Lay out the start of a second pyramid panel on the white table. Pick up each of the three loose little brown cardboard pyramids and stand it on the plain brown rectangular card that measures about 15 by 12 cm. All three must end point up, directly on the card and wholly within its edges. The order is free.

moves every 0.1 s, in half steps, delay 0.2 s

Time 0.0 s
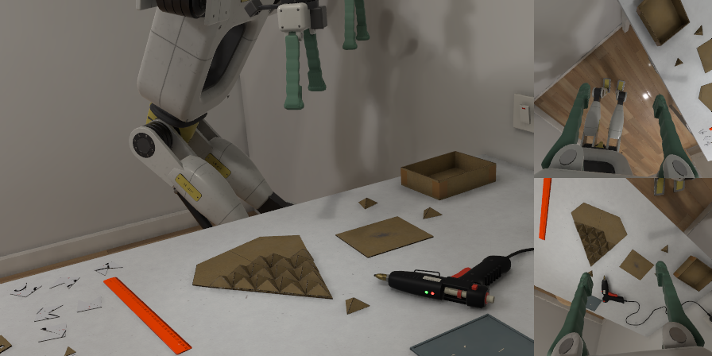C519 R517562533500600500535500594124e448464544 L555557648500600500465500406124e573460717

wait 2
R498500500
R496502497
R495502495
R493502495500502498500
R491504495
R487506492502500498500
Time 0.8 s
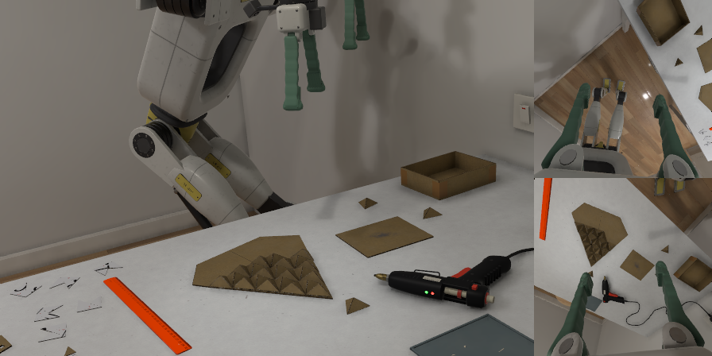C519 R517563532500600500535500594124e447464544 L555557648500600500465500406124e573460717

R485508492502500498500e482506499
R485510492503500496500e480508499
R483510491
R481512491503502496500
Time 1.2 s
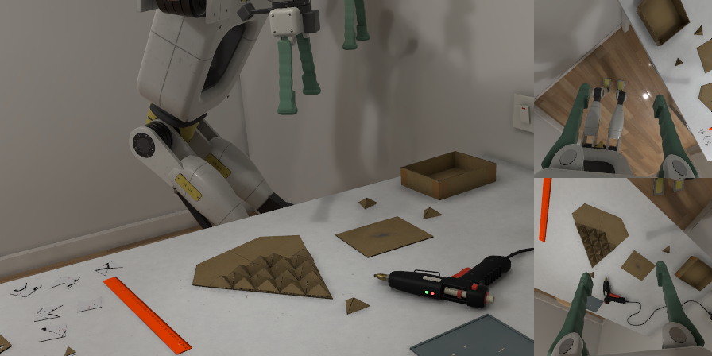C519 R514564531502600501536498593124e443466543 L555557648500600500465500406124e573460717

R481514491
R481516491503500496500e476516497
R481520493505500497500e474518496
R480522497505500497500e472524496
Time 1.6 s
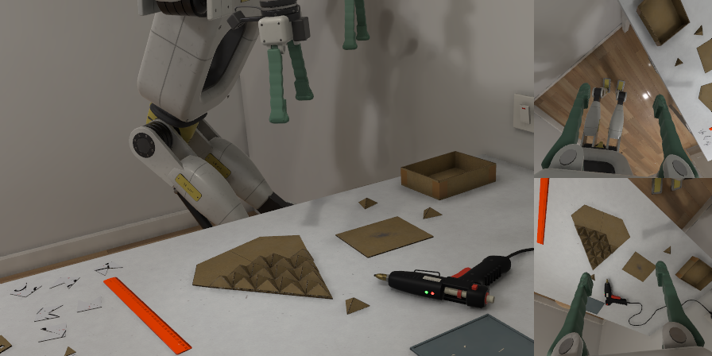C519 R510566529504600503537496593124e438470542 L555557648500600500465500406124e573460717

R480524497505498497500
R482526499505498495500
R486530502505498495500
R487534506507496495500
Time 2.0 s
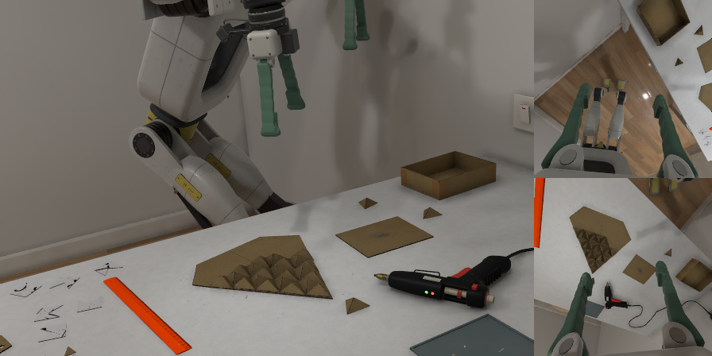C519 R506571528507600507536491593124e432475541 L555557648500600500465500406124e573460717

R489536508507496495500
R492536511507496495500e479544491
R496538516507492495500e483548489
R499542518507492495500e487548490
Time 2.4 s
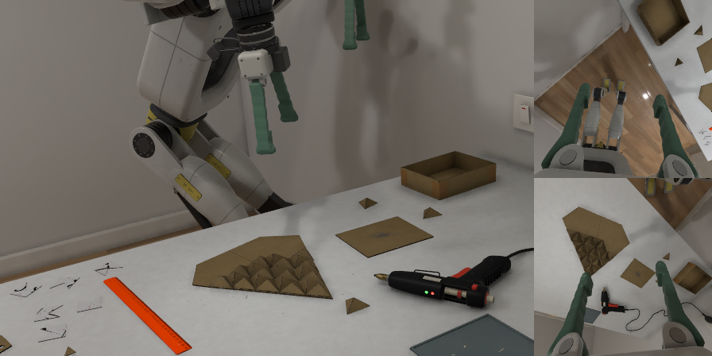C519 R503578529511599512533485593124e426482540 L555557648500600500465500406124e573460717

R503542523507490495500e491548491
R508542527507488493500e493552491
R512542530509488493500e493550491
R515542533509488493500e503552490
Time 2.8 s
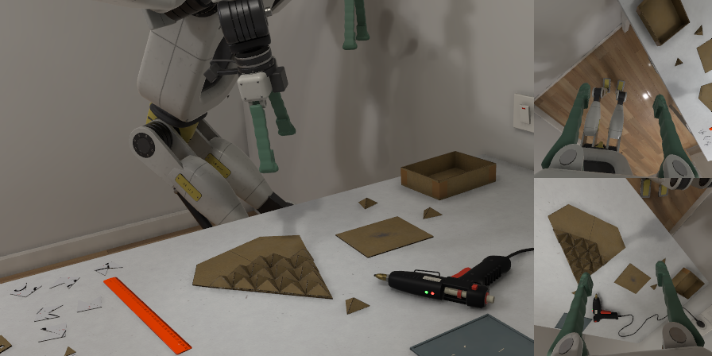C519 R503587533514597518527479594124e423493537 L555557648500600500465500406124e573460717

R519542537507486493500e509552491
R524540540505482493500e510548489
R528538543505480493500e520548491
R530536545505480493500e524544491
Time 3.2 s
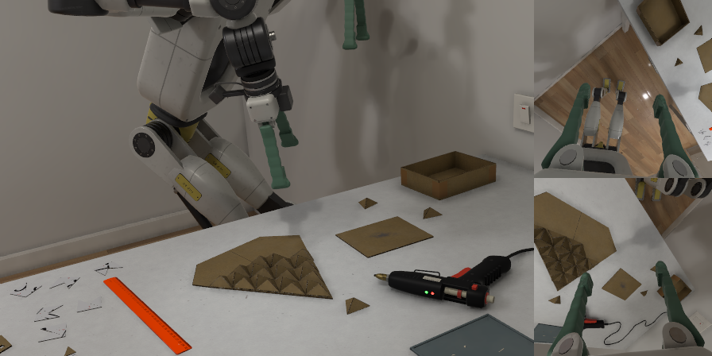C519 R506596540517595526516472595124e424504535 L555557648500600500465500406124e573459717

R532534547505480493500
R534528547505478493500
R536528548503476492500
R537524548501476492500e540534490
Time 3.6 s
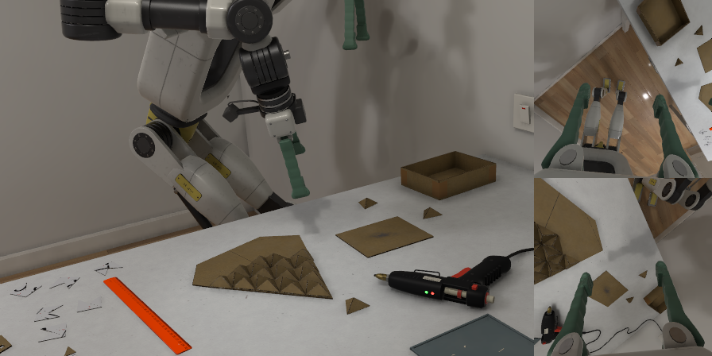C519 R512604550518593532500468595124e428514533 L555557648500600500465500406124e573460717

R537522548501476494500e542524492
R539518550501472494500e550520491
R537518548499472494500e554518492
R536514544497472493500e547516495
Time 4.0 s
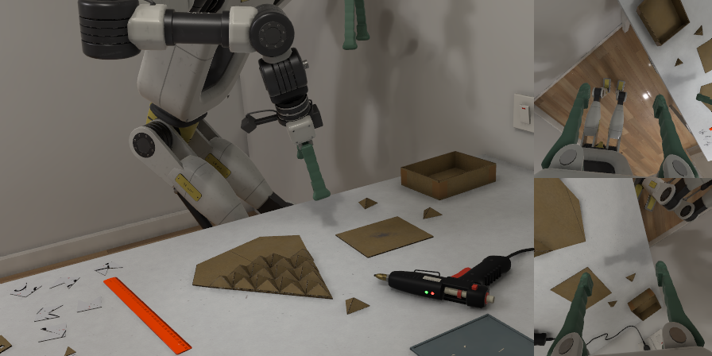C519 R520609560517592537481466592124e436521532 L555557648500600500465500406124e573460717

R532512541497472493500e549510495
R531508537495472493500e553504496
R530506533493474495500e551500497
R528506530493474495500e555494498
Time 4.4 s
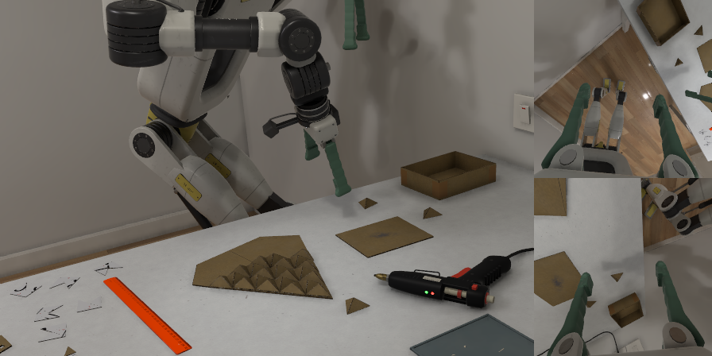C519 R527613570513591539460469586124e448525530 L555557648500600500465500406124e573460717

R525504526493474495500e551492499
R523500520493474495500e548492501
R522500517490474497500e550486501
R520500513488474496500e552478502
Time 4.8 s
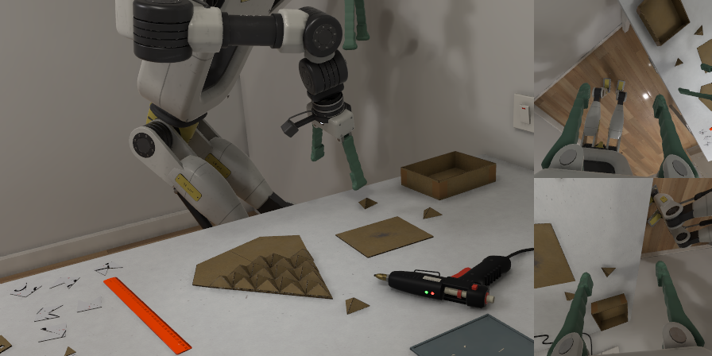C519 R534614576509593536442475578124e459524530 L555557648500600500465500406124e573460717

R519498509488476496500e544478502
R516496504488478498500e542476504
R514496502488478498500e542476506
R514496498488478498500e541476508
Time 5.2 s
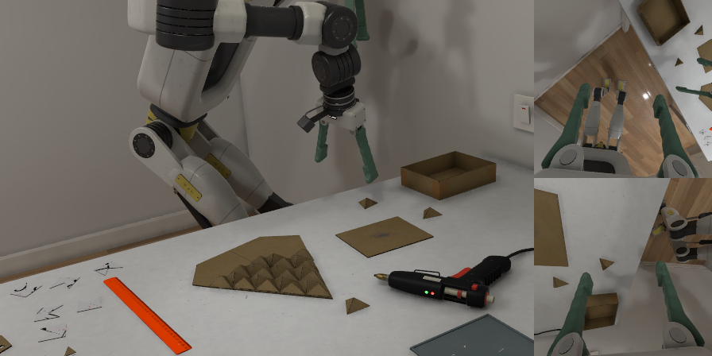C519 R538614579505595530428483567124e469520530 L555558648500600500465500406124e573460717

R513494494488480498500e535472507
R511494492488482498500e533468507
R509494491488482498500e533474507
R510490489488484498500e525470508
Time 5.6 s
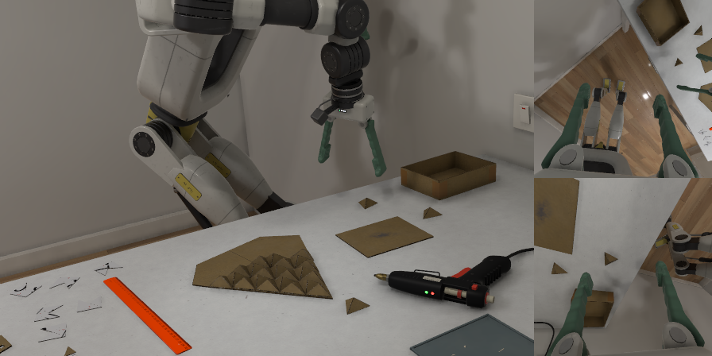C519 R541613579502598522418489556124e478514532 L555557647500600500465500406124e573459716

R508492487488486500500e527474508
R508492485488486500500e527474508
R504494486488488500500e521480507
R508488487490490499500e515474506
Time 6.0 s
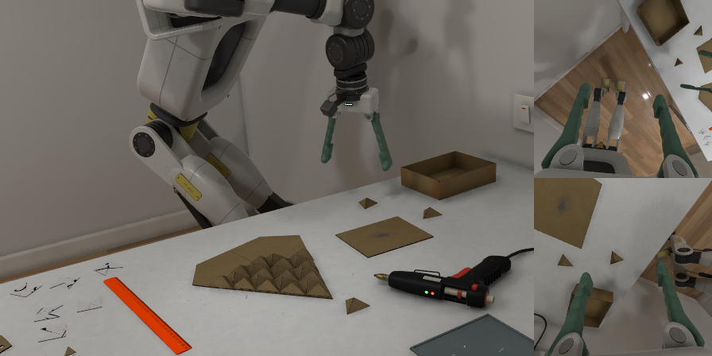C519 R543611577501599513411495546124e484508533 L555557647500600500465500406124e573460717

R504492488492490501500e517476509
R504492488492492501500e514480504
R506492489492492499500e509484505
R501496490494494499500e509484507
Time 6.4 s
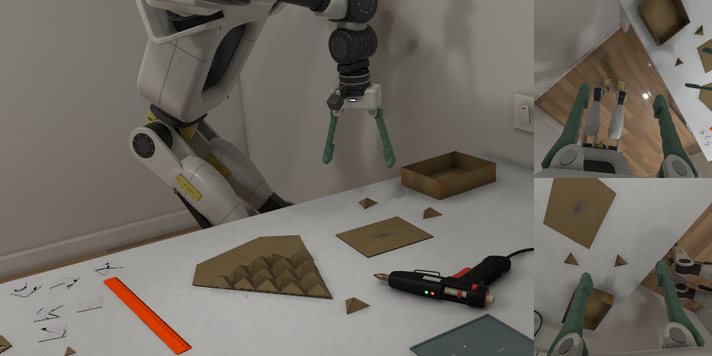C519 R544610574500600506408498538124e487503535 L555558648500600500465500406124e573460717

R501496492496496501500
R503494492496496499500
hold
R502498498
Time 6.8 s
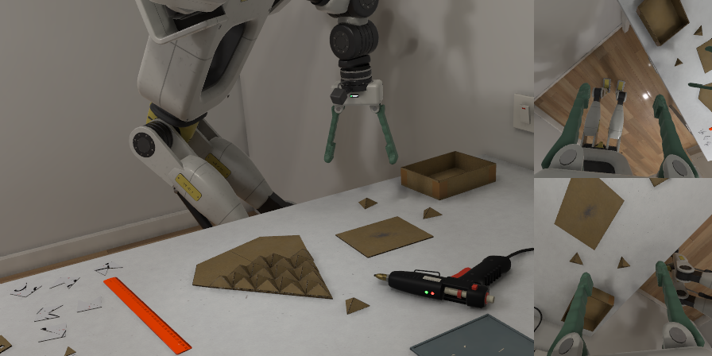C519 R545608572500600501406500534124e489500536 L555557647500600500465500406124e573459717

hold
hold
R500522500500500502460 L503512523507502497500
R500546500500500502460 L507524548513506492500
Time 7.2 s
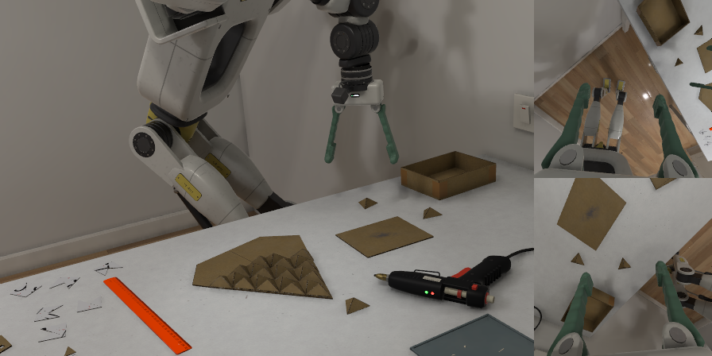C519 R545608571500600500406500533124e489500536 L555557648500600500465500406124e573459717

R500568502500500500460 L511532562518508488500
R500578502500500500460e521534505 L514532573520508487500
R498574500498500500460e520536505 L516530581522508487500
R500558500498498500460e516534504 L520528586522508487500
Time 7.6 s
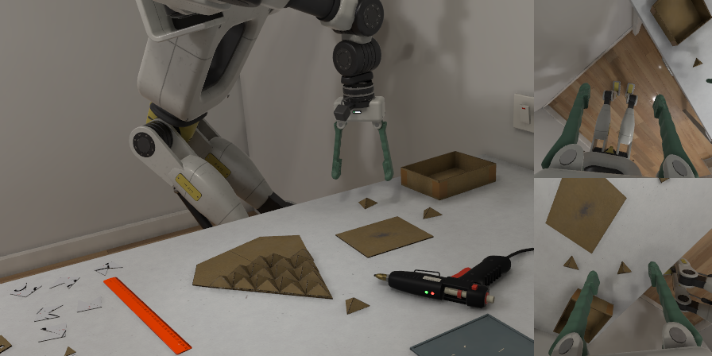C519 R545619572499600500406499533091e492505537 L557563658507599510461512409124e573459716

R500542500500500498460e504524501 L520524588522508487500
R500532500500500498464e504516501 L520518584522508489500e505506497
R498528500e504514503 L517514577522506491500e507510497
R500524500 L517510565517504492500e510516497
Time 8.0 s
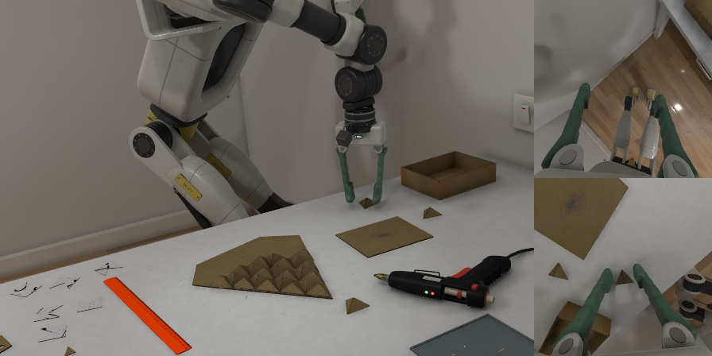C519 R545631571499600500406499533033e496511538 L561568677517595525458530414124e572459716

R500514500 L511504538511502494500e508512497
hold
hold
hold
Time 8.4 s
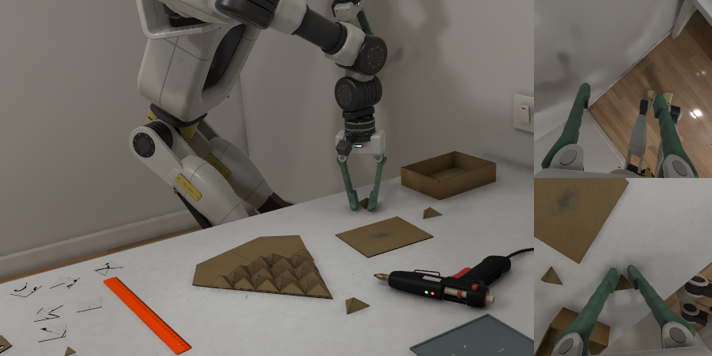C519 R545635571499600500405499532019e497514538 L564570688522592533457540419124e575461717

R500502500
R500504500
R500506500
R500500500
hold
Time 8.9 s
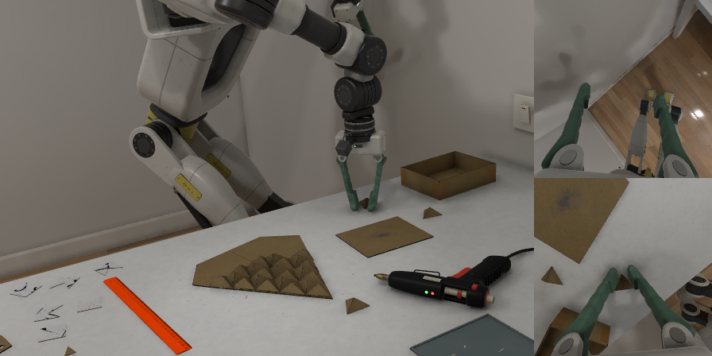C519 R545635571500600500405500532019e497514538 L563570688522591534457540419124e574462716

hold
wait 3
R502500502
R503500507
R506500513
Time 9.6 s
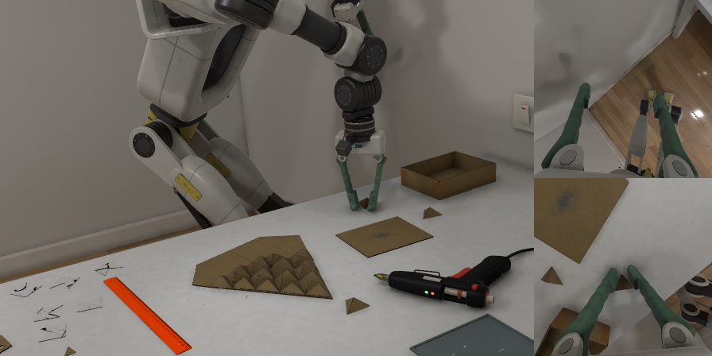C519 R545635571499600500405500532019e497514538 L563570688522591534457540419124e574462716

R507498521502500498500
R508498525
R510498530500500500500
R513500536
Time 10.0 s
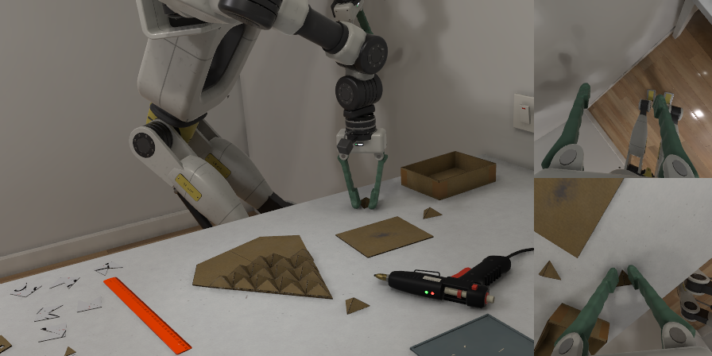C519 R546635575500600500405500533019e498514539 L564570688522591534457540419124e574462716

R513500538
R513502536
R512502532
R508500525
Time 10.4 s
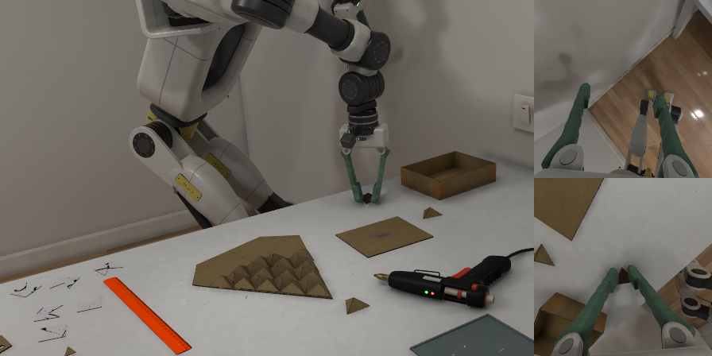C519 R549634582500600500405500533019e503515542 L563570688522591534457540419124e574462716

R504494513e509492505
R500492500e504488503
R496494487
R493500481
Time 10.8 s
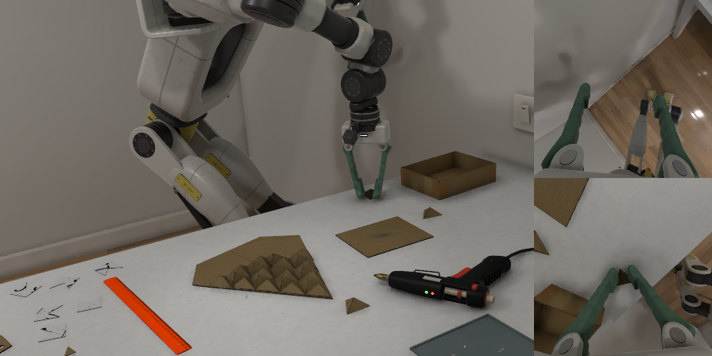C519 R550634587500600500405500532019e507515544 L564570688522591534457540419124e574462716

R496506487
R500510498
R504508511
R507502519
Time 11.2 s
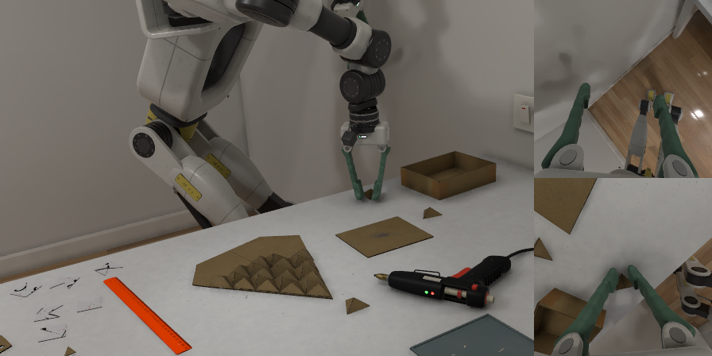C519 R549634584500600500405500532019e505514543 L563570688522591534457540419124e574461716

R509498524
R508498527
R510500528500502500500
R510502528500506500500
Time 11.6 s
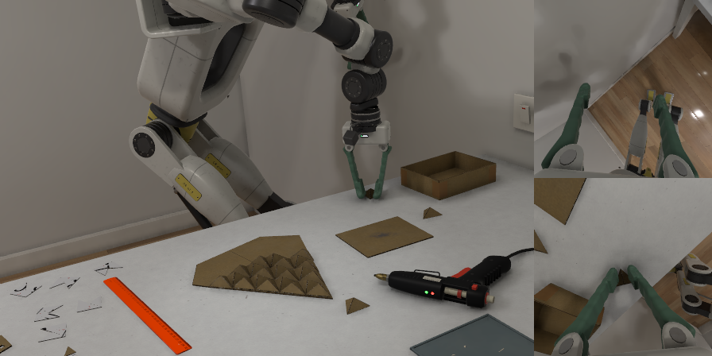C519 R551634588500600500405500533019e508515545 L563570688522591534457540419124e574461716

R510502528500514500500
R508502527500520500500
R508500525500526500500
R507500523500532500500e516502512
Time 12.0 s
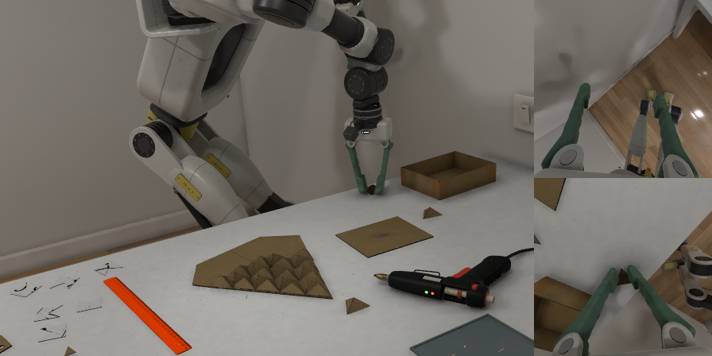C519 R553634594500600500408500539019e513516548 L563570688522591534457540419124e574461716

R505500519500530500500
R504502515500524500500
R501502506500514500500
hold
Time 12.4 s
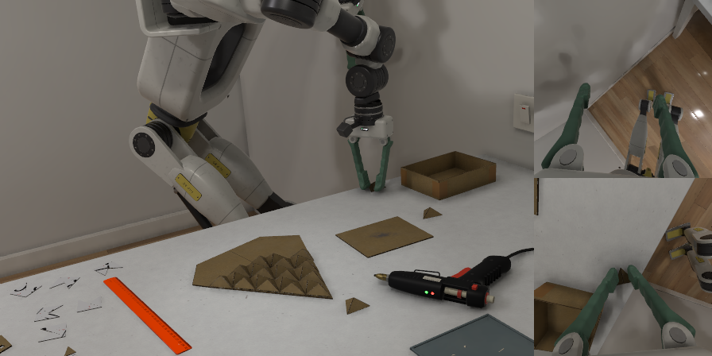C519 R554634599500600500419500558019e516517550 L563570688522591534457540419124e574461716

R500500500
hold
R500500500500500500536
hold
hold
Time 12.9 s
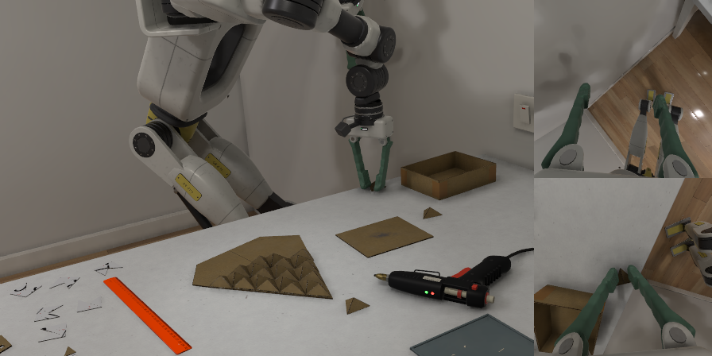C519 R554634599500600500421500561019e517518551 L563570688522591534457540419124e574461716

hold
hold
hold
R500500502500504500500
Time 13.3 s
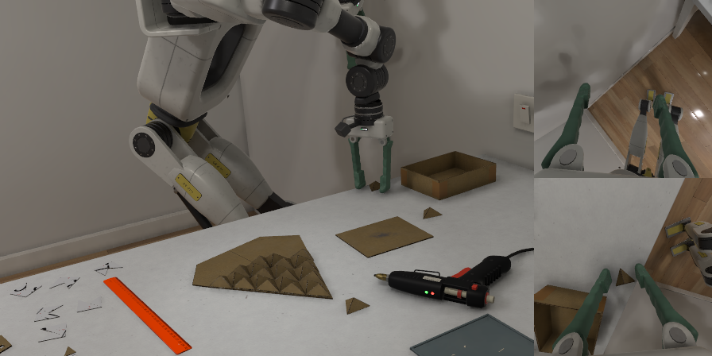C519 R554634599500600500421500561054e516518551 L563570688522591534457540419124e574461716

R498500512500518498500
R497500522496532497500
R496500526493536495500
R498502526487532490500
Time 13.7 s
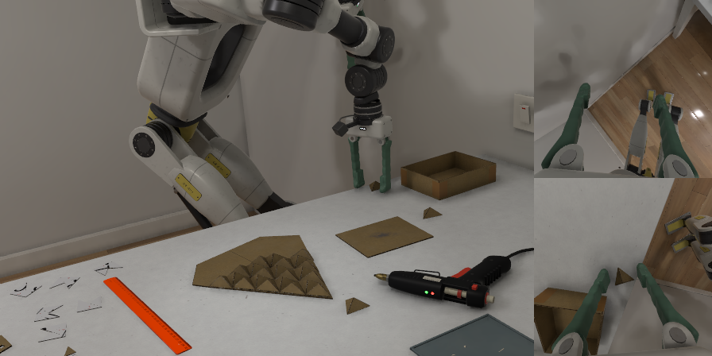C519 R554634601501600499427501568055e516518551 L563570688522591534457540419124e574461716

R495504518480520483500e541504538
R495508509475508480500
R497504506482502487500
hold
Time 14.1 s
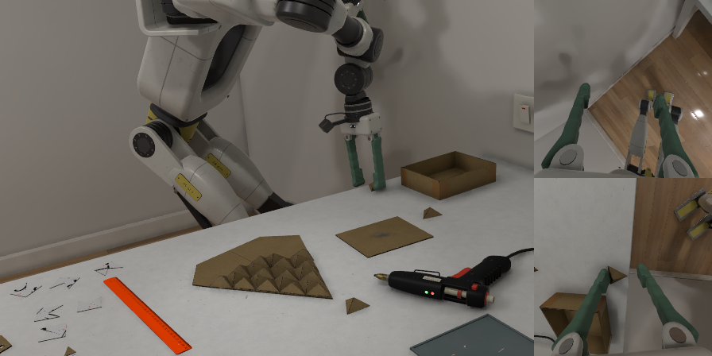C519 R553635605509599487442516580055e523520556 L563570688522591534457540419124e574461716

hold
hold
R500500500500498500476
R500500500
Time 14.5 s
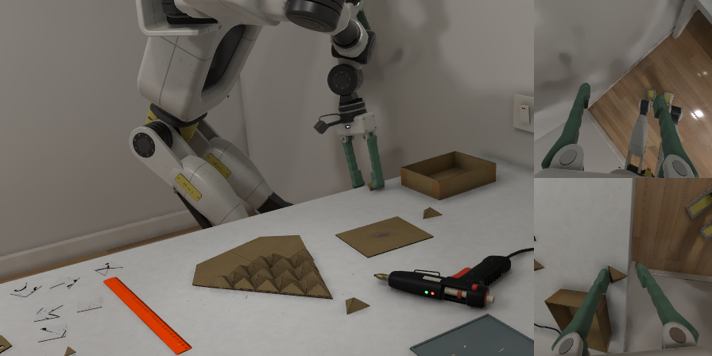C519 R553635606513597482443522579055e527521561 L563570688522591534457540419124e574461716

hold
hold
hold
hold
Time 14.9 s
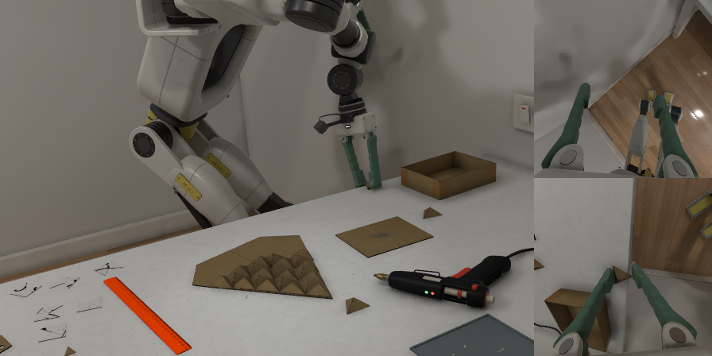C519 R553635606513597482443523579034e527521561 L563570688522591534457540419124e574461716

R500500500500500500496
hold
hold
hold
hold
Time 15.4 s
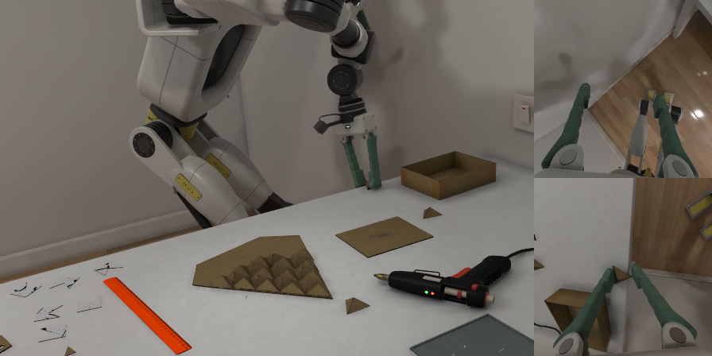C519 R553635606513597482443523579033e527521561 L563570688522591534457540419124e574462716

R501482496507502505500
R502464488515502510500
R506460473515502510500
R508464457511504508500
R512470435509506505500
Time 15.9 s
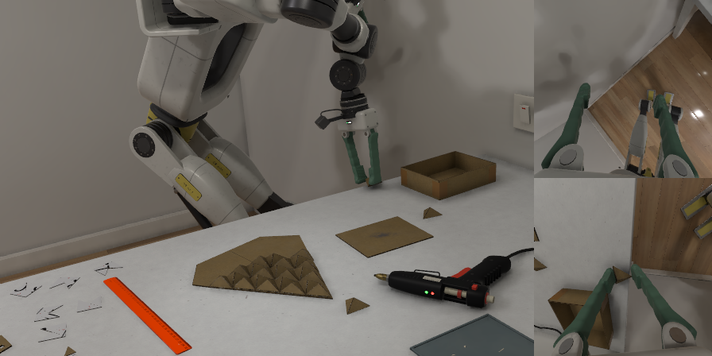C519 R553631605510599486443517580032e524518557 L564570688522591534457540419124e574461716

R510480415505508505500e442476455
R509490396504508503500e439482459
R507496386502510502500e437492461
R507498380502510500500e438496465
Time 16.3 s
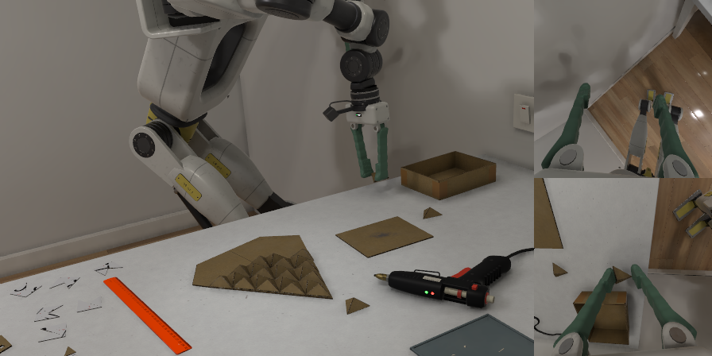C519 R555625591505600493446509583032e512513547 L563570688522591534457540419124e574462716

R505500380500510500500e447496472
R505500380500512500500e453500477
R505502382500512500500e462502482
R506504390500510500500e479498491
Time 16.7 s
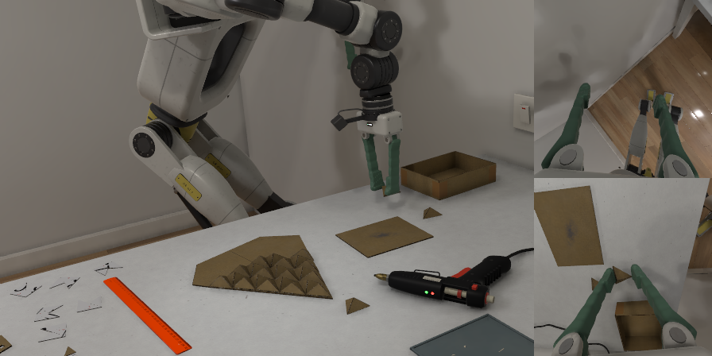C519 R557624566503600494452507587032e499511540 L563570688522591534457540419124e574461716

R507508400500506500500
R505514424500504500500
R501520450
R501512476
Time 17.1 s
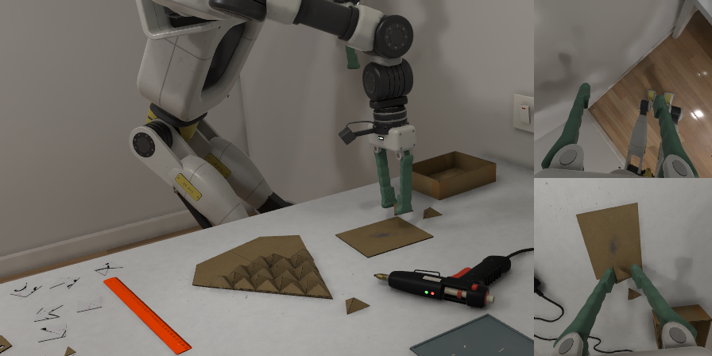C519 R558625542503600495458505591032e494511537 L563570688523591534457540419124e574461716

hold
hold
hold
R502500500
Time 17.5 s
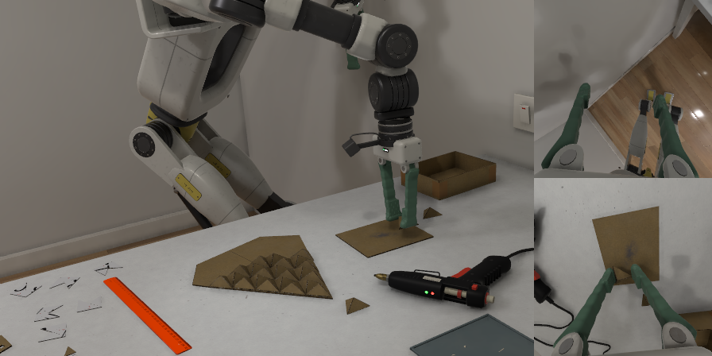C519 R558628535502600495459505591032e494513537 L563570688522591534457540419124e574461716

hold
R500506500
R500516502
R502524502
R502526502
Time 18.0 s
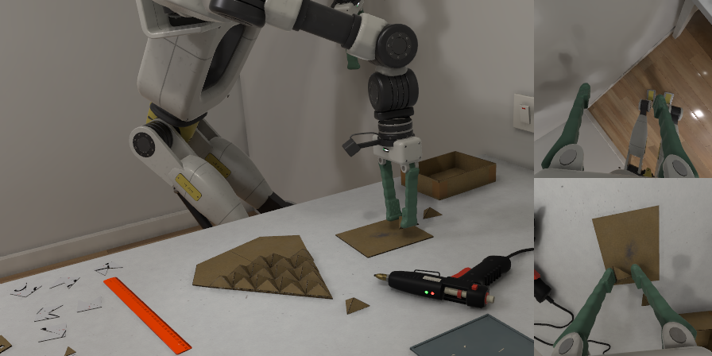C519 R559628535502600495459506591032e494513537 L564570688522591534457540419124e574461716

R500518500
R500508500
hold
hold
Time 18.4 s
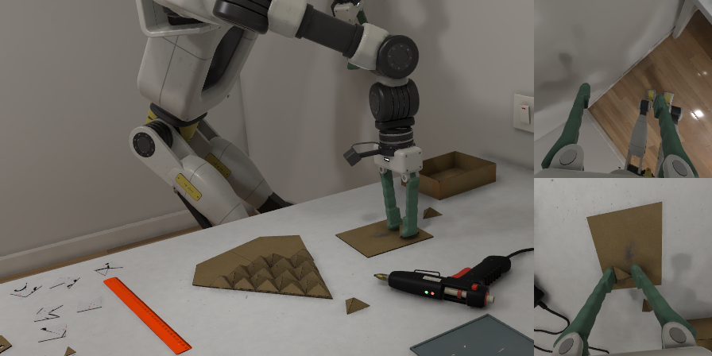C519 R559633535502600495459506591032e495516538 L564570688522591534457540419124e574461716

R500500500500502500520
hold
hold
hold
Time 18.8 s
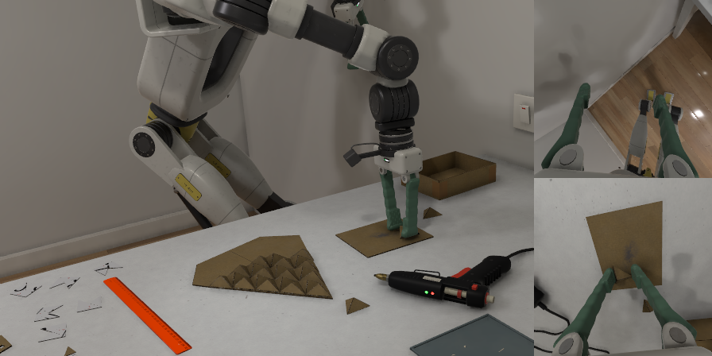C519 R559633535502600495460506591036e496516538 L564570688522591534457540419124e574461716

hold
hold
R500496502500498500500
R501476504504490503500
R507458507508478503500
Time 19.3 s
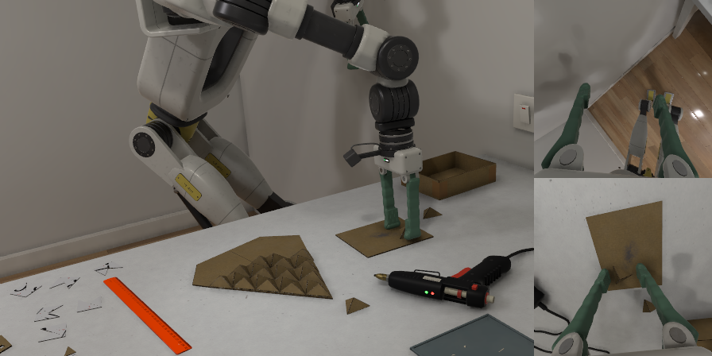C519 R559633535502600495459506591052e496516538 L563570688522591534457540419124e574461716

R518460513508450503500e519472507
R527476520505422505500e538474518
R535490525502410502500e543476522
R537498526500408500500
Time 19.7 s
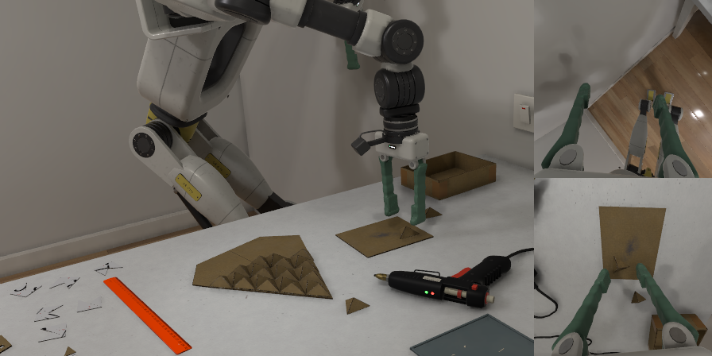C519 R561626538501600500436501577052e497512538 L563570688522591534457540419124e574461716

R533504525500408500500
R531504523500408500500
R533504523500406500500e540484528
R533504525500406500500e542482530
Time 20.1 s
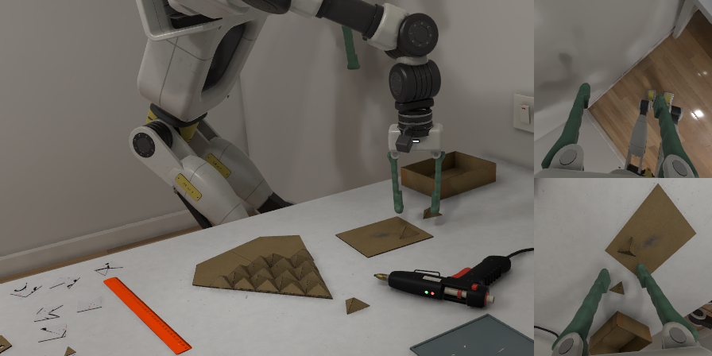C519 R569626543500600500402500518052e506508543 L563570688522591534457540419124e574462716

R533504525500408498500e536484528
R535504523500408498500
R533506525500406500500
R531504525500410500500
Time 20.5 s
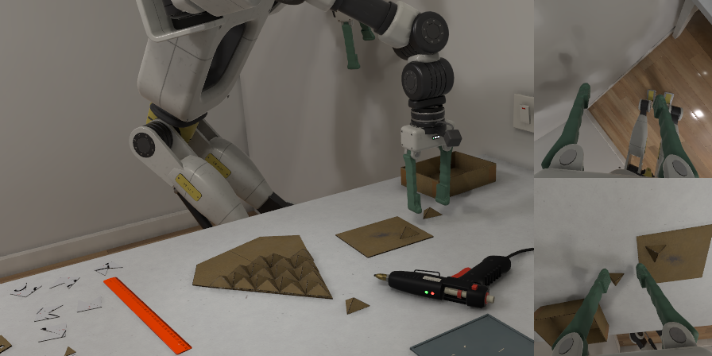C519 R576627548500600500413500450052e515505550 L564570688522591534457540419124e574461716

R527502520500424498500
R520502515500442498500e513510508
R513502510500462500500e502522500
R507502505500476500500e498518498
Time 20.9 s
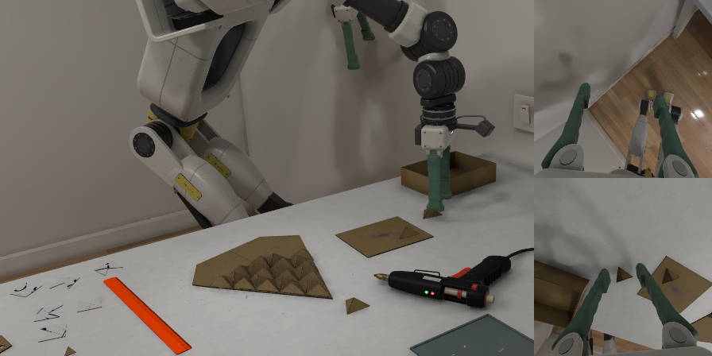C519 R582627553500600500459500409052e522503556 L564570688522591534457540419124e574462716

hold
hold
R500500500500500500500
hold
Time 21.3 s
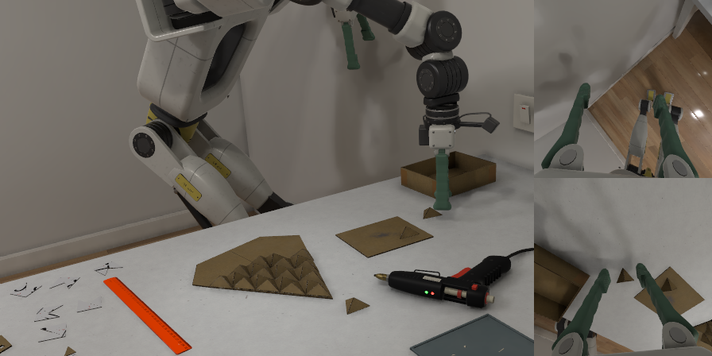C519 R584628554500600500473500404052e523507556 L564570688522591534457540419124e574462716

R500502500500500500466
R500510500
R500516498e498520498
R500520498e497528495
R500520498
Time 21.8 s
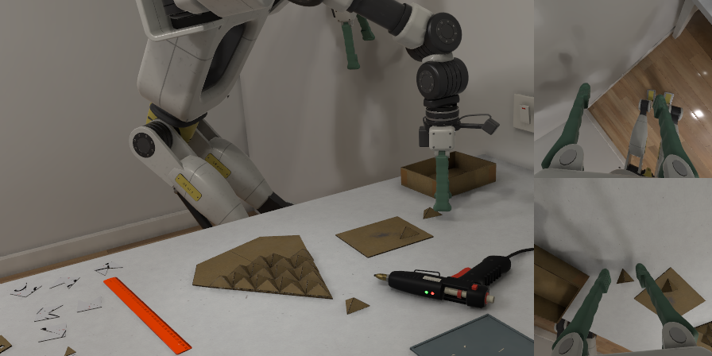C519 R584629554500600500473500404046e523507557 L563570688522591534457540419124e574461716

R498522498
R498518500e498518498
R490514503500498500500e489518490
R483506504500500500500e478514483
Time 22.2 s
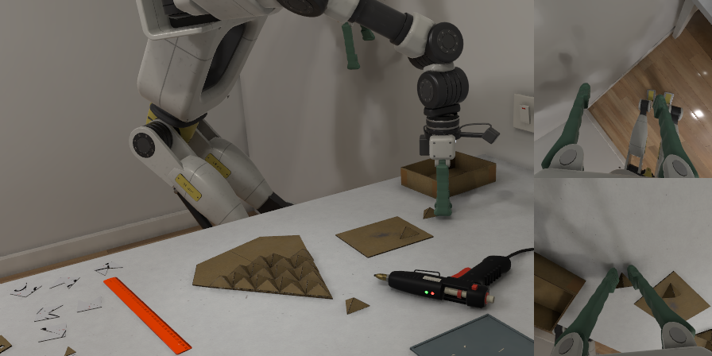C519 R584633554500600500473500404018e523512556 L563570688522591534457540419124e574462716

R475502506500508500500e473508478
R472502510500516500500e469512475
R474500510500526500500
R478500509500534500500
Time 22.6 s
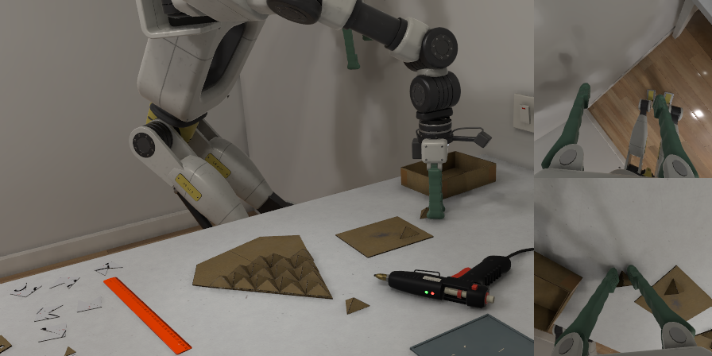C519 R579635555500600500470500405018e519515553 L563570688522591534457540419124e574461716

R482500510500536500500
R484500512500536500500
R481500517500536500500
R479500521502534500500
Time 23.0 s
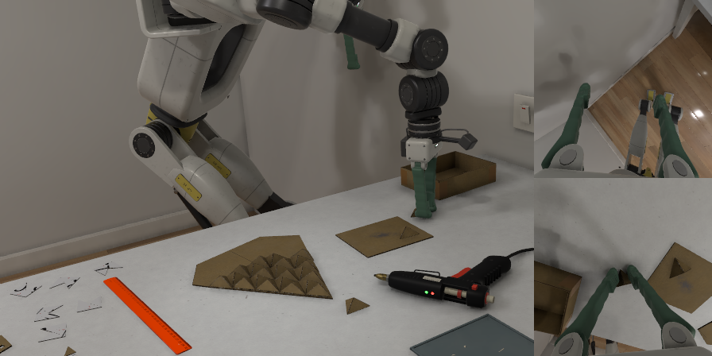C519 R575634557500600500447500415018e514517549 L564570688522591534457540419124e574462716

R476500523502522502500
R479500521500510502500
R488496512
R498494500
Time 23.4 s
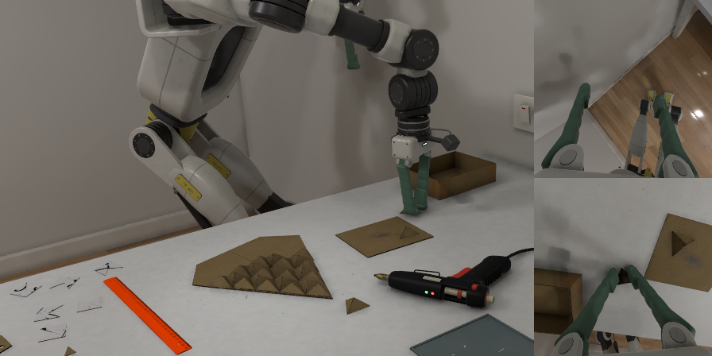C519 R570634561500600500431500427018e511518546 L563570688522591534457540419124e574462716

R509494491
R514500486
R511506492
R502510498
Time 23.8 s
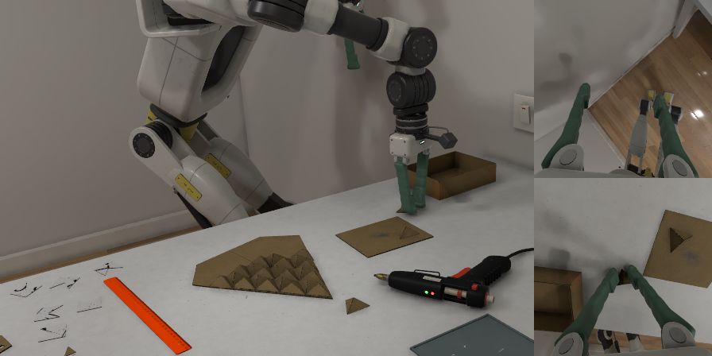C519 R571633561500600500431500428018e510518546 L563570688522591534457540419124e574462716

R493508507
R484502514
R479500519
R476500523
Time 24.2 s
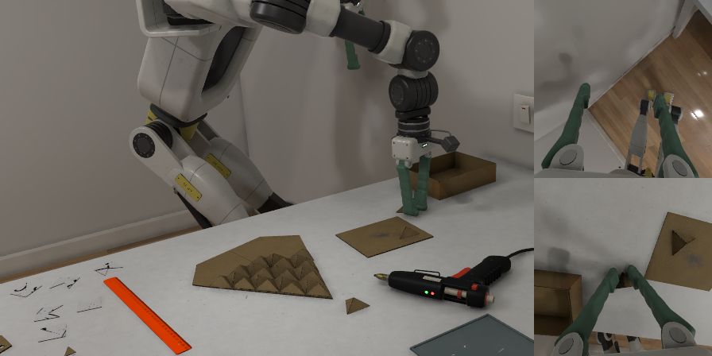C519 R570635561499600500431500428018e511519546 L564570688522591534457540419124e574462716

R474500527
R472500526
R472498528e487494492
R472500528e491494495
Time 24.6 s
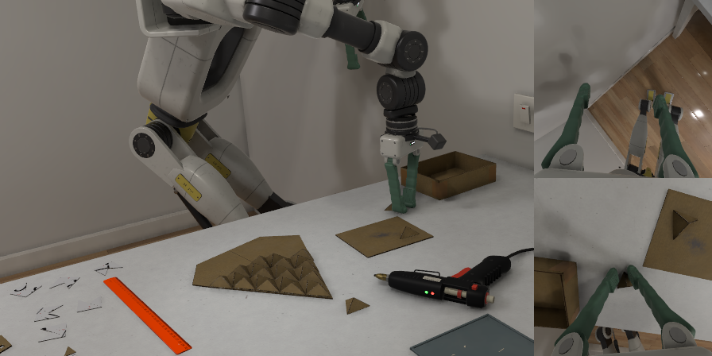C519 R565634566500600500431500428018e508519544 L564570688522591534457540419124e574462716

R474500525
R479502519
R488502510
hold
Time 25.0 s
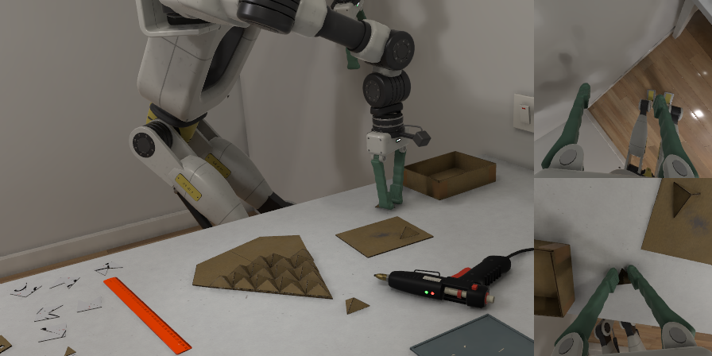C519 R559634572500600500431500428018e505518543 L563570688522591534457540419124e574461716

hold
R500500500
R500498500
R502494498
R505492497
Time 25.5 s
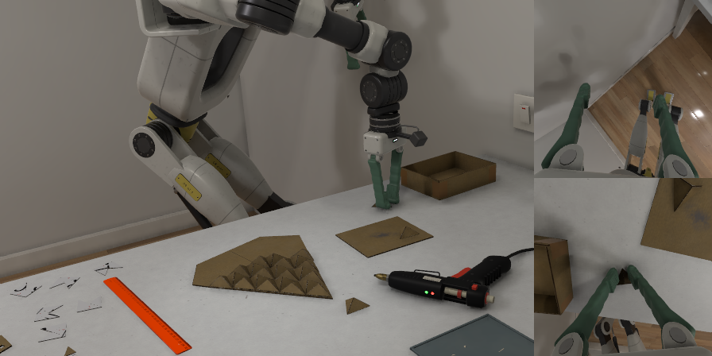C519 R558634573500600500431500428018e505518543 L563570688522591534457540419124e574462716

R509496491
R514502486
R511506492
R502508498
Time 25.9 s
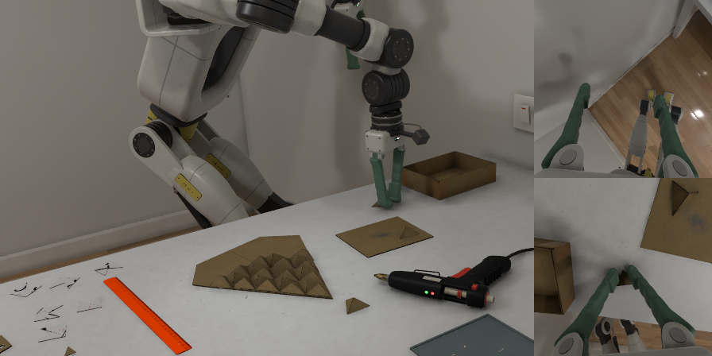C519 R560633571500600500431500428018e505518543 L563570688522591534457540419124e574461716

R491506507
R484502514
R479500519
R476500523
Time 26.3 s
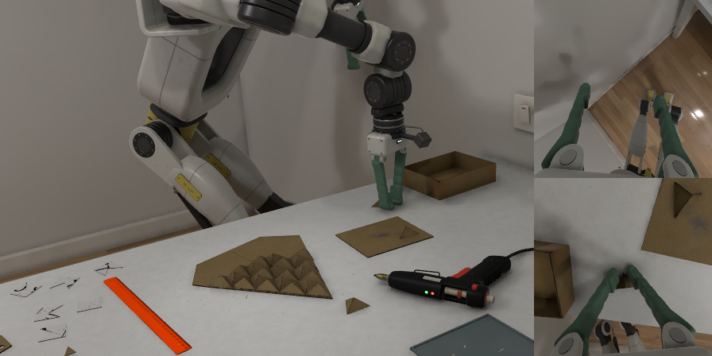C519 R559635572499600500431500428018e505518543 L564570688522591534457540419124e574462716

R474502527
R472502528500498500500
R472498528500492500500
R472498528500484500500e496494497
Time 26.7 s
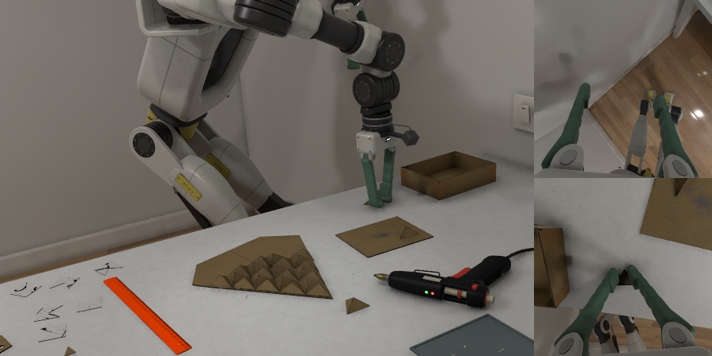C519 R555635576500600500431500428018e504519542 L563570688522591534457540419124e574462716

R476500525500478500500e498490498
R481498519500478500500
R490496511502486500500
R500494500
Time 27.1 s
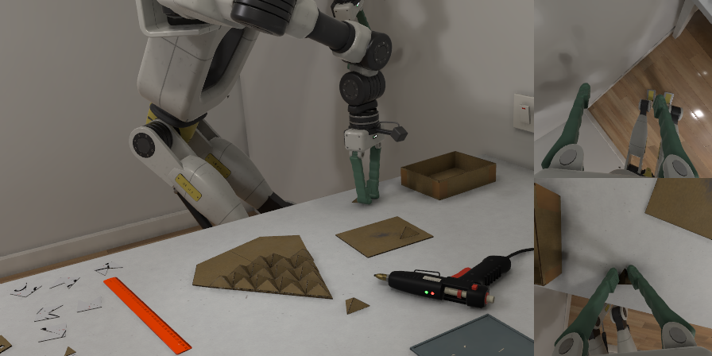C519 R549634582500600500441500420018e503518541 L563570688522591534457540419124e574462716

R511496494
R518500488
R511506492
R502508498
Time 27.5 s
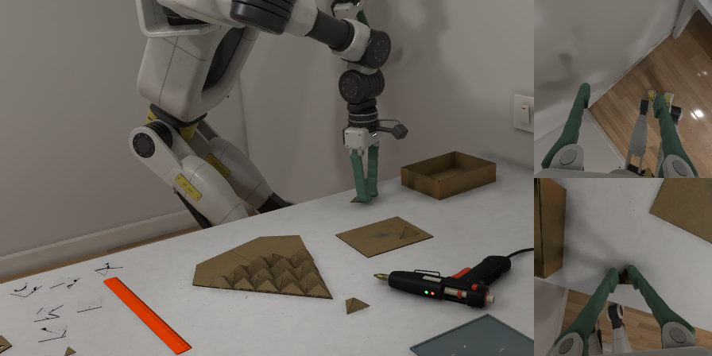C519 R549633582500600501444501417018e502518541 L563570688522591534457540419124e574462716

R491506507
R482502512498496500500
R477500517498488500500
R477500519500482500500
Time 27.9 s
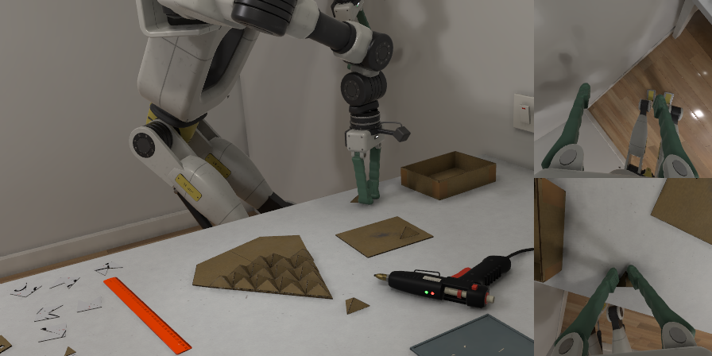C519 R549635582500600500444500417018e503518542 L564570688522591534457540419124e574462716

R477502517502478500500
R476502515500474500500
R476500515500472500500
R476500515500472500500
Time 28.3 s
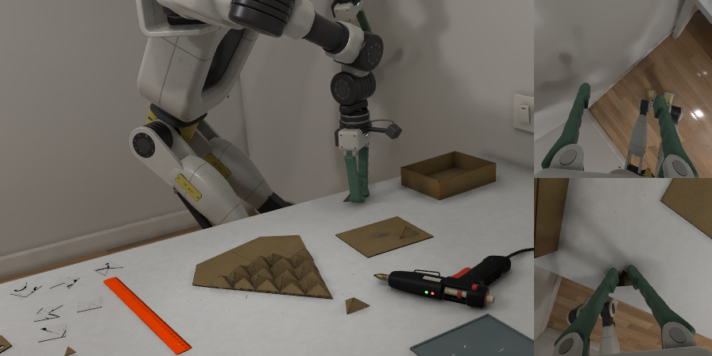C519 R544635586500600500456500410018e502519541 L564570688522591534457540419124e574462716

R476500513500474500500
R474500512500474502500e498492498
R474500510500474502500
R479500507500476500500
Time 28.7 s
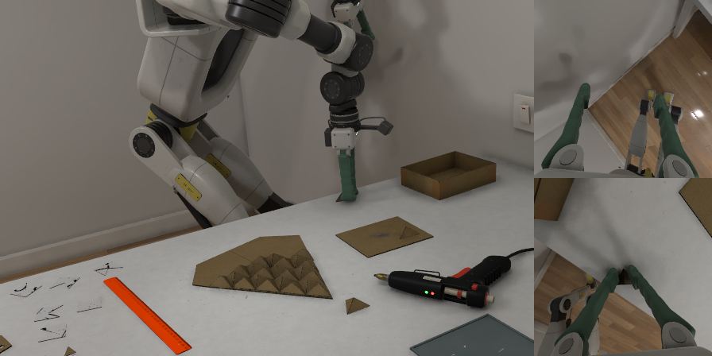C519 R539634589500600500476500403018e501519540 L563570688522591534457540419124e574462716

R487500504500484500500
hold
hold
hold
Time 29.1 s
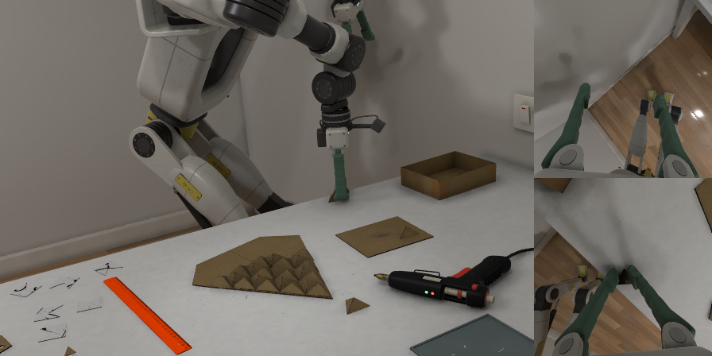C519 R535634590500600500490500400018e500518540 L563570688522591534457540419124e574462716

R500500500500500500536
hold
hold
hold
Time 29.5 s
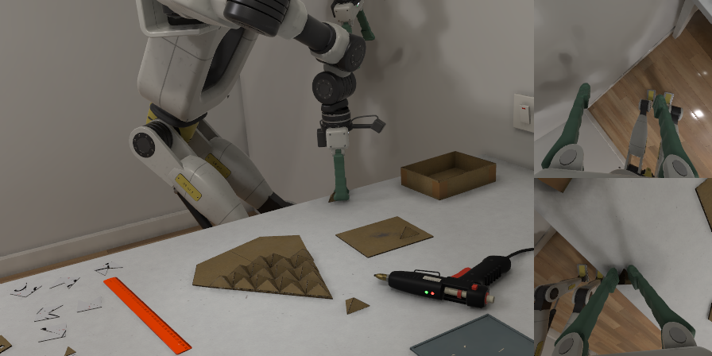C519 R535634590500600500490500400021e500518540 L563570688522591534457540419124e574462716

hold
hold
R498500502500492500500
R491500505498478500500
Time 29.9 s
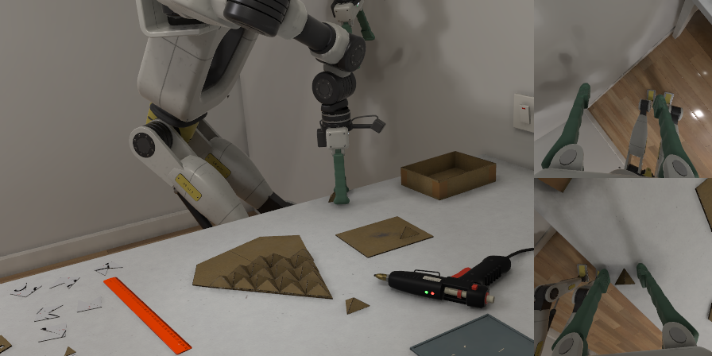C519 R535634590500600500490500400054e500518540 L564570688522591534457540419124e574462716

R485500508498468500500
R480500509496462499500
R480500511492464499500
R484502514486472498500e543498524
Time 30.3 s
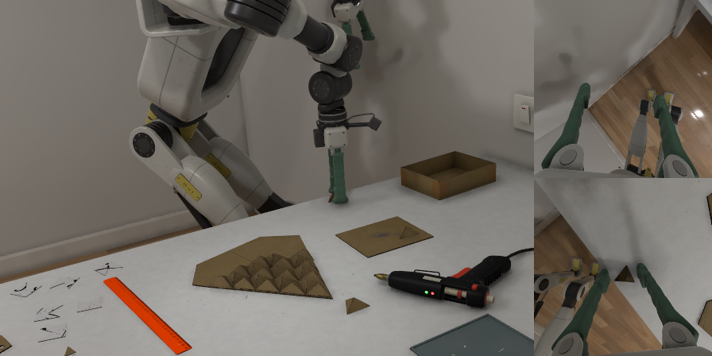C519 R533634592500600499508499400054e500518540 L564570688522591534457540419124e574462716

R490504513478482497500
R495506509473492494500
R499506506477498495500
hold
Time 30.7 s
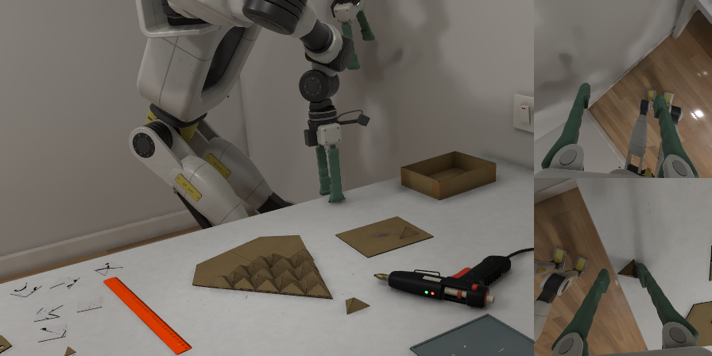C519 R530635594504599486526486404054e508518545 L563570688522591534457540419124e574462716

R500500500496500499500
hold
R500500500
R502500500500500500476
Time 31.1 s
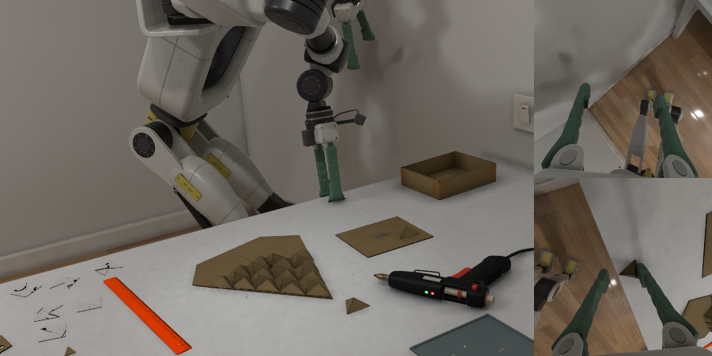C519 R529635595506597478526478406054e518520552 L563570688522591534457540419124e574462716

hold
hold
hold
R498502500
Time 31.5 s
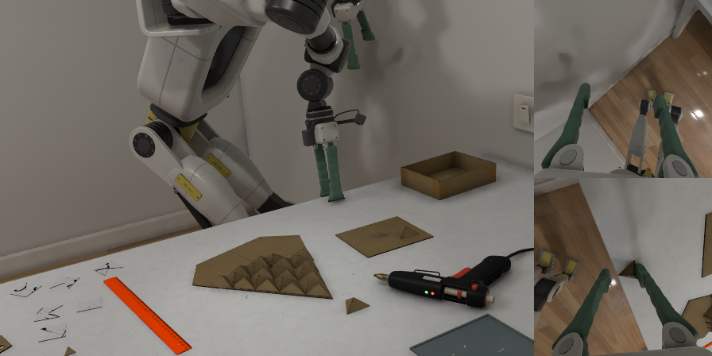C519 R530635595506597478526477406044e518519552 L564570688522591534457540419124e574462716

hold
hold
R500502500500500500496
hold
hold
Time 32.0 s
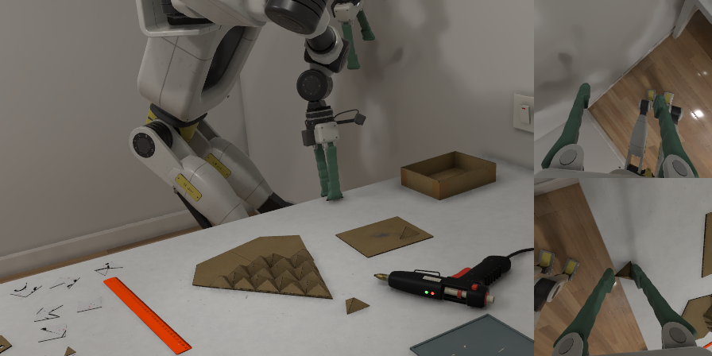C519 R530635595506597478526477406033e518520552 L563570688522591534457540419124e574462716

hold
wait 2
R501482496510500503500
R503464490518500505500
R507458477518498503500
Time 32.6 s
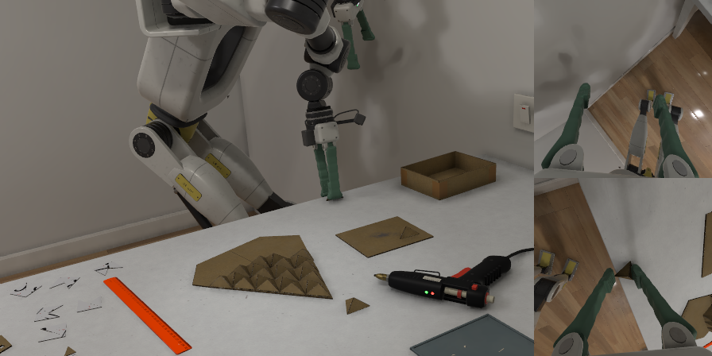C519 R530635595506597478526477406033e518520552 L563570688522591534457540419124e574462716

R510464461514496504500
R517472440510496503500
R521478422506496503500e425476463
R522488404504494501500e426480469
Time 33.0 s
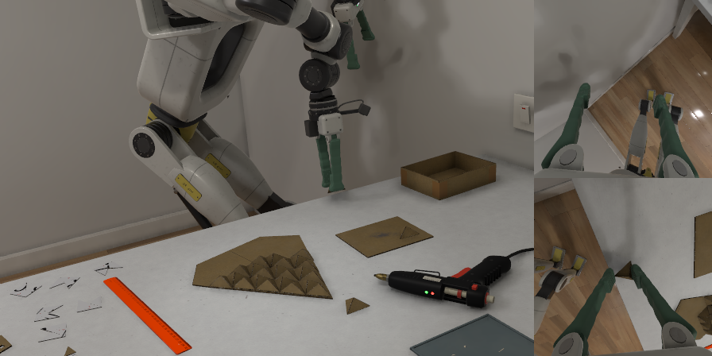C519 R531627590503599489528489405033e504513542 L563570688522591534457540419124e574462716

R522496392502492500500
R521500386500492500500
R523500386500492500500
R523500386500492498500
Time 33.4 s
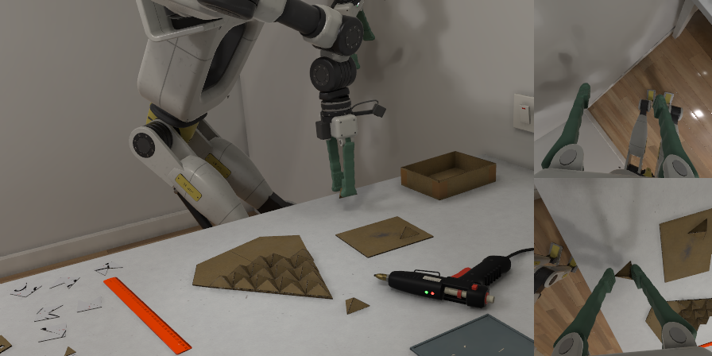C519 R536625570502600493533493406033e488509535 L563570688522591534457540419124e574462716

R522500388500492498500e469514491
R520504394500494500500e486514496
R516510405500494500500e498506500
R514514429498496500500
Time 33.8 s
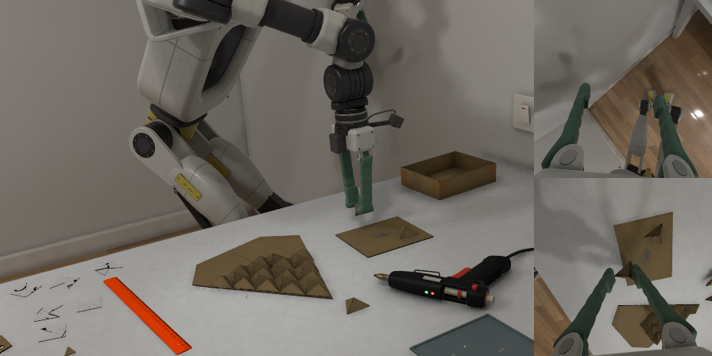C519 R541625545503600495538494408033e479510532 L564570688522591534457540419124e574462716

R509518455
R505512479
hold
hold
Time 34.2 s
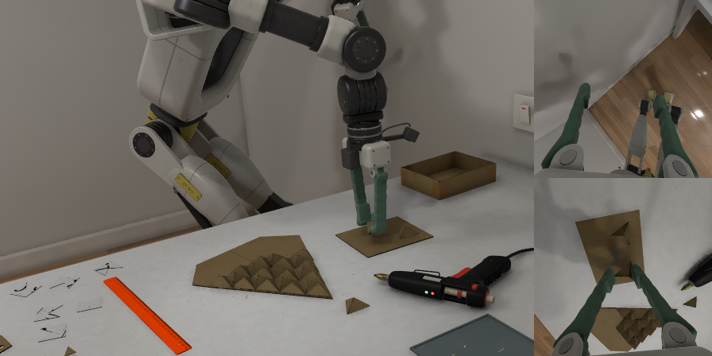C519 R544627529502600495541495409033e480512532 L564570688522591534457540419124e574461716

hold
R503510492
R504520486
R501526490
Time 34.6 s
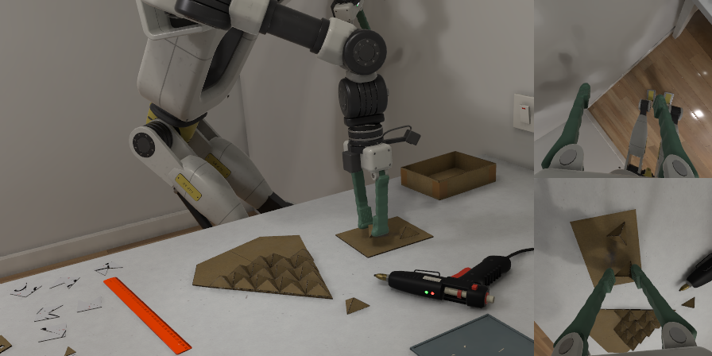C519 R544628529502600495541494409033e480512532 L563570688522591534457540419124e574461716

R501526496
R500516500
hold
hold
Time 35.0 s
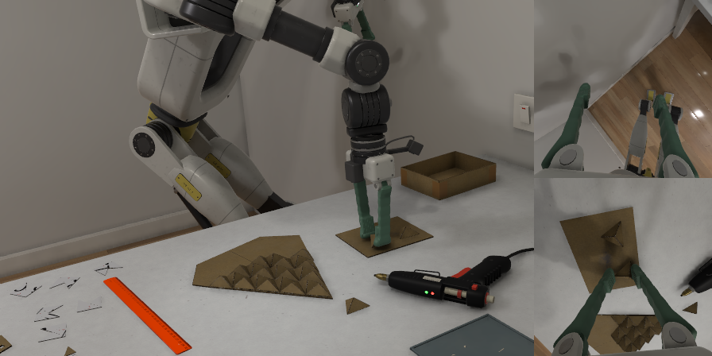C519 R545633527502600495540494409033e482515533 L564570688522591534457540419124e574461716

R500500500500500500520
hold
hold
hold
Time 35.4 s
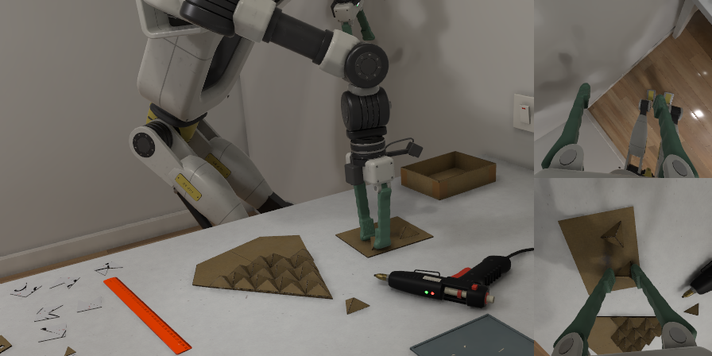C519 R544633527502600495541494409033e482515533 L563570688522591534457540419124e574461716

hold
hold
R500498500
R500480500502500500500
R500460500504500501500
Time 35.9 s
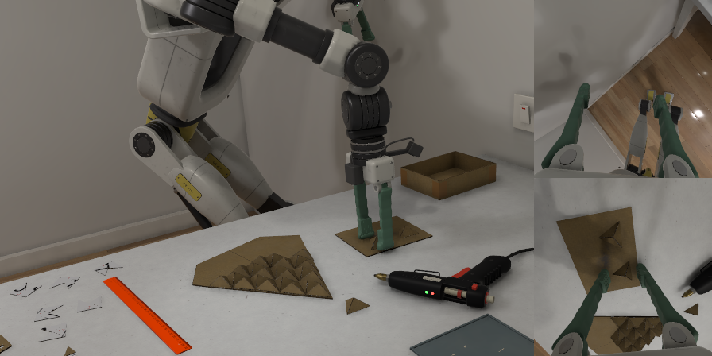C519 R545633527502600495540494409052e482515533 L563570688522591534457540419124e574461716

R498442498506504503500
R495434491508512503500
R488446468506540501500
R480466445506568499500
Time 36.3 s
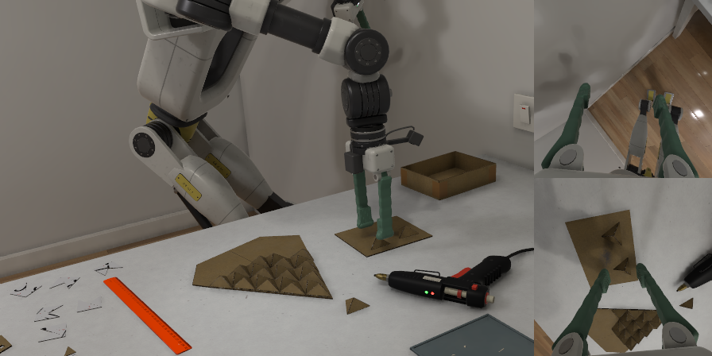C519 R544626526501600497540497408053e480512532 L563570688522591534457540419124e574461716

R474484431504582499500
R474494429502586498500e478504497
R474500429501586496500e479504495
R476500430499586496500
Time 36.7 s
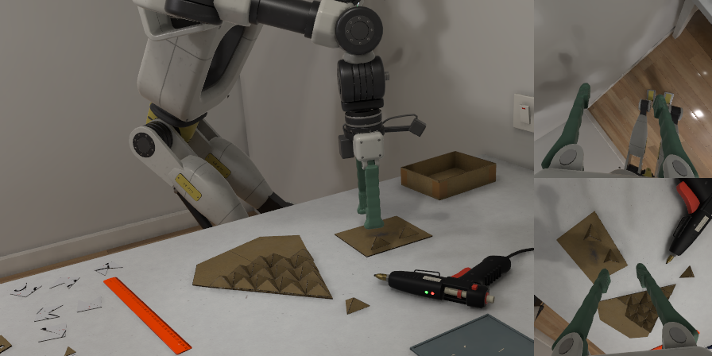C519 R541617516502600501497501400053e475511531 L563570688522591534457540419124e574461716

R474500431496586497500
R474500429496586497500
R476500430496586497500
R476500430496586497500
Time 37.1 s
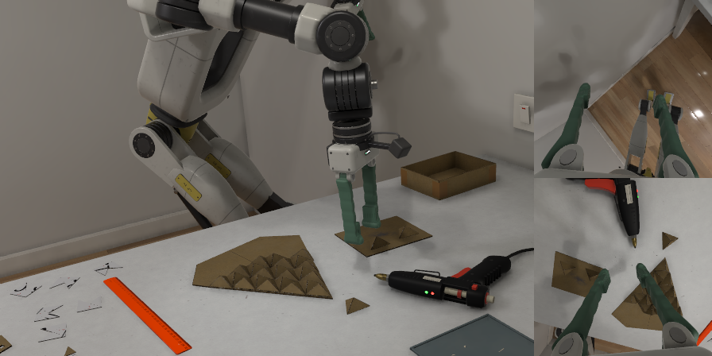C519 R535617501505600499437502423053e471512530 L563570688522591534457540419124e574462716

R474500429496586497500
R474500429496586499500
R474500429496586499500
R476504432494582501500
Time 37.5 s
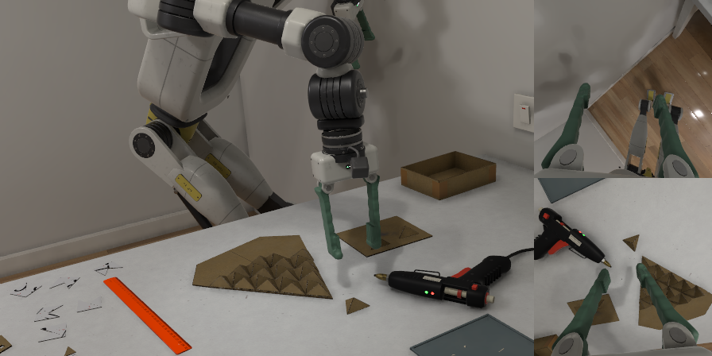C519 R530617486504600494403503477053e471515530 L563570688522591534457540419124e574462716

R480518445494568501500e555516512
R486534458496554501500e564524519
R491540466496538501500e566534522
R495542481498520502500
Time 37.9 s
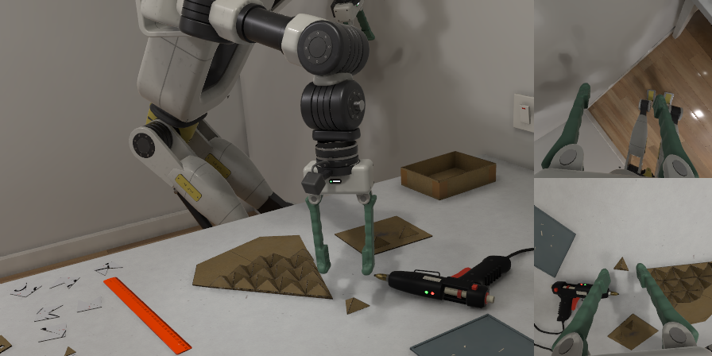C519 R524619472500600491407503536053e481519533 L563570688522591534457540419124e574462716

R499534494
R500520498498500500500
hold
hold
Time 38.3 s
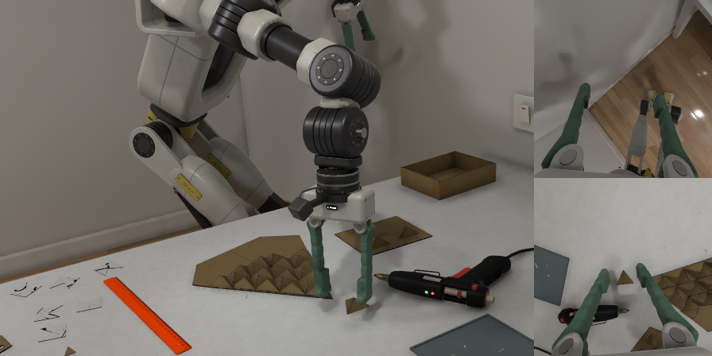C519 R523627467497599490415503552053e493527537 L564570688522591534457540419124e574462716

hold
R500508500498500500466
R500516500498502500500
R498520498498504500500
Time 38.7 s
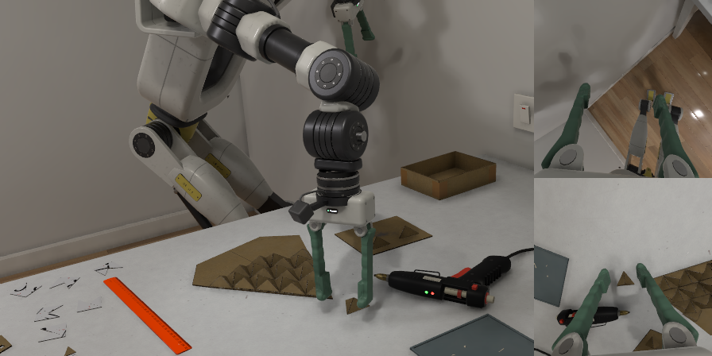C519 R523628467498599489415504552053e492527537 L563570688522591534457540419124e574462716

R502520498496504499500
R502520498496504499500
R502518502496502499500
R505512507
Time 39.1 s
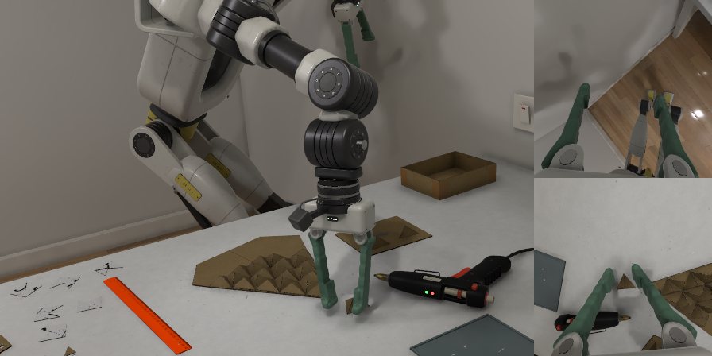C519 R523631467498599487416505554028e491529537 L563570688522591534457540419124e574462716

R508506511
R512502514500490500500
R514502516502480500500
R512502514504472501500
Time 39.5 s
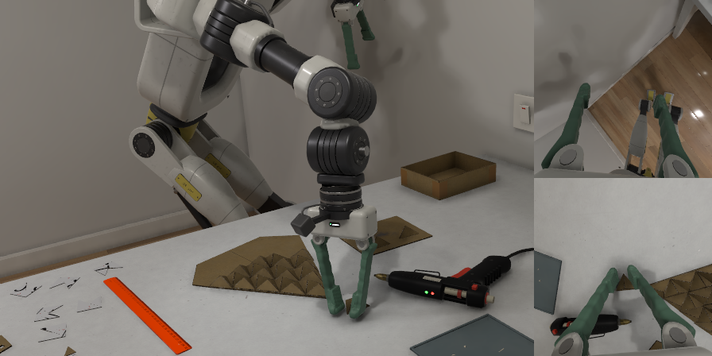C519 R524634468497599485416506555019e488529536 L563570688522591534457540419124e574462716

R512502514504466501500
R512502514504466501500
R510502514506466503500
R510502516506466503500
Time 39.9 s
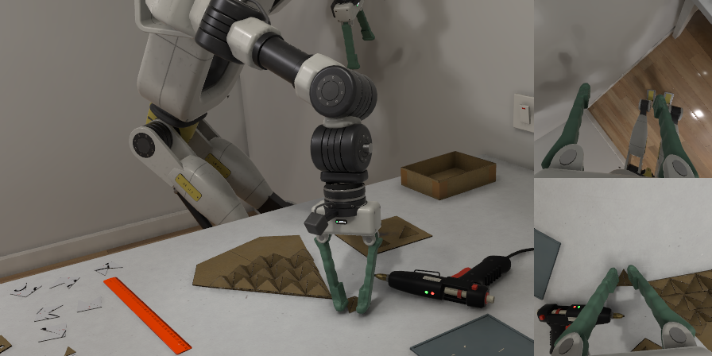C519 R526634471499599486409505540019e486527535 L563570688522591534457540419124e574462716

R510500516504466501500
R506500517504466501500
R504500517504466501500
R503502521506466503500
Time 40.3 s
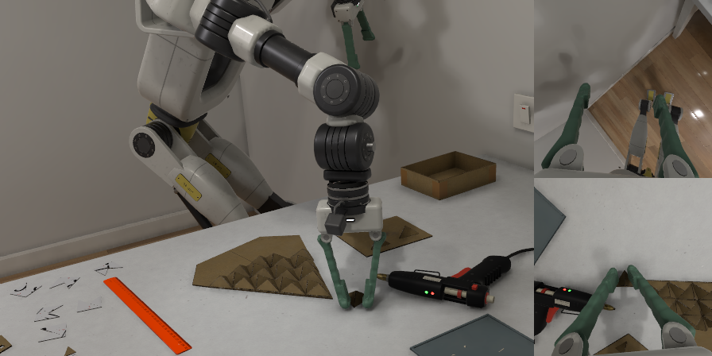C519 R529634474501600490401502512019e486526535 L564570688522591534457540419124e574462716

R502502527508468503500
R502502531508476503500
R496500528508488503500
R497496518506494501500
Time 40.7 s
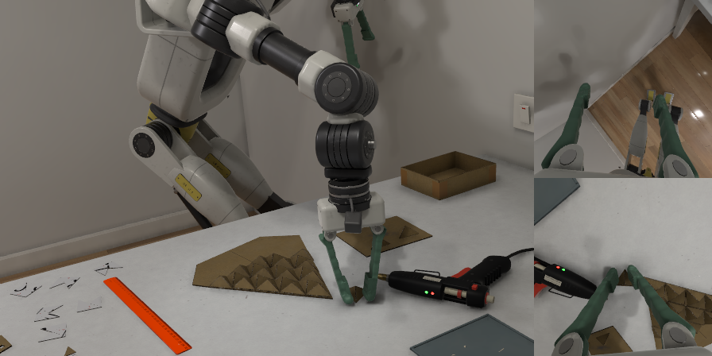C519 R530634479501600494401501487019e485524534 L563570688522591534457540419124e574462716

R500492502
R502496488
R505500480
R504506486
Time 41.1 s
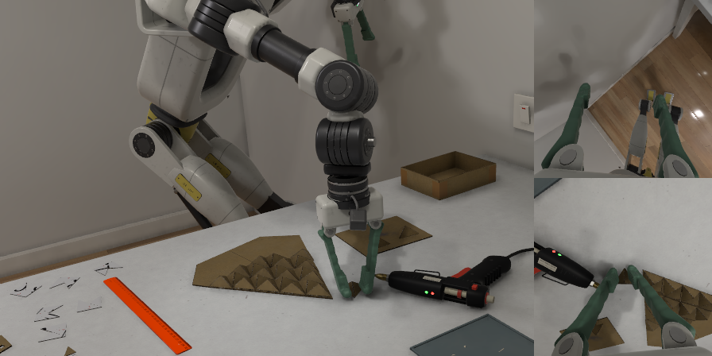C519 R529634483501600498402500481019e485523534 L563570688522591534457540419124e574462716

R500510498
R497508510
R495502520
R496500528502500500500
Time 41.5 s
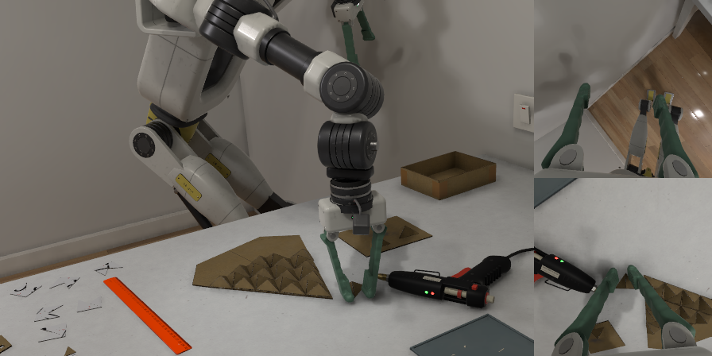C519 R530635480500600498402500481019e489526536 L564570688522591534457540419124e574462716

R495500534504500501500
R493500535e467484489
R493500537502500500500e465482491
R492500541
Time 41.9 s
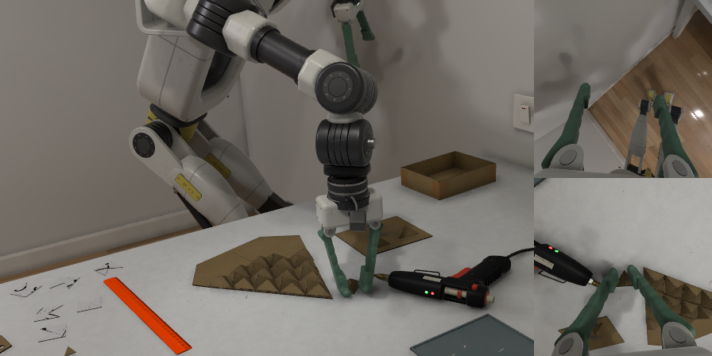C519 R529635486500600499402500481019e483523533 L563570688522591534457540419124e574462716

R492502541
R495500536
R496500528
R496500516
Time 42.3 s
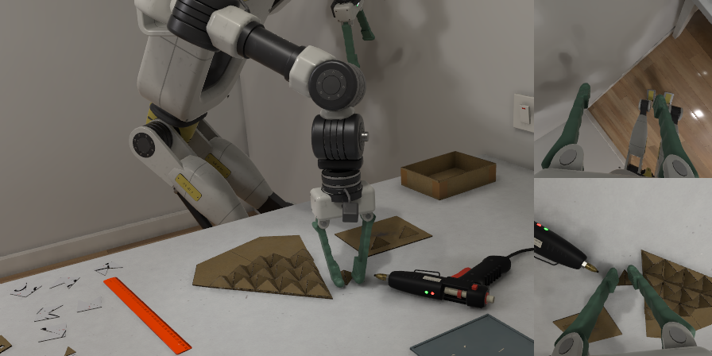C519 R527634494500600499402500481019e475520531 L563570688522591534457540419124e574462716

hold
hold
hold
hold
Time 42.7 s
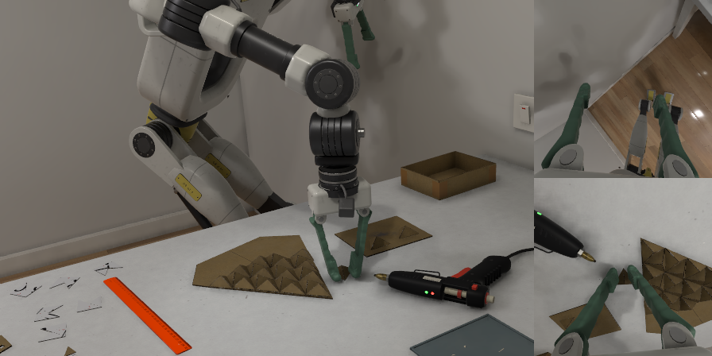C519 R526634498500600500402500481019e472520531 L563570688522591534457540419124e574462716

R500496498
R501492494
R502494486
R505500480
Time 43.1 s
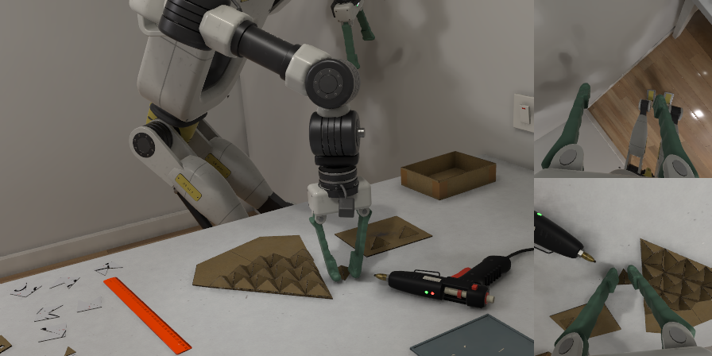C519 R526634498500600500402500481019e472520531 L563570688522591534457540419124e574462716

R504508486
R500510498
R496506512
R497502522
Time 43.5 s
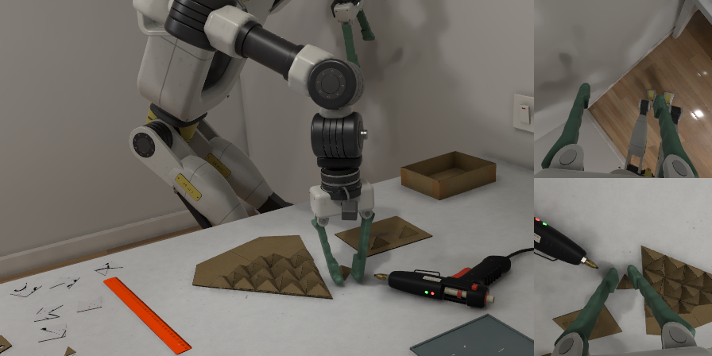C519 R527634495500600500402500481019e475520531 L564570688522591534457540419124e574462716

R494500527
R493500531
R493500535
R494500540
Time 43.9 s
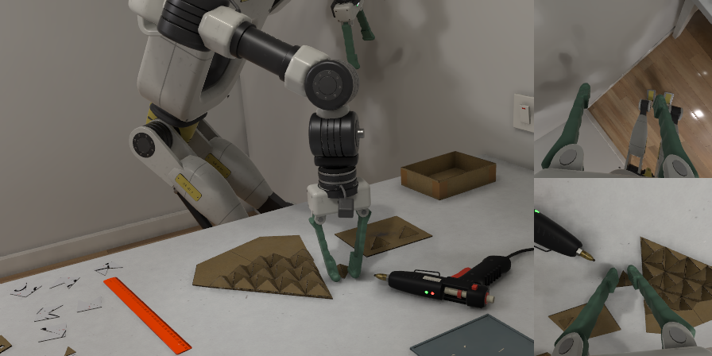C519 R526635499500600500402500481019e472520531 L563570688522591534457540419124e574462716

R492500539
R492500539
R495500536
R496498528
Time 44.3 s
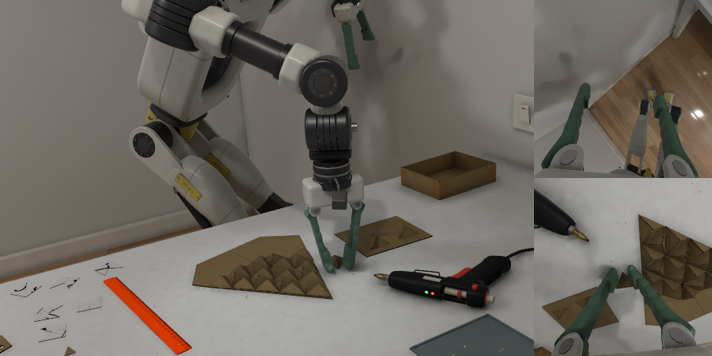C519 R524635508500600500402500481019e466519530 L563570688522591534457540419124e574462716

R498496514
R498494500
R502496486
R503500480
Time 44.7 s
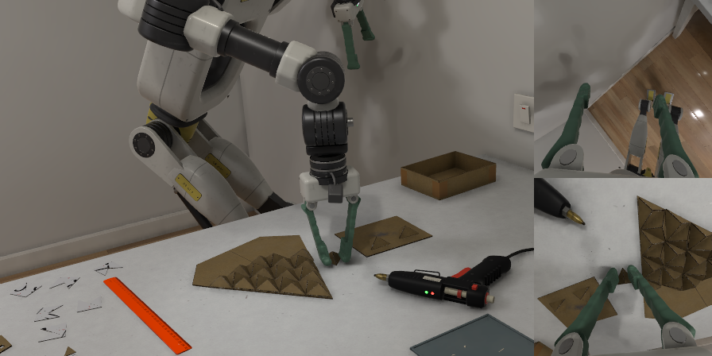C519 R524634512500600500402500481019e463519530 L563570688522591534457540419124e574462716

R502506486
R500510498
R498508512
R497502522e494494499
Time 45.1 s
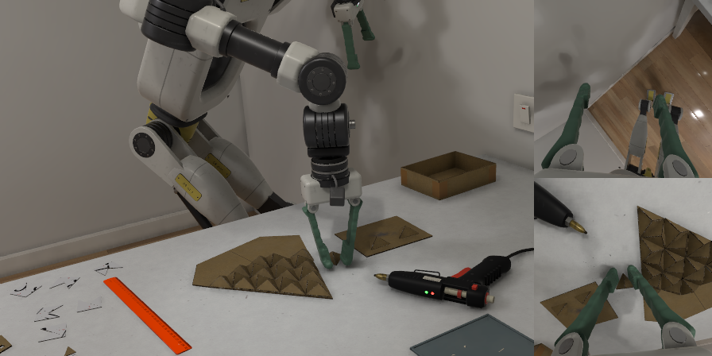C519 R524634509500600500402500481019e465519530 L564570688522591534457540419124e574462716

R496500530
R495500532
R493500535
R492500539
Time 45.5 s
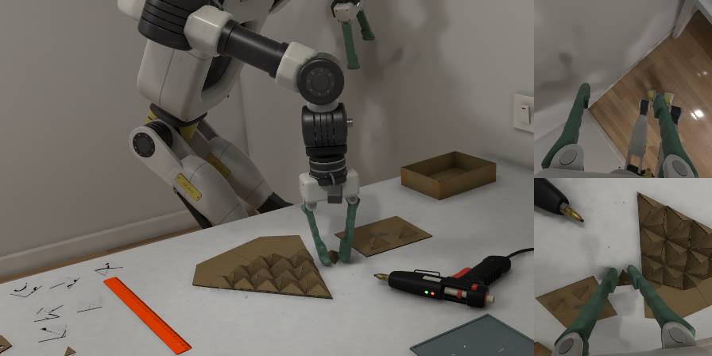C519 R523635514500600500402500481019e463519530 L563570688522591534457540419124e574461716

R492500539
R492500539
R493502535
R494500527
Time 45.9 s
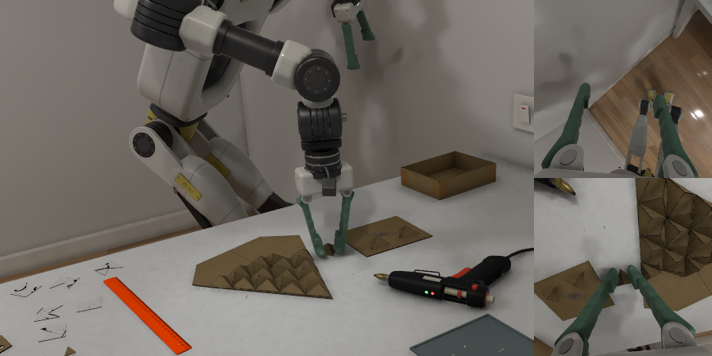C519 R522634522500600500402500481019e460518529 L563570688522591534457540419124e574462716

R496496514
R500494500
R504496488
R505500480
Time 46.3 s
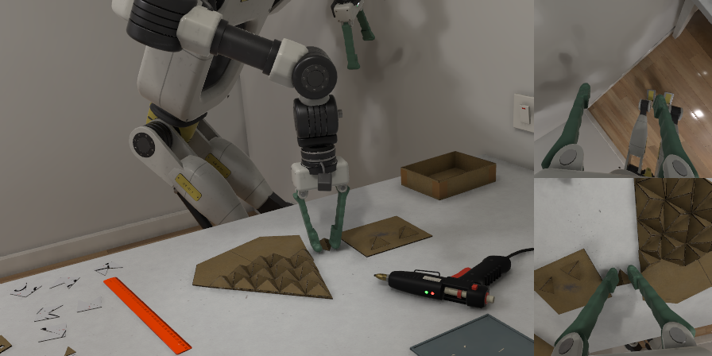C519 R520634527500600500402500481019e458519529 L563570688522591534457540419124e574462716

R504506486
R500510498
R496506512
R495502520
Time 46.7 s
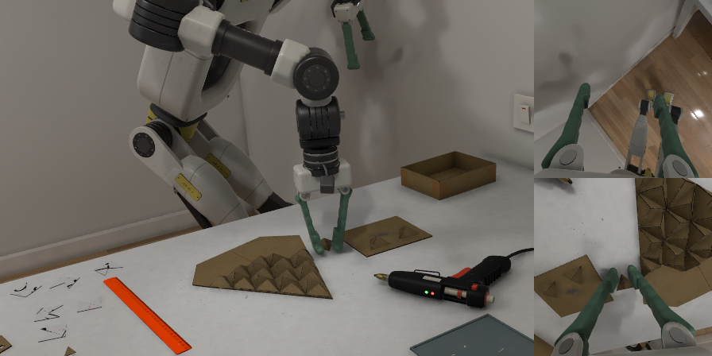C519 R521634524500600500402500481019e459519529 L564570688522591534457540419124e574461716

R496500526
R495500532
R493500537
R492500539
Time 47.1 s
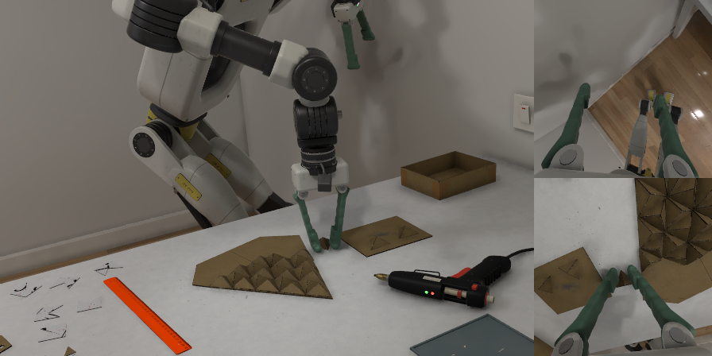C519 R520635529500600500402500481019e458519529 L563570688522591534457540419124e574461716

R492500539e498496500
R492502539e500496500
R493500535e498500500
R494502527502502500500
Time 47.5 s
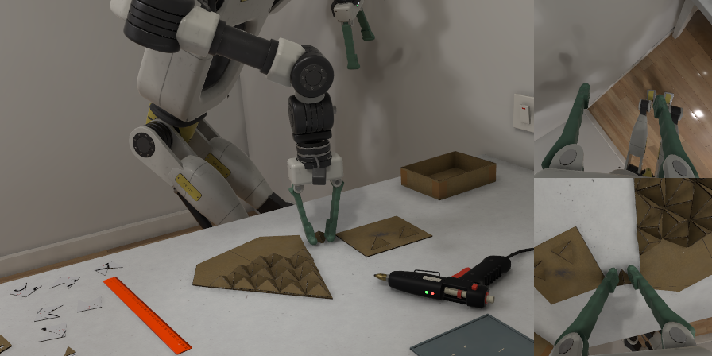C519 R519634537500600500402500481019e457519529 L563570688522591534457540419124e574461716

R498502516
hold
R500500500
hold
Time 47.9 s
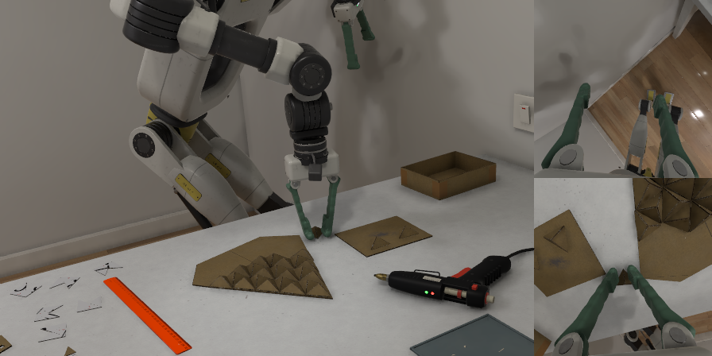C519 R518634542500600500402500482019e457519529 L563570688522591534457540419124e574462716

hold
R500496498
R501492494
R504494486
R505500480
R502508488
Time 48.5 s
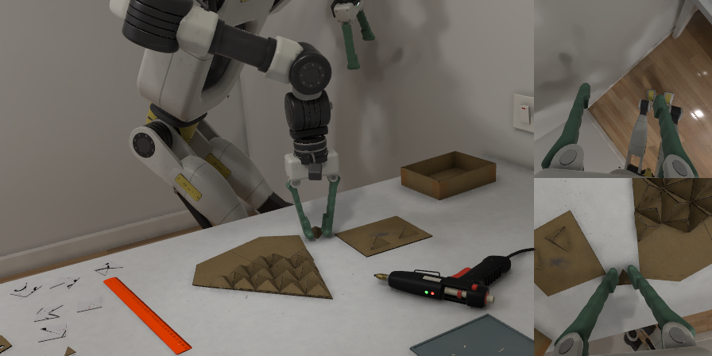C519 R518634541500600500402500482019e456519529 L563570688522591534457540419124e574462716

R500510500
R499506510
R495502520
R494500527500504500500
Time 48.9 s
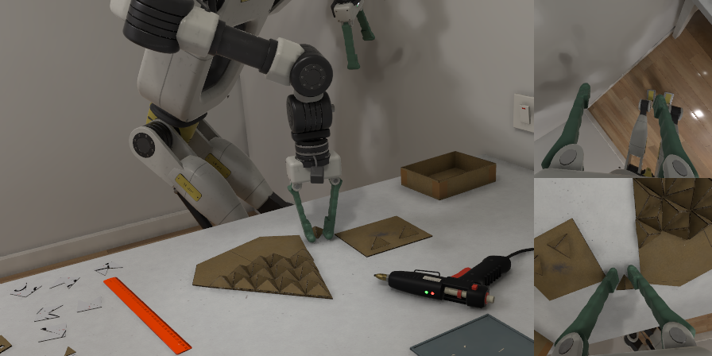C519 R518635539500600501402500482019e457519529 L563570688522591534457540419124e574462716

R493500533500508500500
R493500535500514500500
R492500539500518500500
R494500540500522500500
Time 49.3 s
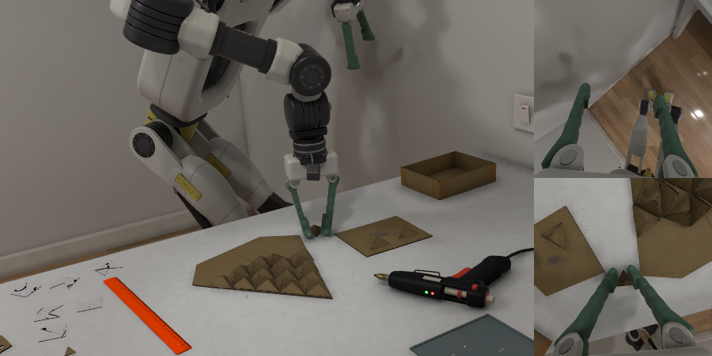C519 R517635544500600500401500484019e457519529 L563570688522591534457540419124e574462716

R496498540502522500500e510494499
R497498536502520500500e512494500
R498500528500516500500e512504502
R498498514500510502500e508504501
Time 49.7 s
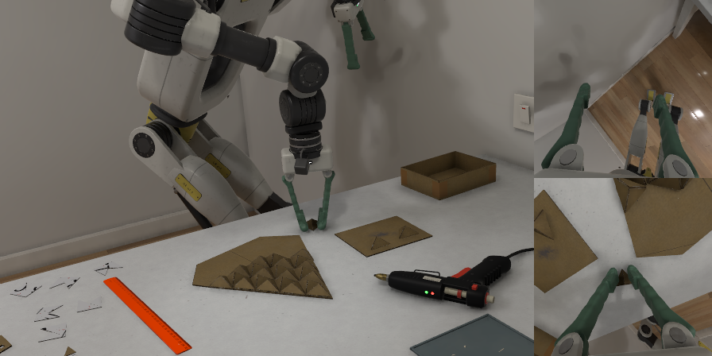C519 R516634553500600500400500500019e458519529 L563570688522591534457540419124e574462716

R500494500e502500500
R500496488e492498499
R499500482e490496499
R500506486
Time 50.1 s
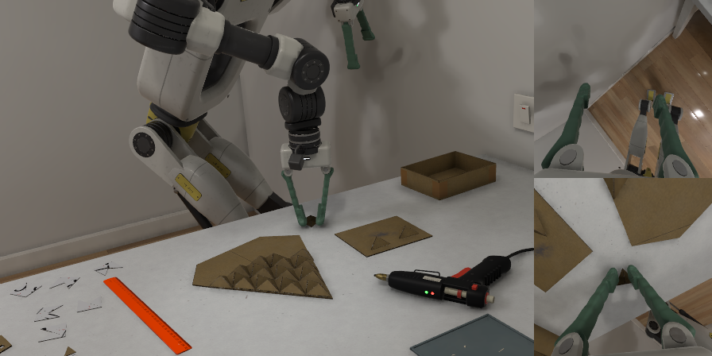C519 R515634556500600500400500508019e459520529 L564570688522591534457540419124e574462716

R500510498
R501506510
R501502520500502498500
R502500529500508500500
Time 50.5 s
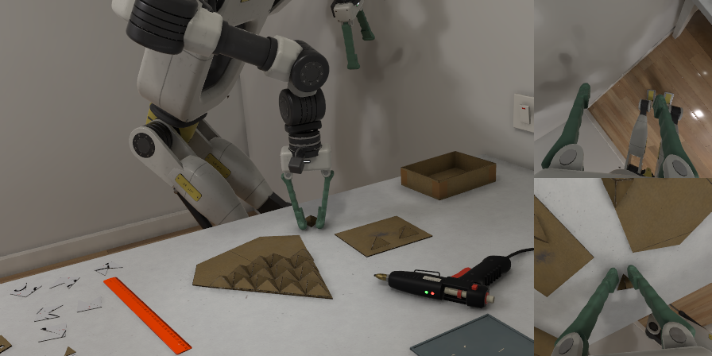C519 R515635554499600500400499508019e458520529 L563570688522591534457540419124e574462716

R503500535500512500500
R505500535500518500500
R502500539500522500500
R504500541500522500500
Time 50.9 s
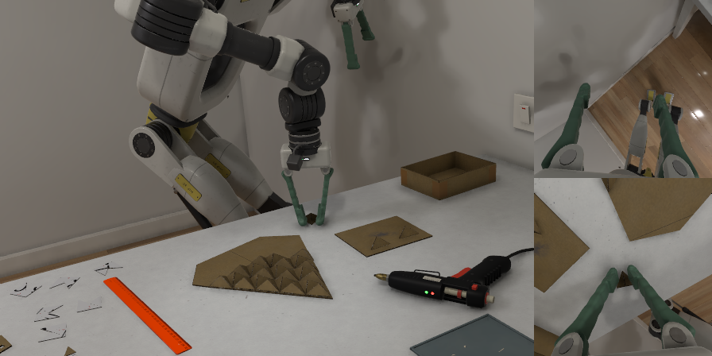C519 R516635559500600500401500513019e461520530 L563570688522591534457540419124e574462716

R506500539500522500500
R509500534502520500500
R508502527502516500500
R504500515500510500500
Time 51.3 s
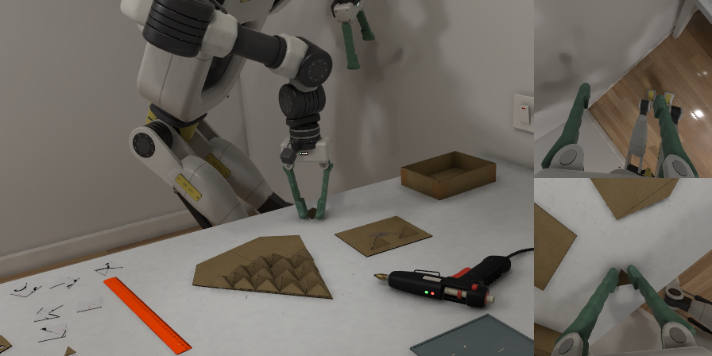C519 R517634568500600500404500529019e466522530 L563570688522591534457540419124e574462716

R501500504
hold
hold
R500494498
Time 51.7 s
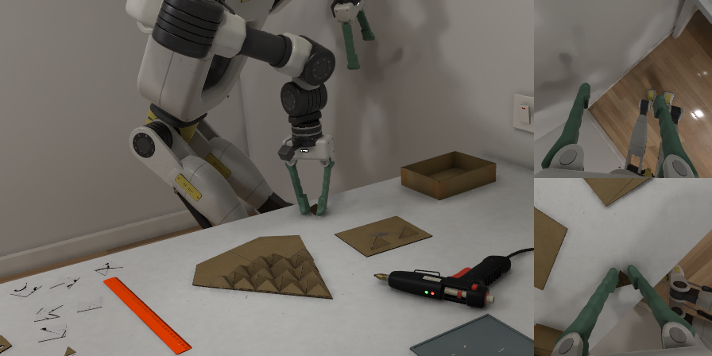C519 R518635572500600500407500537019e469522530 L563570688522591534457540419124e574462716

R499490494
R494494487
R490502482e486490498
R496508489e496494499
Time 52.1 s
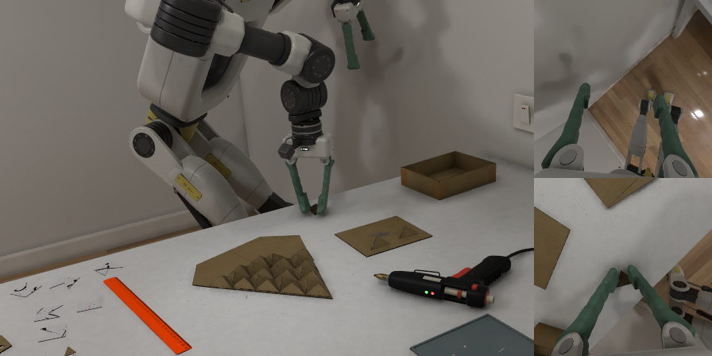C519 R517633571500600500407500537019e468522530 L564570688522591534457540419124e574462716

R502510498
R504506511
R507502519500502500500
R508500525500506500500
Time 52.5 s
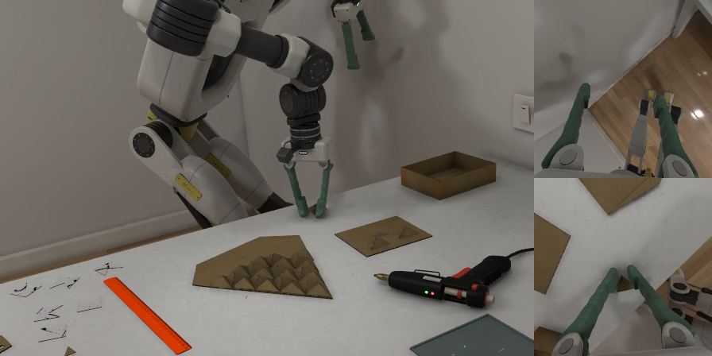C519 R517635569500600500407500537019e467521530 L563570688522591534457540419124e574462716

R510500528500512500500
R510500528500514500500
R512500528502516500500
R512500526500518500500
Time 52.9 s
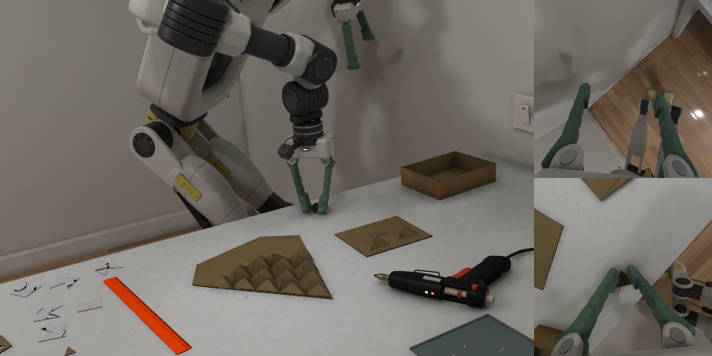C519 R519635574500600500409500542019e471522531 L563570688522591534457540419124e574462716

R512500526500516500500
R514500526500516500500
R515500524500516500500
R515500524500516500500
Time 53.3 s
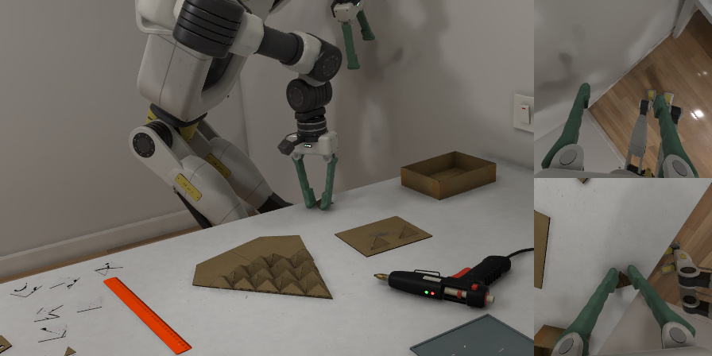C519 R521635580500600500415500553019e477523532 L563570688522591534457540419124e574462716

R511500520500514500500
R508500513500508500500
hold
hold
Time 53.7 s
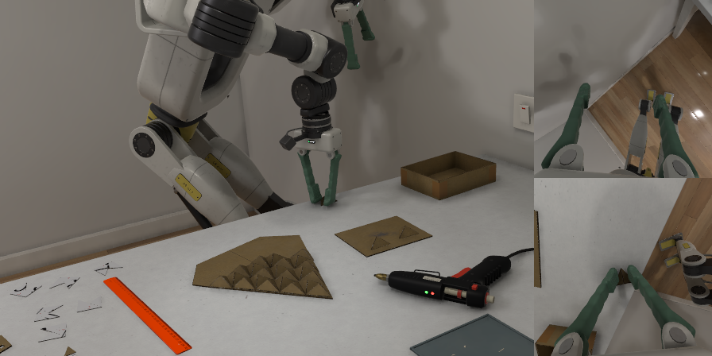C519 R524634585500600500422500562019e484525534 L563570688522591534457540419124e574462716

hold
R500500500500500500536
hold
hold
hold
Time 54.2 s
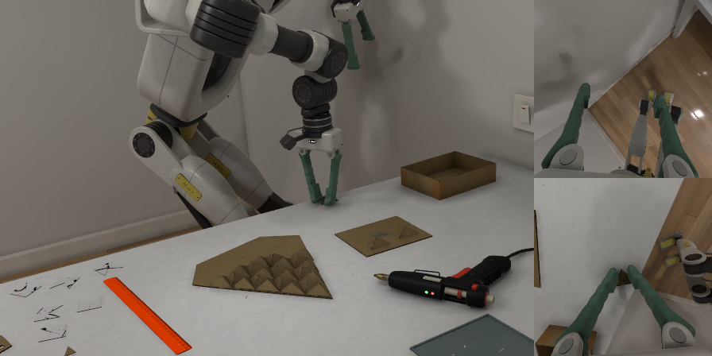C519 R524634585500600500422500563019e485525534 L563570688522591534457540419124e574462716

hold
hold
R498502500
hold
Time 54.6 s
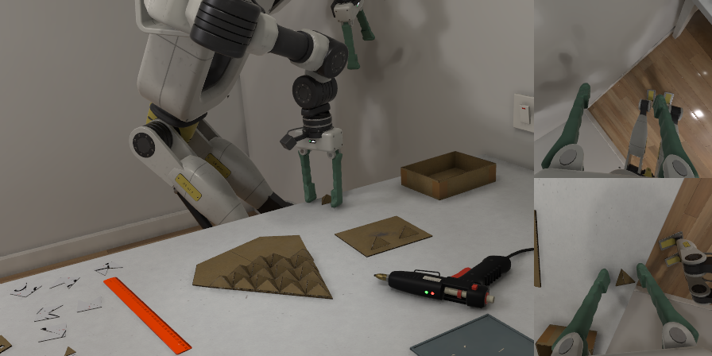C519 R524634585500600500422500563055e485525534 L563570688522591534457540419124e574462716

R500502502500508500500
R501500510498522500500e512500502
R501500518498534498500e521500507
R505500521497538495500
R501502520493536495500
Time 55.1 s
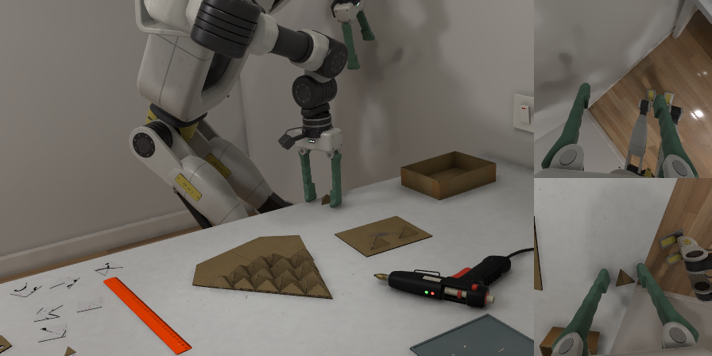C519 R524634586500600500427500568055e485525534 L563570688522591534457540419124e574462716

R497502520487526492500e546508519
R493504517481516489500e567500528
R496506512478506487500e587492541
R499506506480500487500e579494540
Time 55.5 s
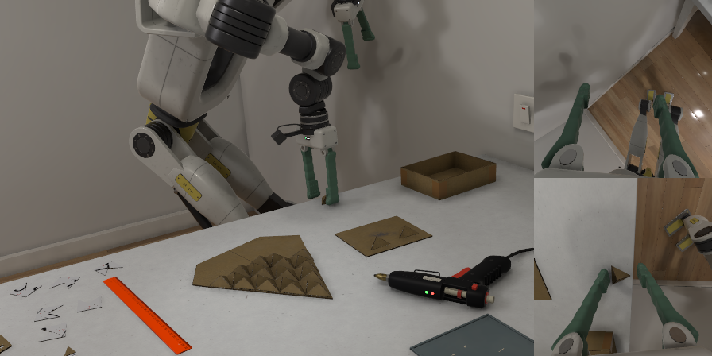C519 R524635590504600494446507584055e492526537 L563570688522591534457540419124e574462716

hold
hold
R498500498
hold
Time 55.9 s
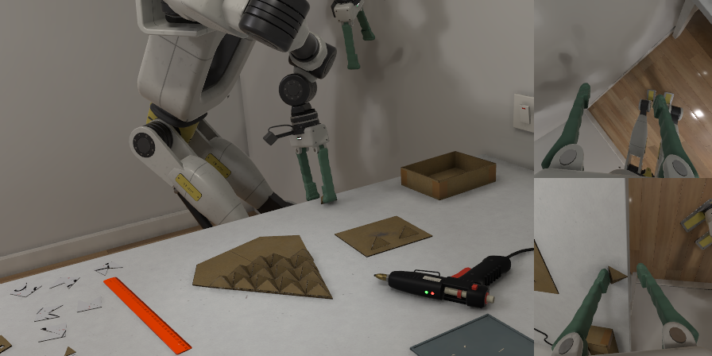C519 R523636592512598481449522583055e506525544 L564570688522591534457540419124e574462716

R500500500500500500476
hold
R500500500
hold
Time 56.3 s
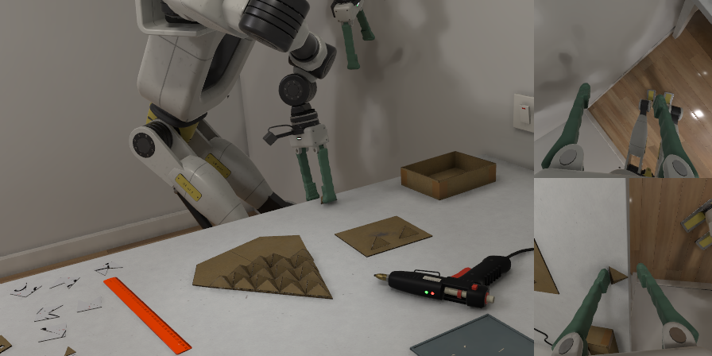C519 R523636592512597481450522583055e506525544 L564570688522591534457540419124e574462716

hold
hold
hold
hold
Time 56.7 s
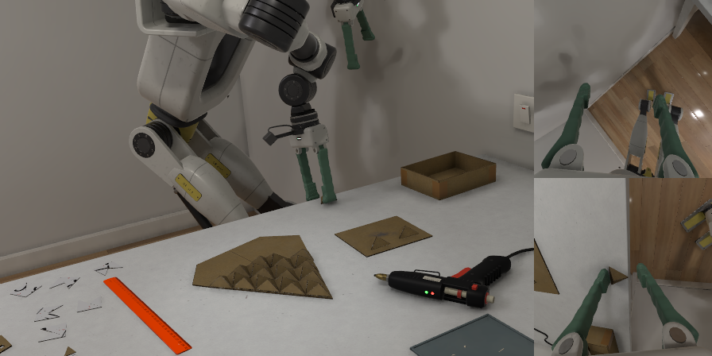C519 R523636592512597481450522583052e506525544 L563570688522591534457540419124e574462716

hold
hold
R500500500500500500496
hold
hold
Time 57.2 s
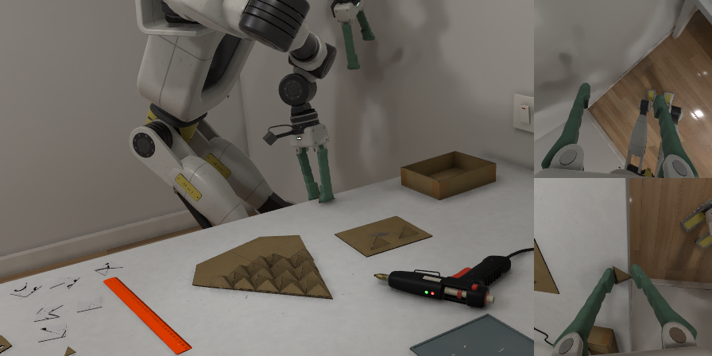C519 R523635592512597481450522583033e506525544 L563570688522591534457540419124e574462716

hold
hold
R501482496507500505500
R503464490515502510500
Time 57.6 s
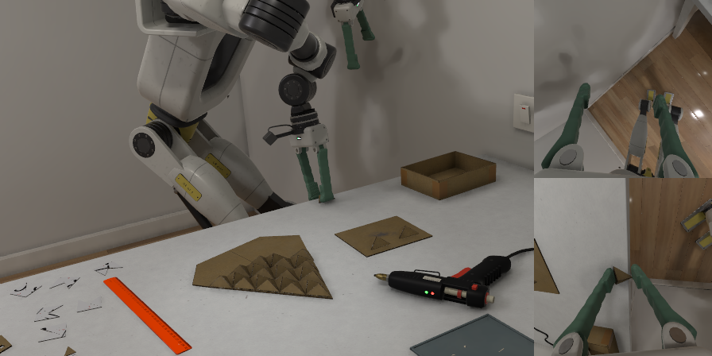C519 R523635592512597481450522583033e506525544 L563570688522591534457540419124e574462716

R511460477515502508500
R518464462511502506500
R524472443507504505500
R535480426506506503500
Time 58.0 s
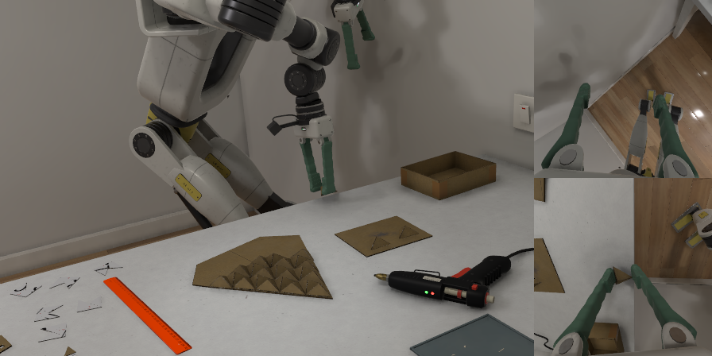C519 R525628588507599489449513585032e497519539 L563570688522591534457540419124e574462716

R541488411506506503500e446480482
R545496397504508503500e461482488
R548498394502508500500
R548500396500508500500
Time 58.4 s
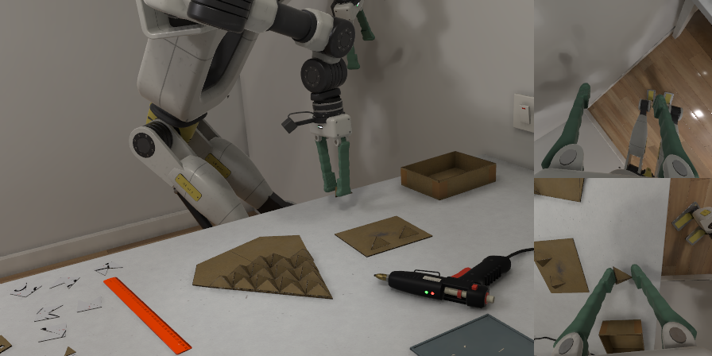C519 R533625572503600494453507588032e484514534 L563570688522591534457540419124e574462716

R545504401500508500500
R539510413500506500500
R530514434
R520516457
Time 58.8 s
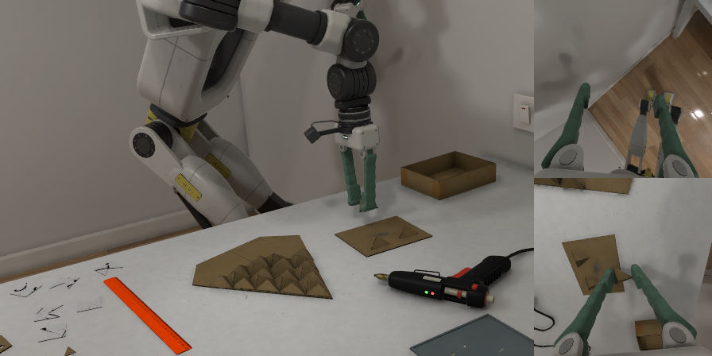C519 R543625550502600495458505591032e481513533 L563570688522591534457540419124e574462716

R509512479
R503506494
R500500500
hold
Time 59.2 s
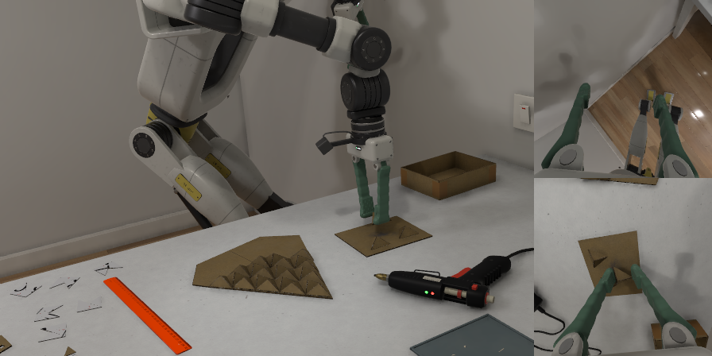C519 R547628541502600495459505591032e483515533 L564570688522591534457540419124e574462716

hold
R500500500500502500500
R500506500
R500516500
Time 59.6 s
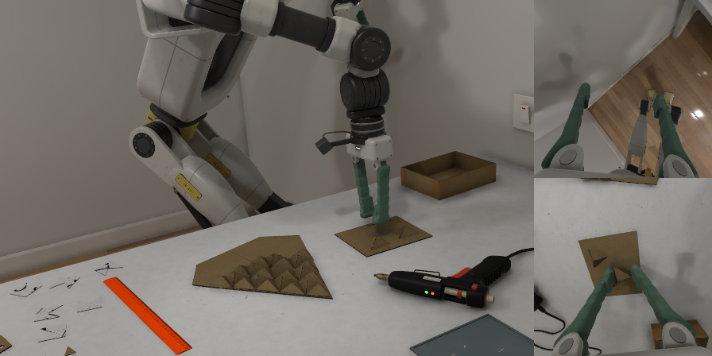C519 R547628542502600495459506591032e483515533 L564570688522591534457540419124e574462716

R500524500
R500526500e510506503
R500520500
hold
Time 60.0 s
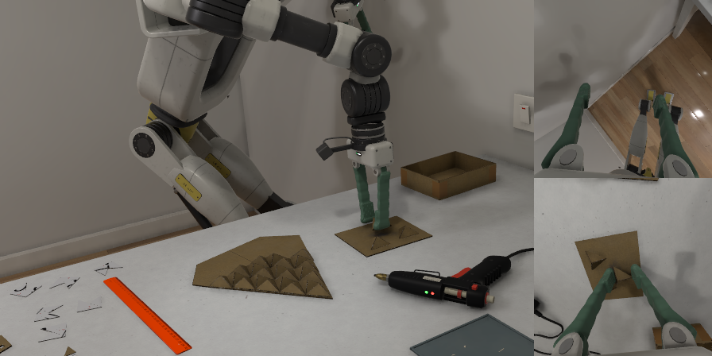C519 R547632542502600495459506591032e484517533 L563570688522591534457540419124e574462716

hold
hold
R500500500500500500521
hold
hold
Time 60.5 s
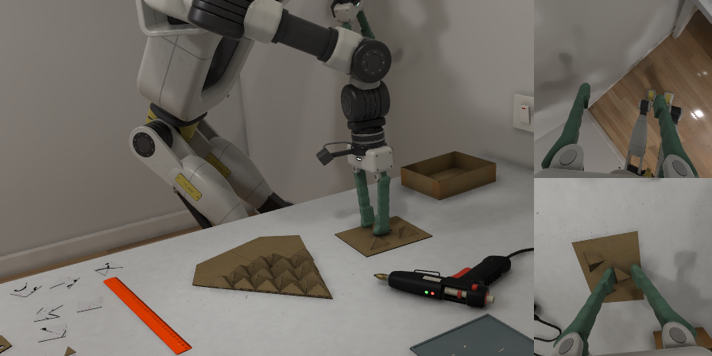C519 R547633542502600495459506591032e485517534 L563570688522591534457540419124e574461716

hold
hold
hold
R500492500
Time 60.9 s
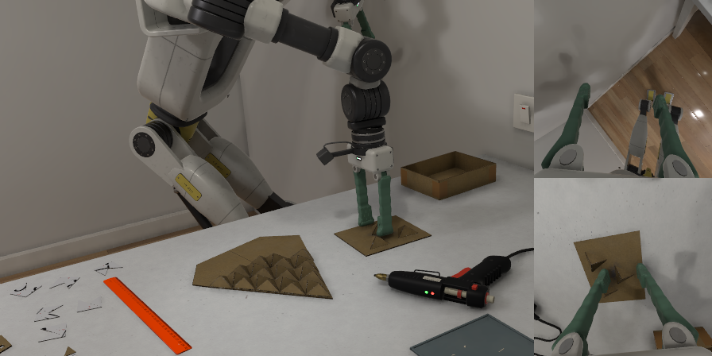C519 R547633542502600495459506591053e485517534 L563570688522591534457540419124e574461716

R500474502504500501500
R499454504506500501500
R493440505508500503500
R486436514506500503500
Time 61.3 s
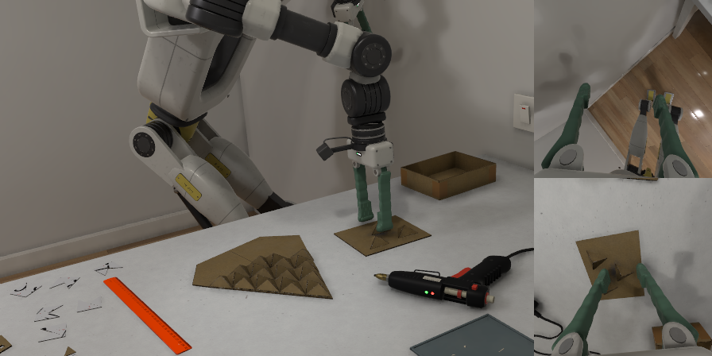C519 R547629542502600496459504591053e484516533 L564570688522591534457540419124e574461716

R474436527504500503500
R465440533e467470493
R461446535502500502500
R465458531
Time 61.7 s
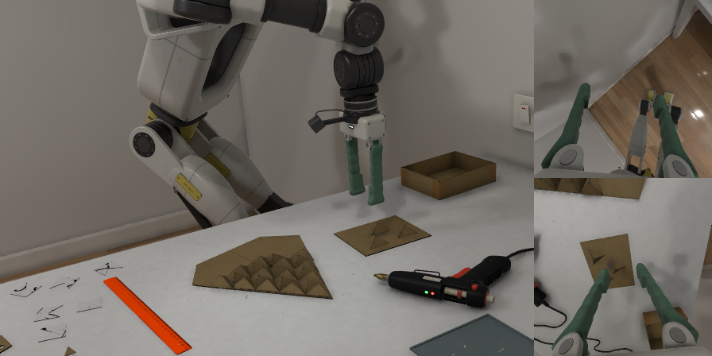C519 R543616546501600500459501591053e478511532 L564570688522591534457540419124e574461716

R476470523e484476500
R486484514e494478501
Re502488502
R498500502
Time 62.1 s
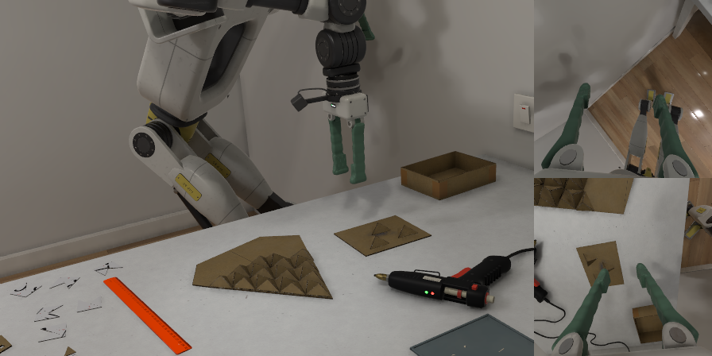C519 R536607552501600500459500591053e472505531 L563570688522591534457540419124e574461716

hold
hold
hold
hold
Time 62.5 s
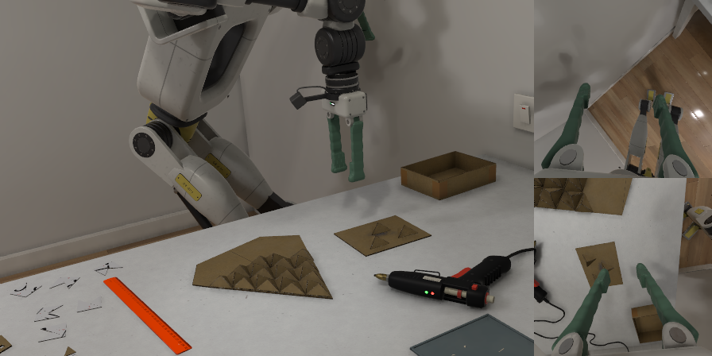C519 R536607552500600500459500591053e472504531 L563570688522591534457540419124e574462716

hold
hold
hold
hold
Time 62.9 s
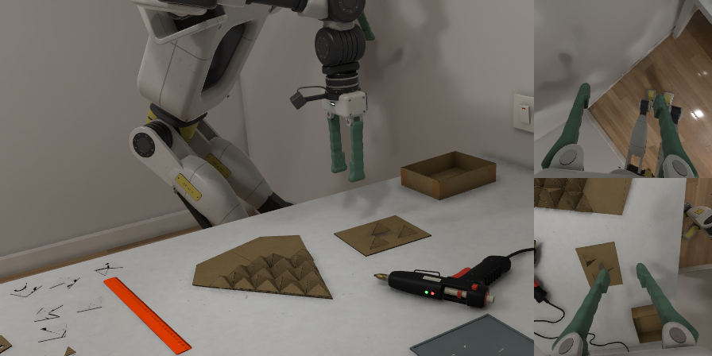C519 R536607552500600500459500591053e472504531 L563570688522591534457540419124e574462716

hold
hold
hold
hold
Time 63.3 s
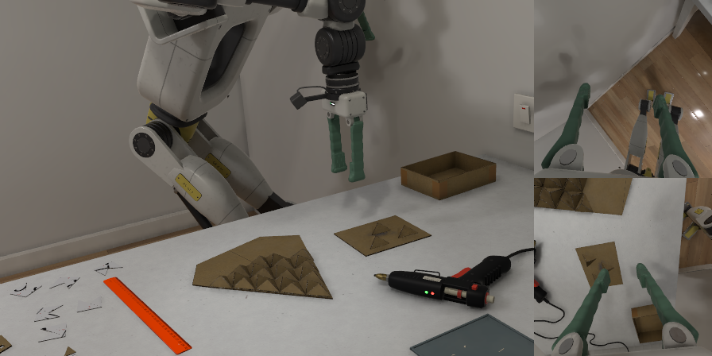C519 R536607552500600500459500591053e472504531 L563570688522591534457540419124e574462716

done
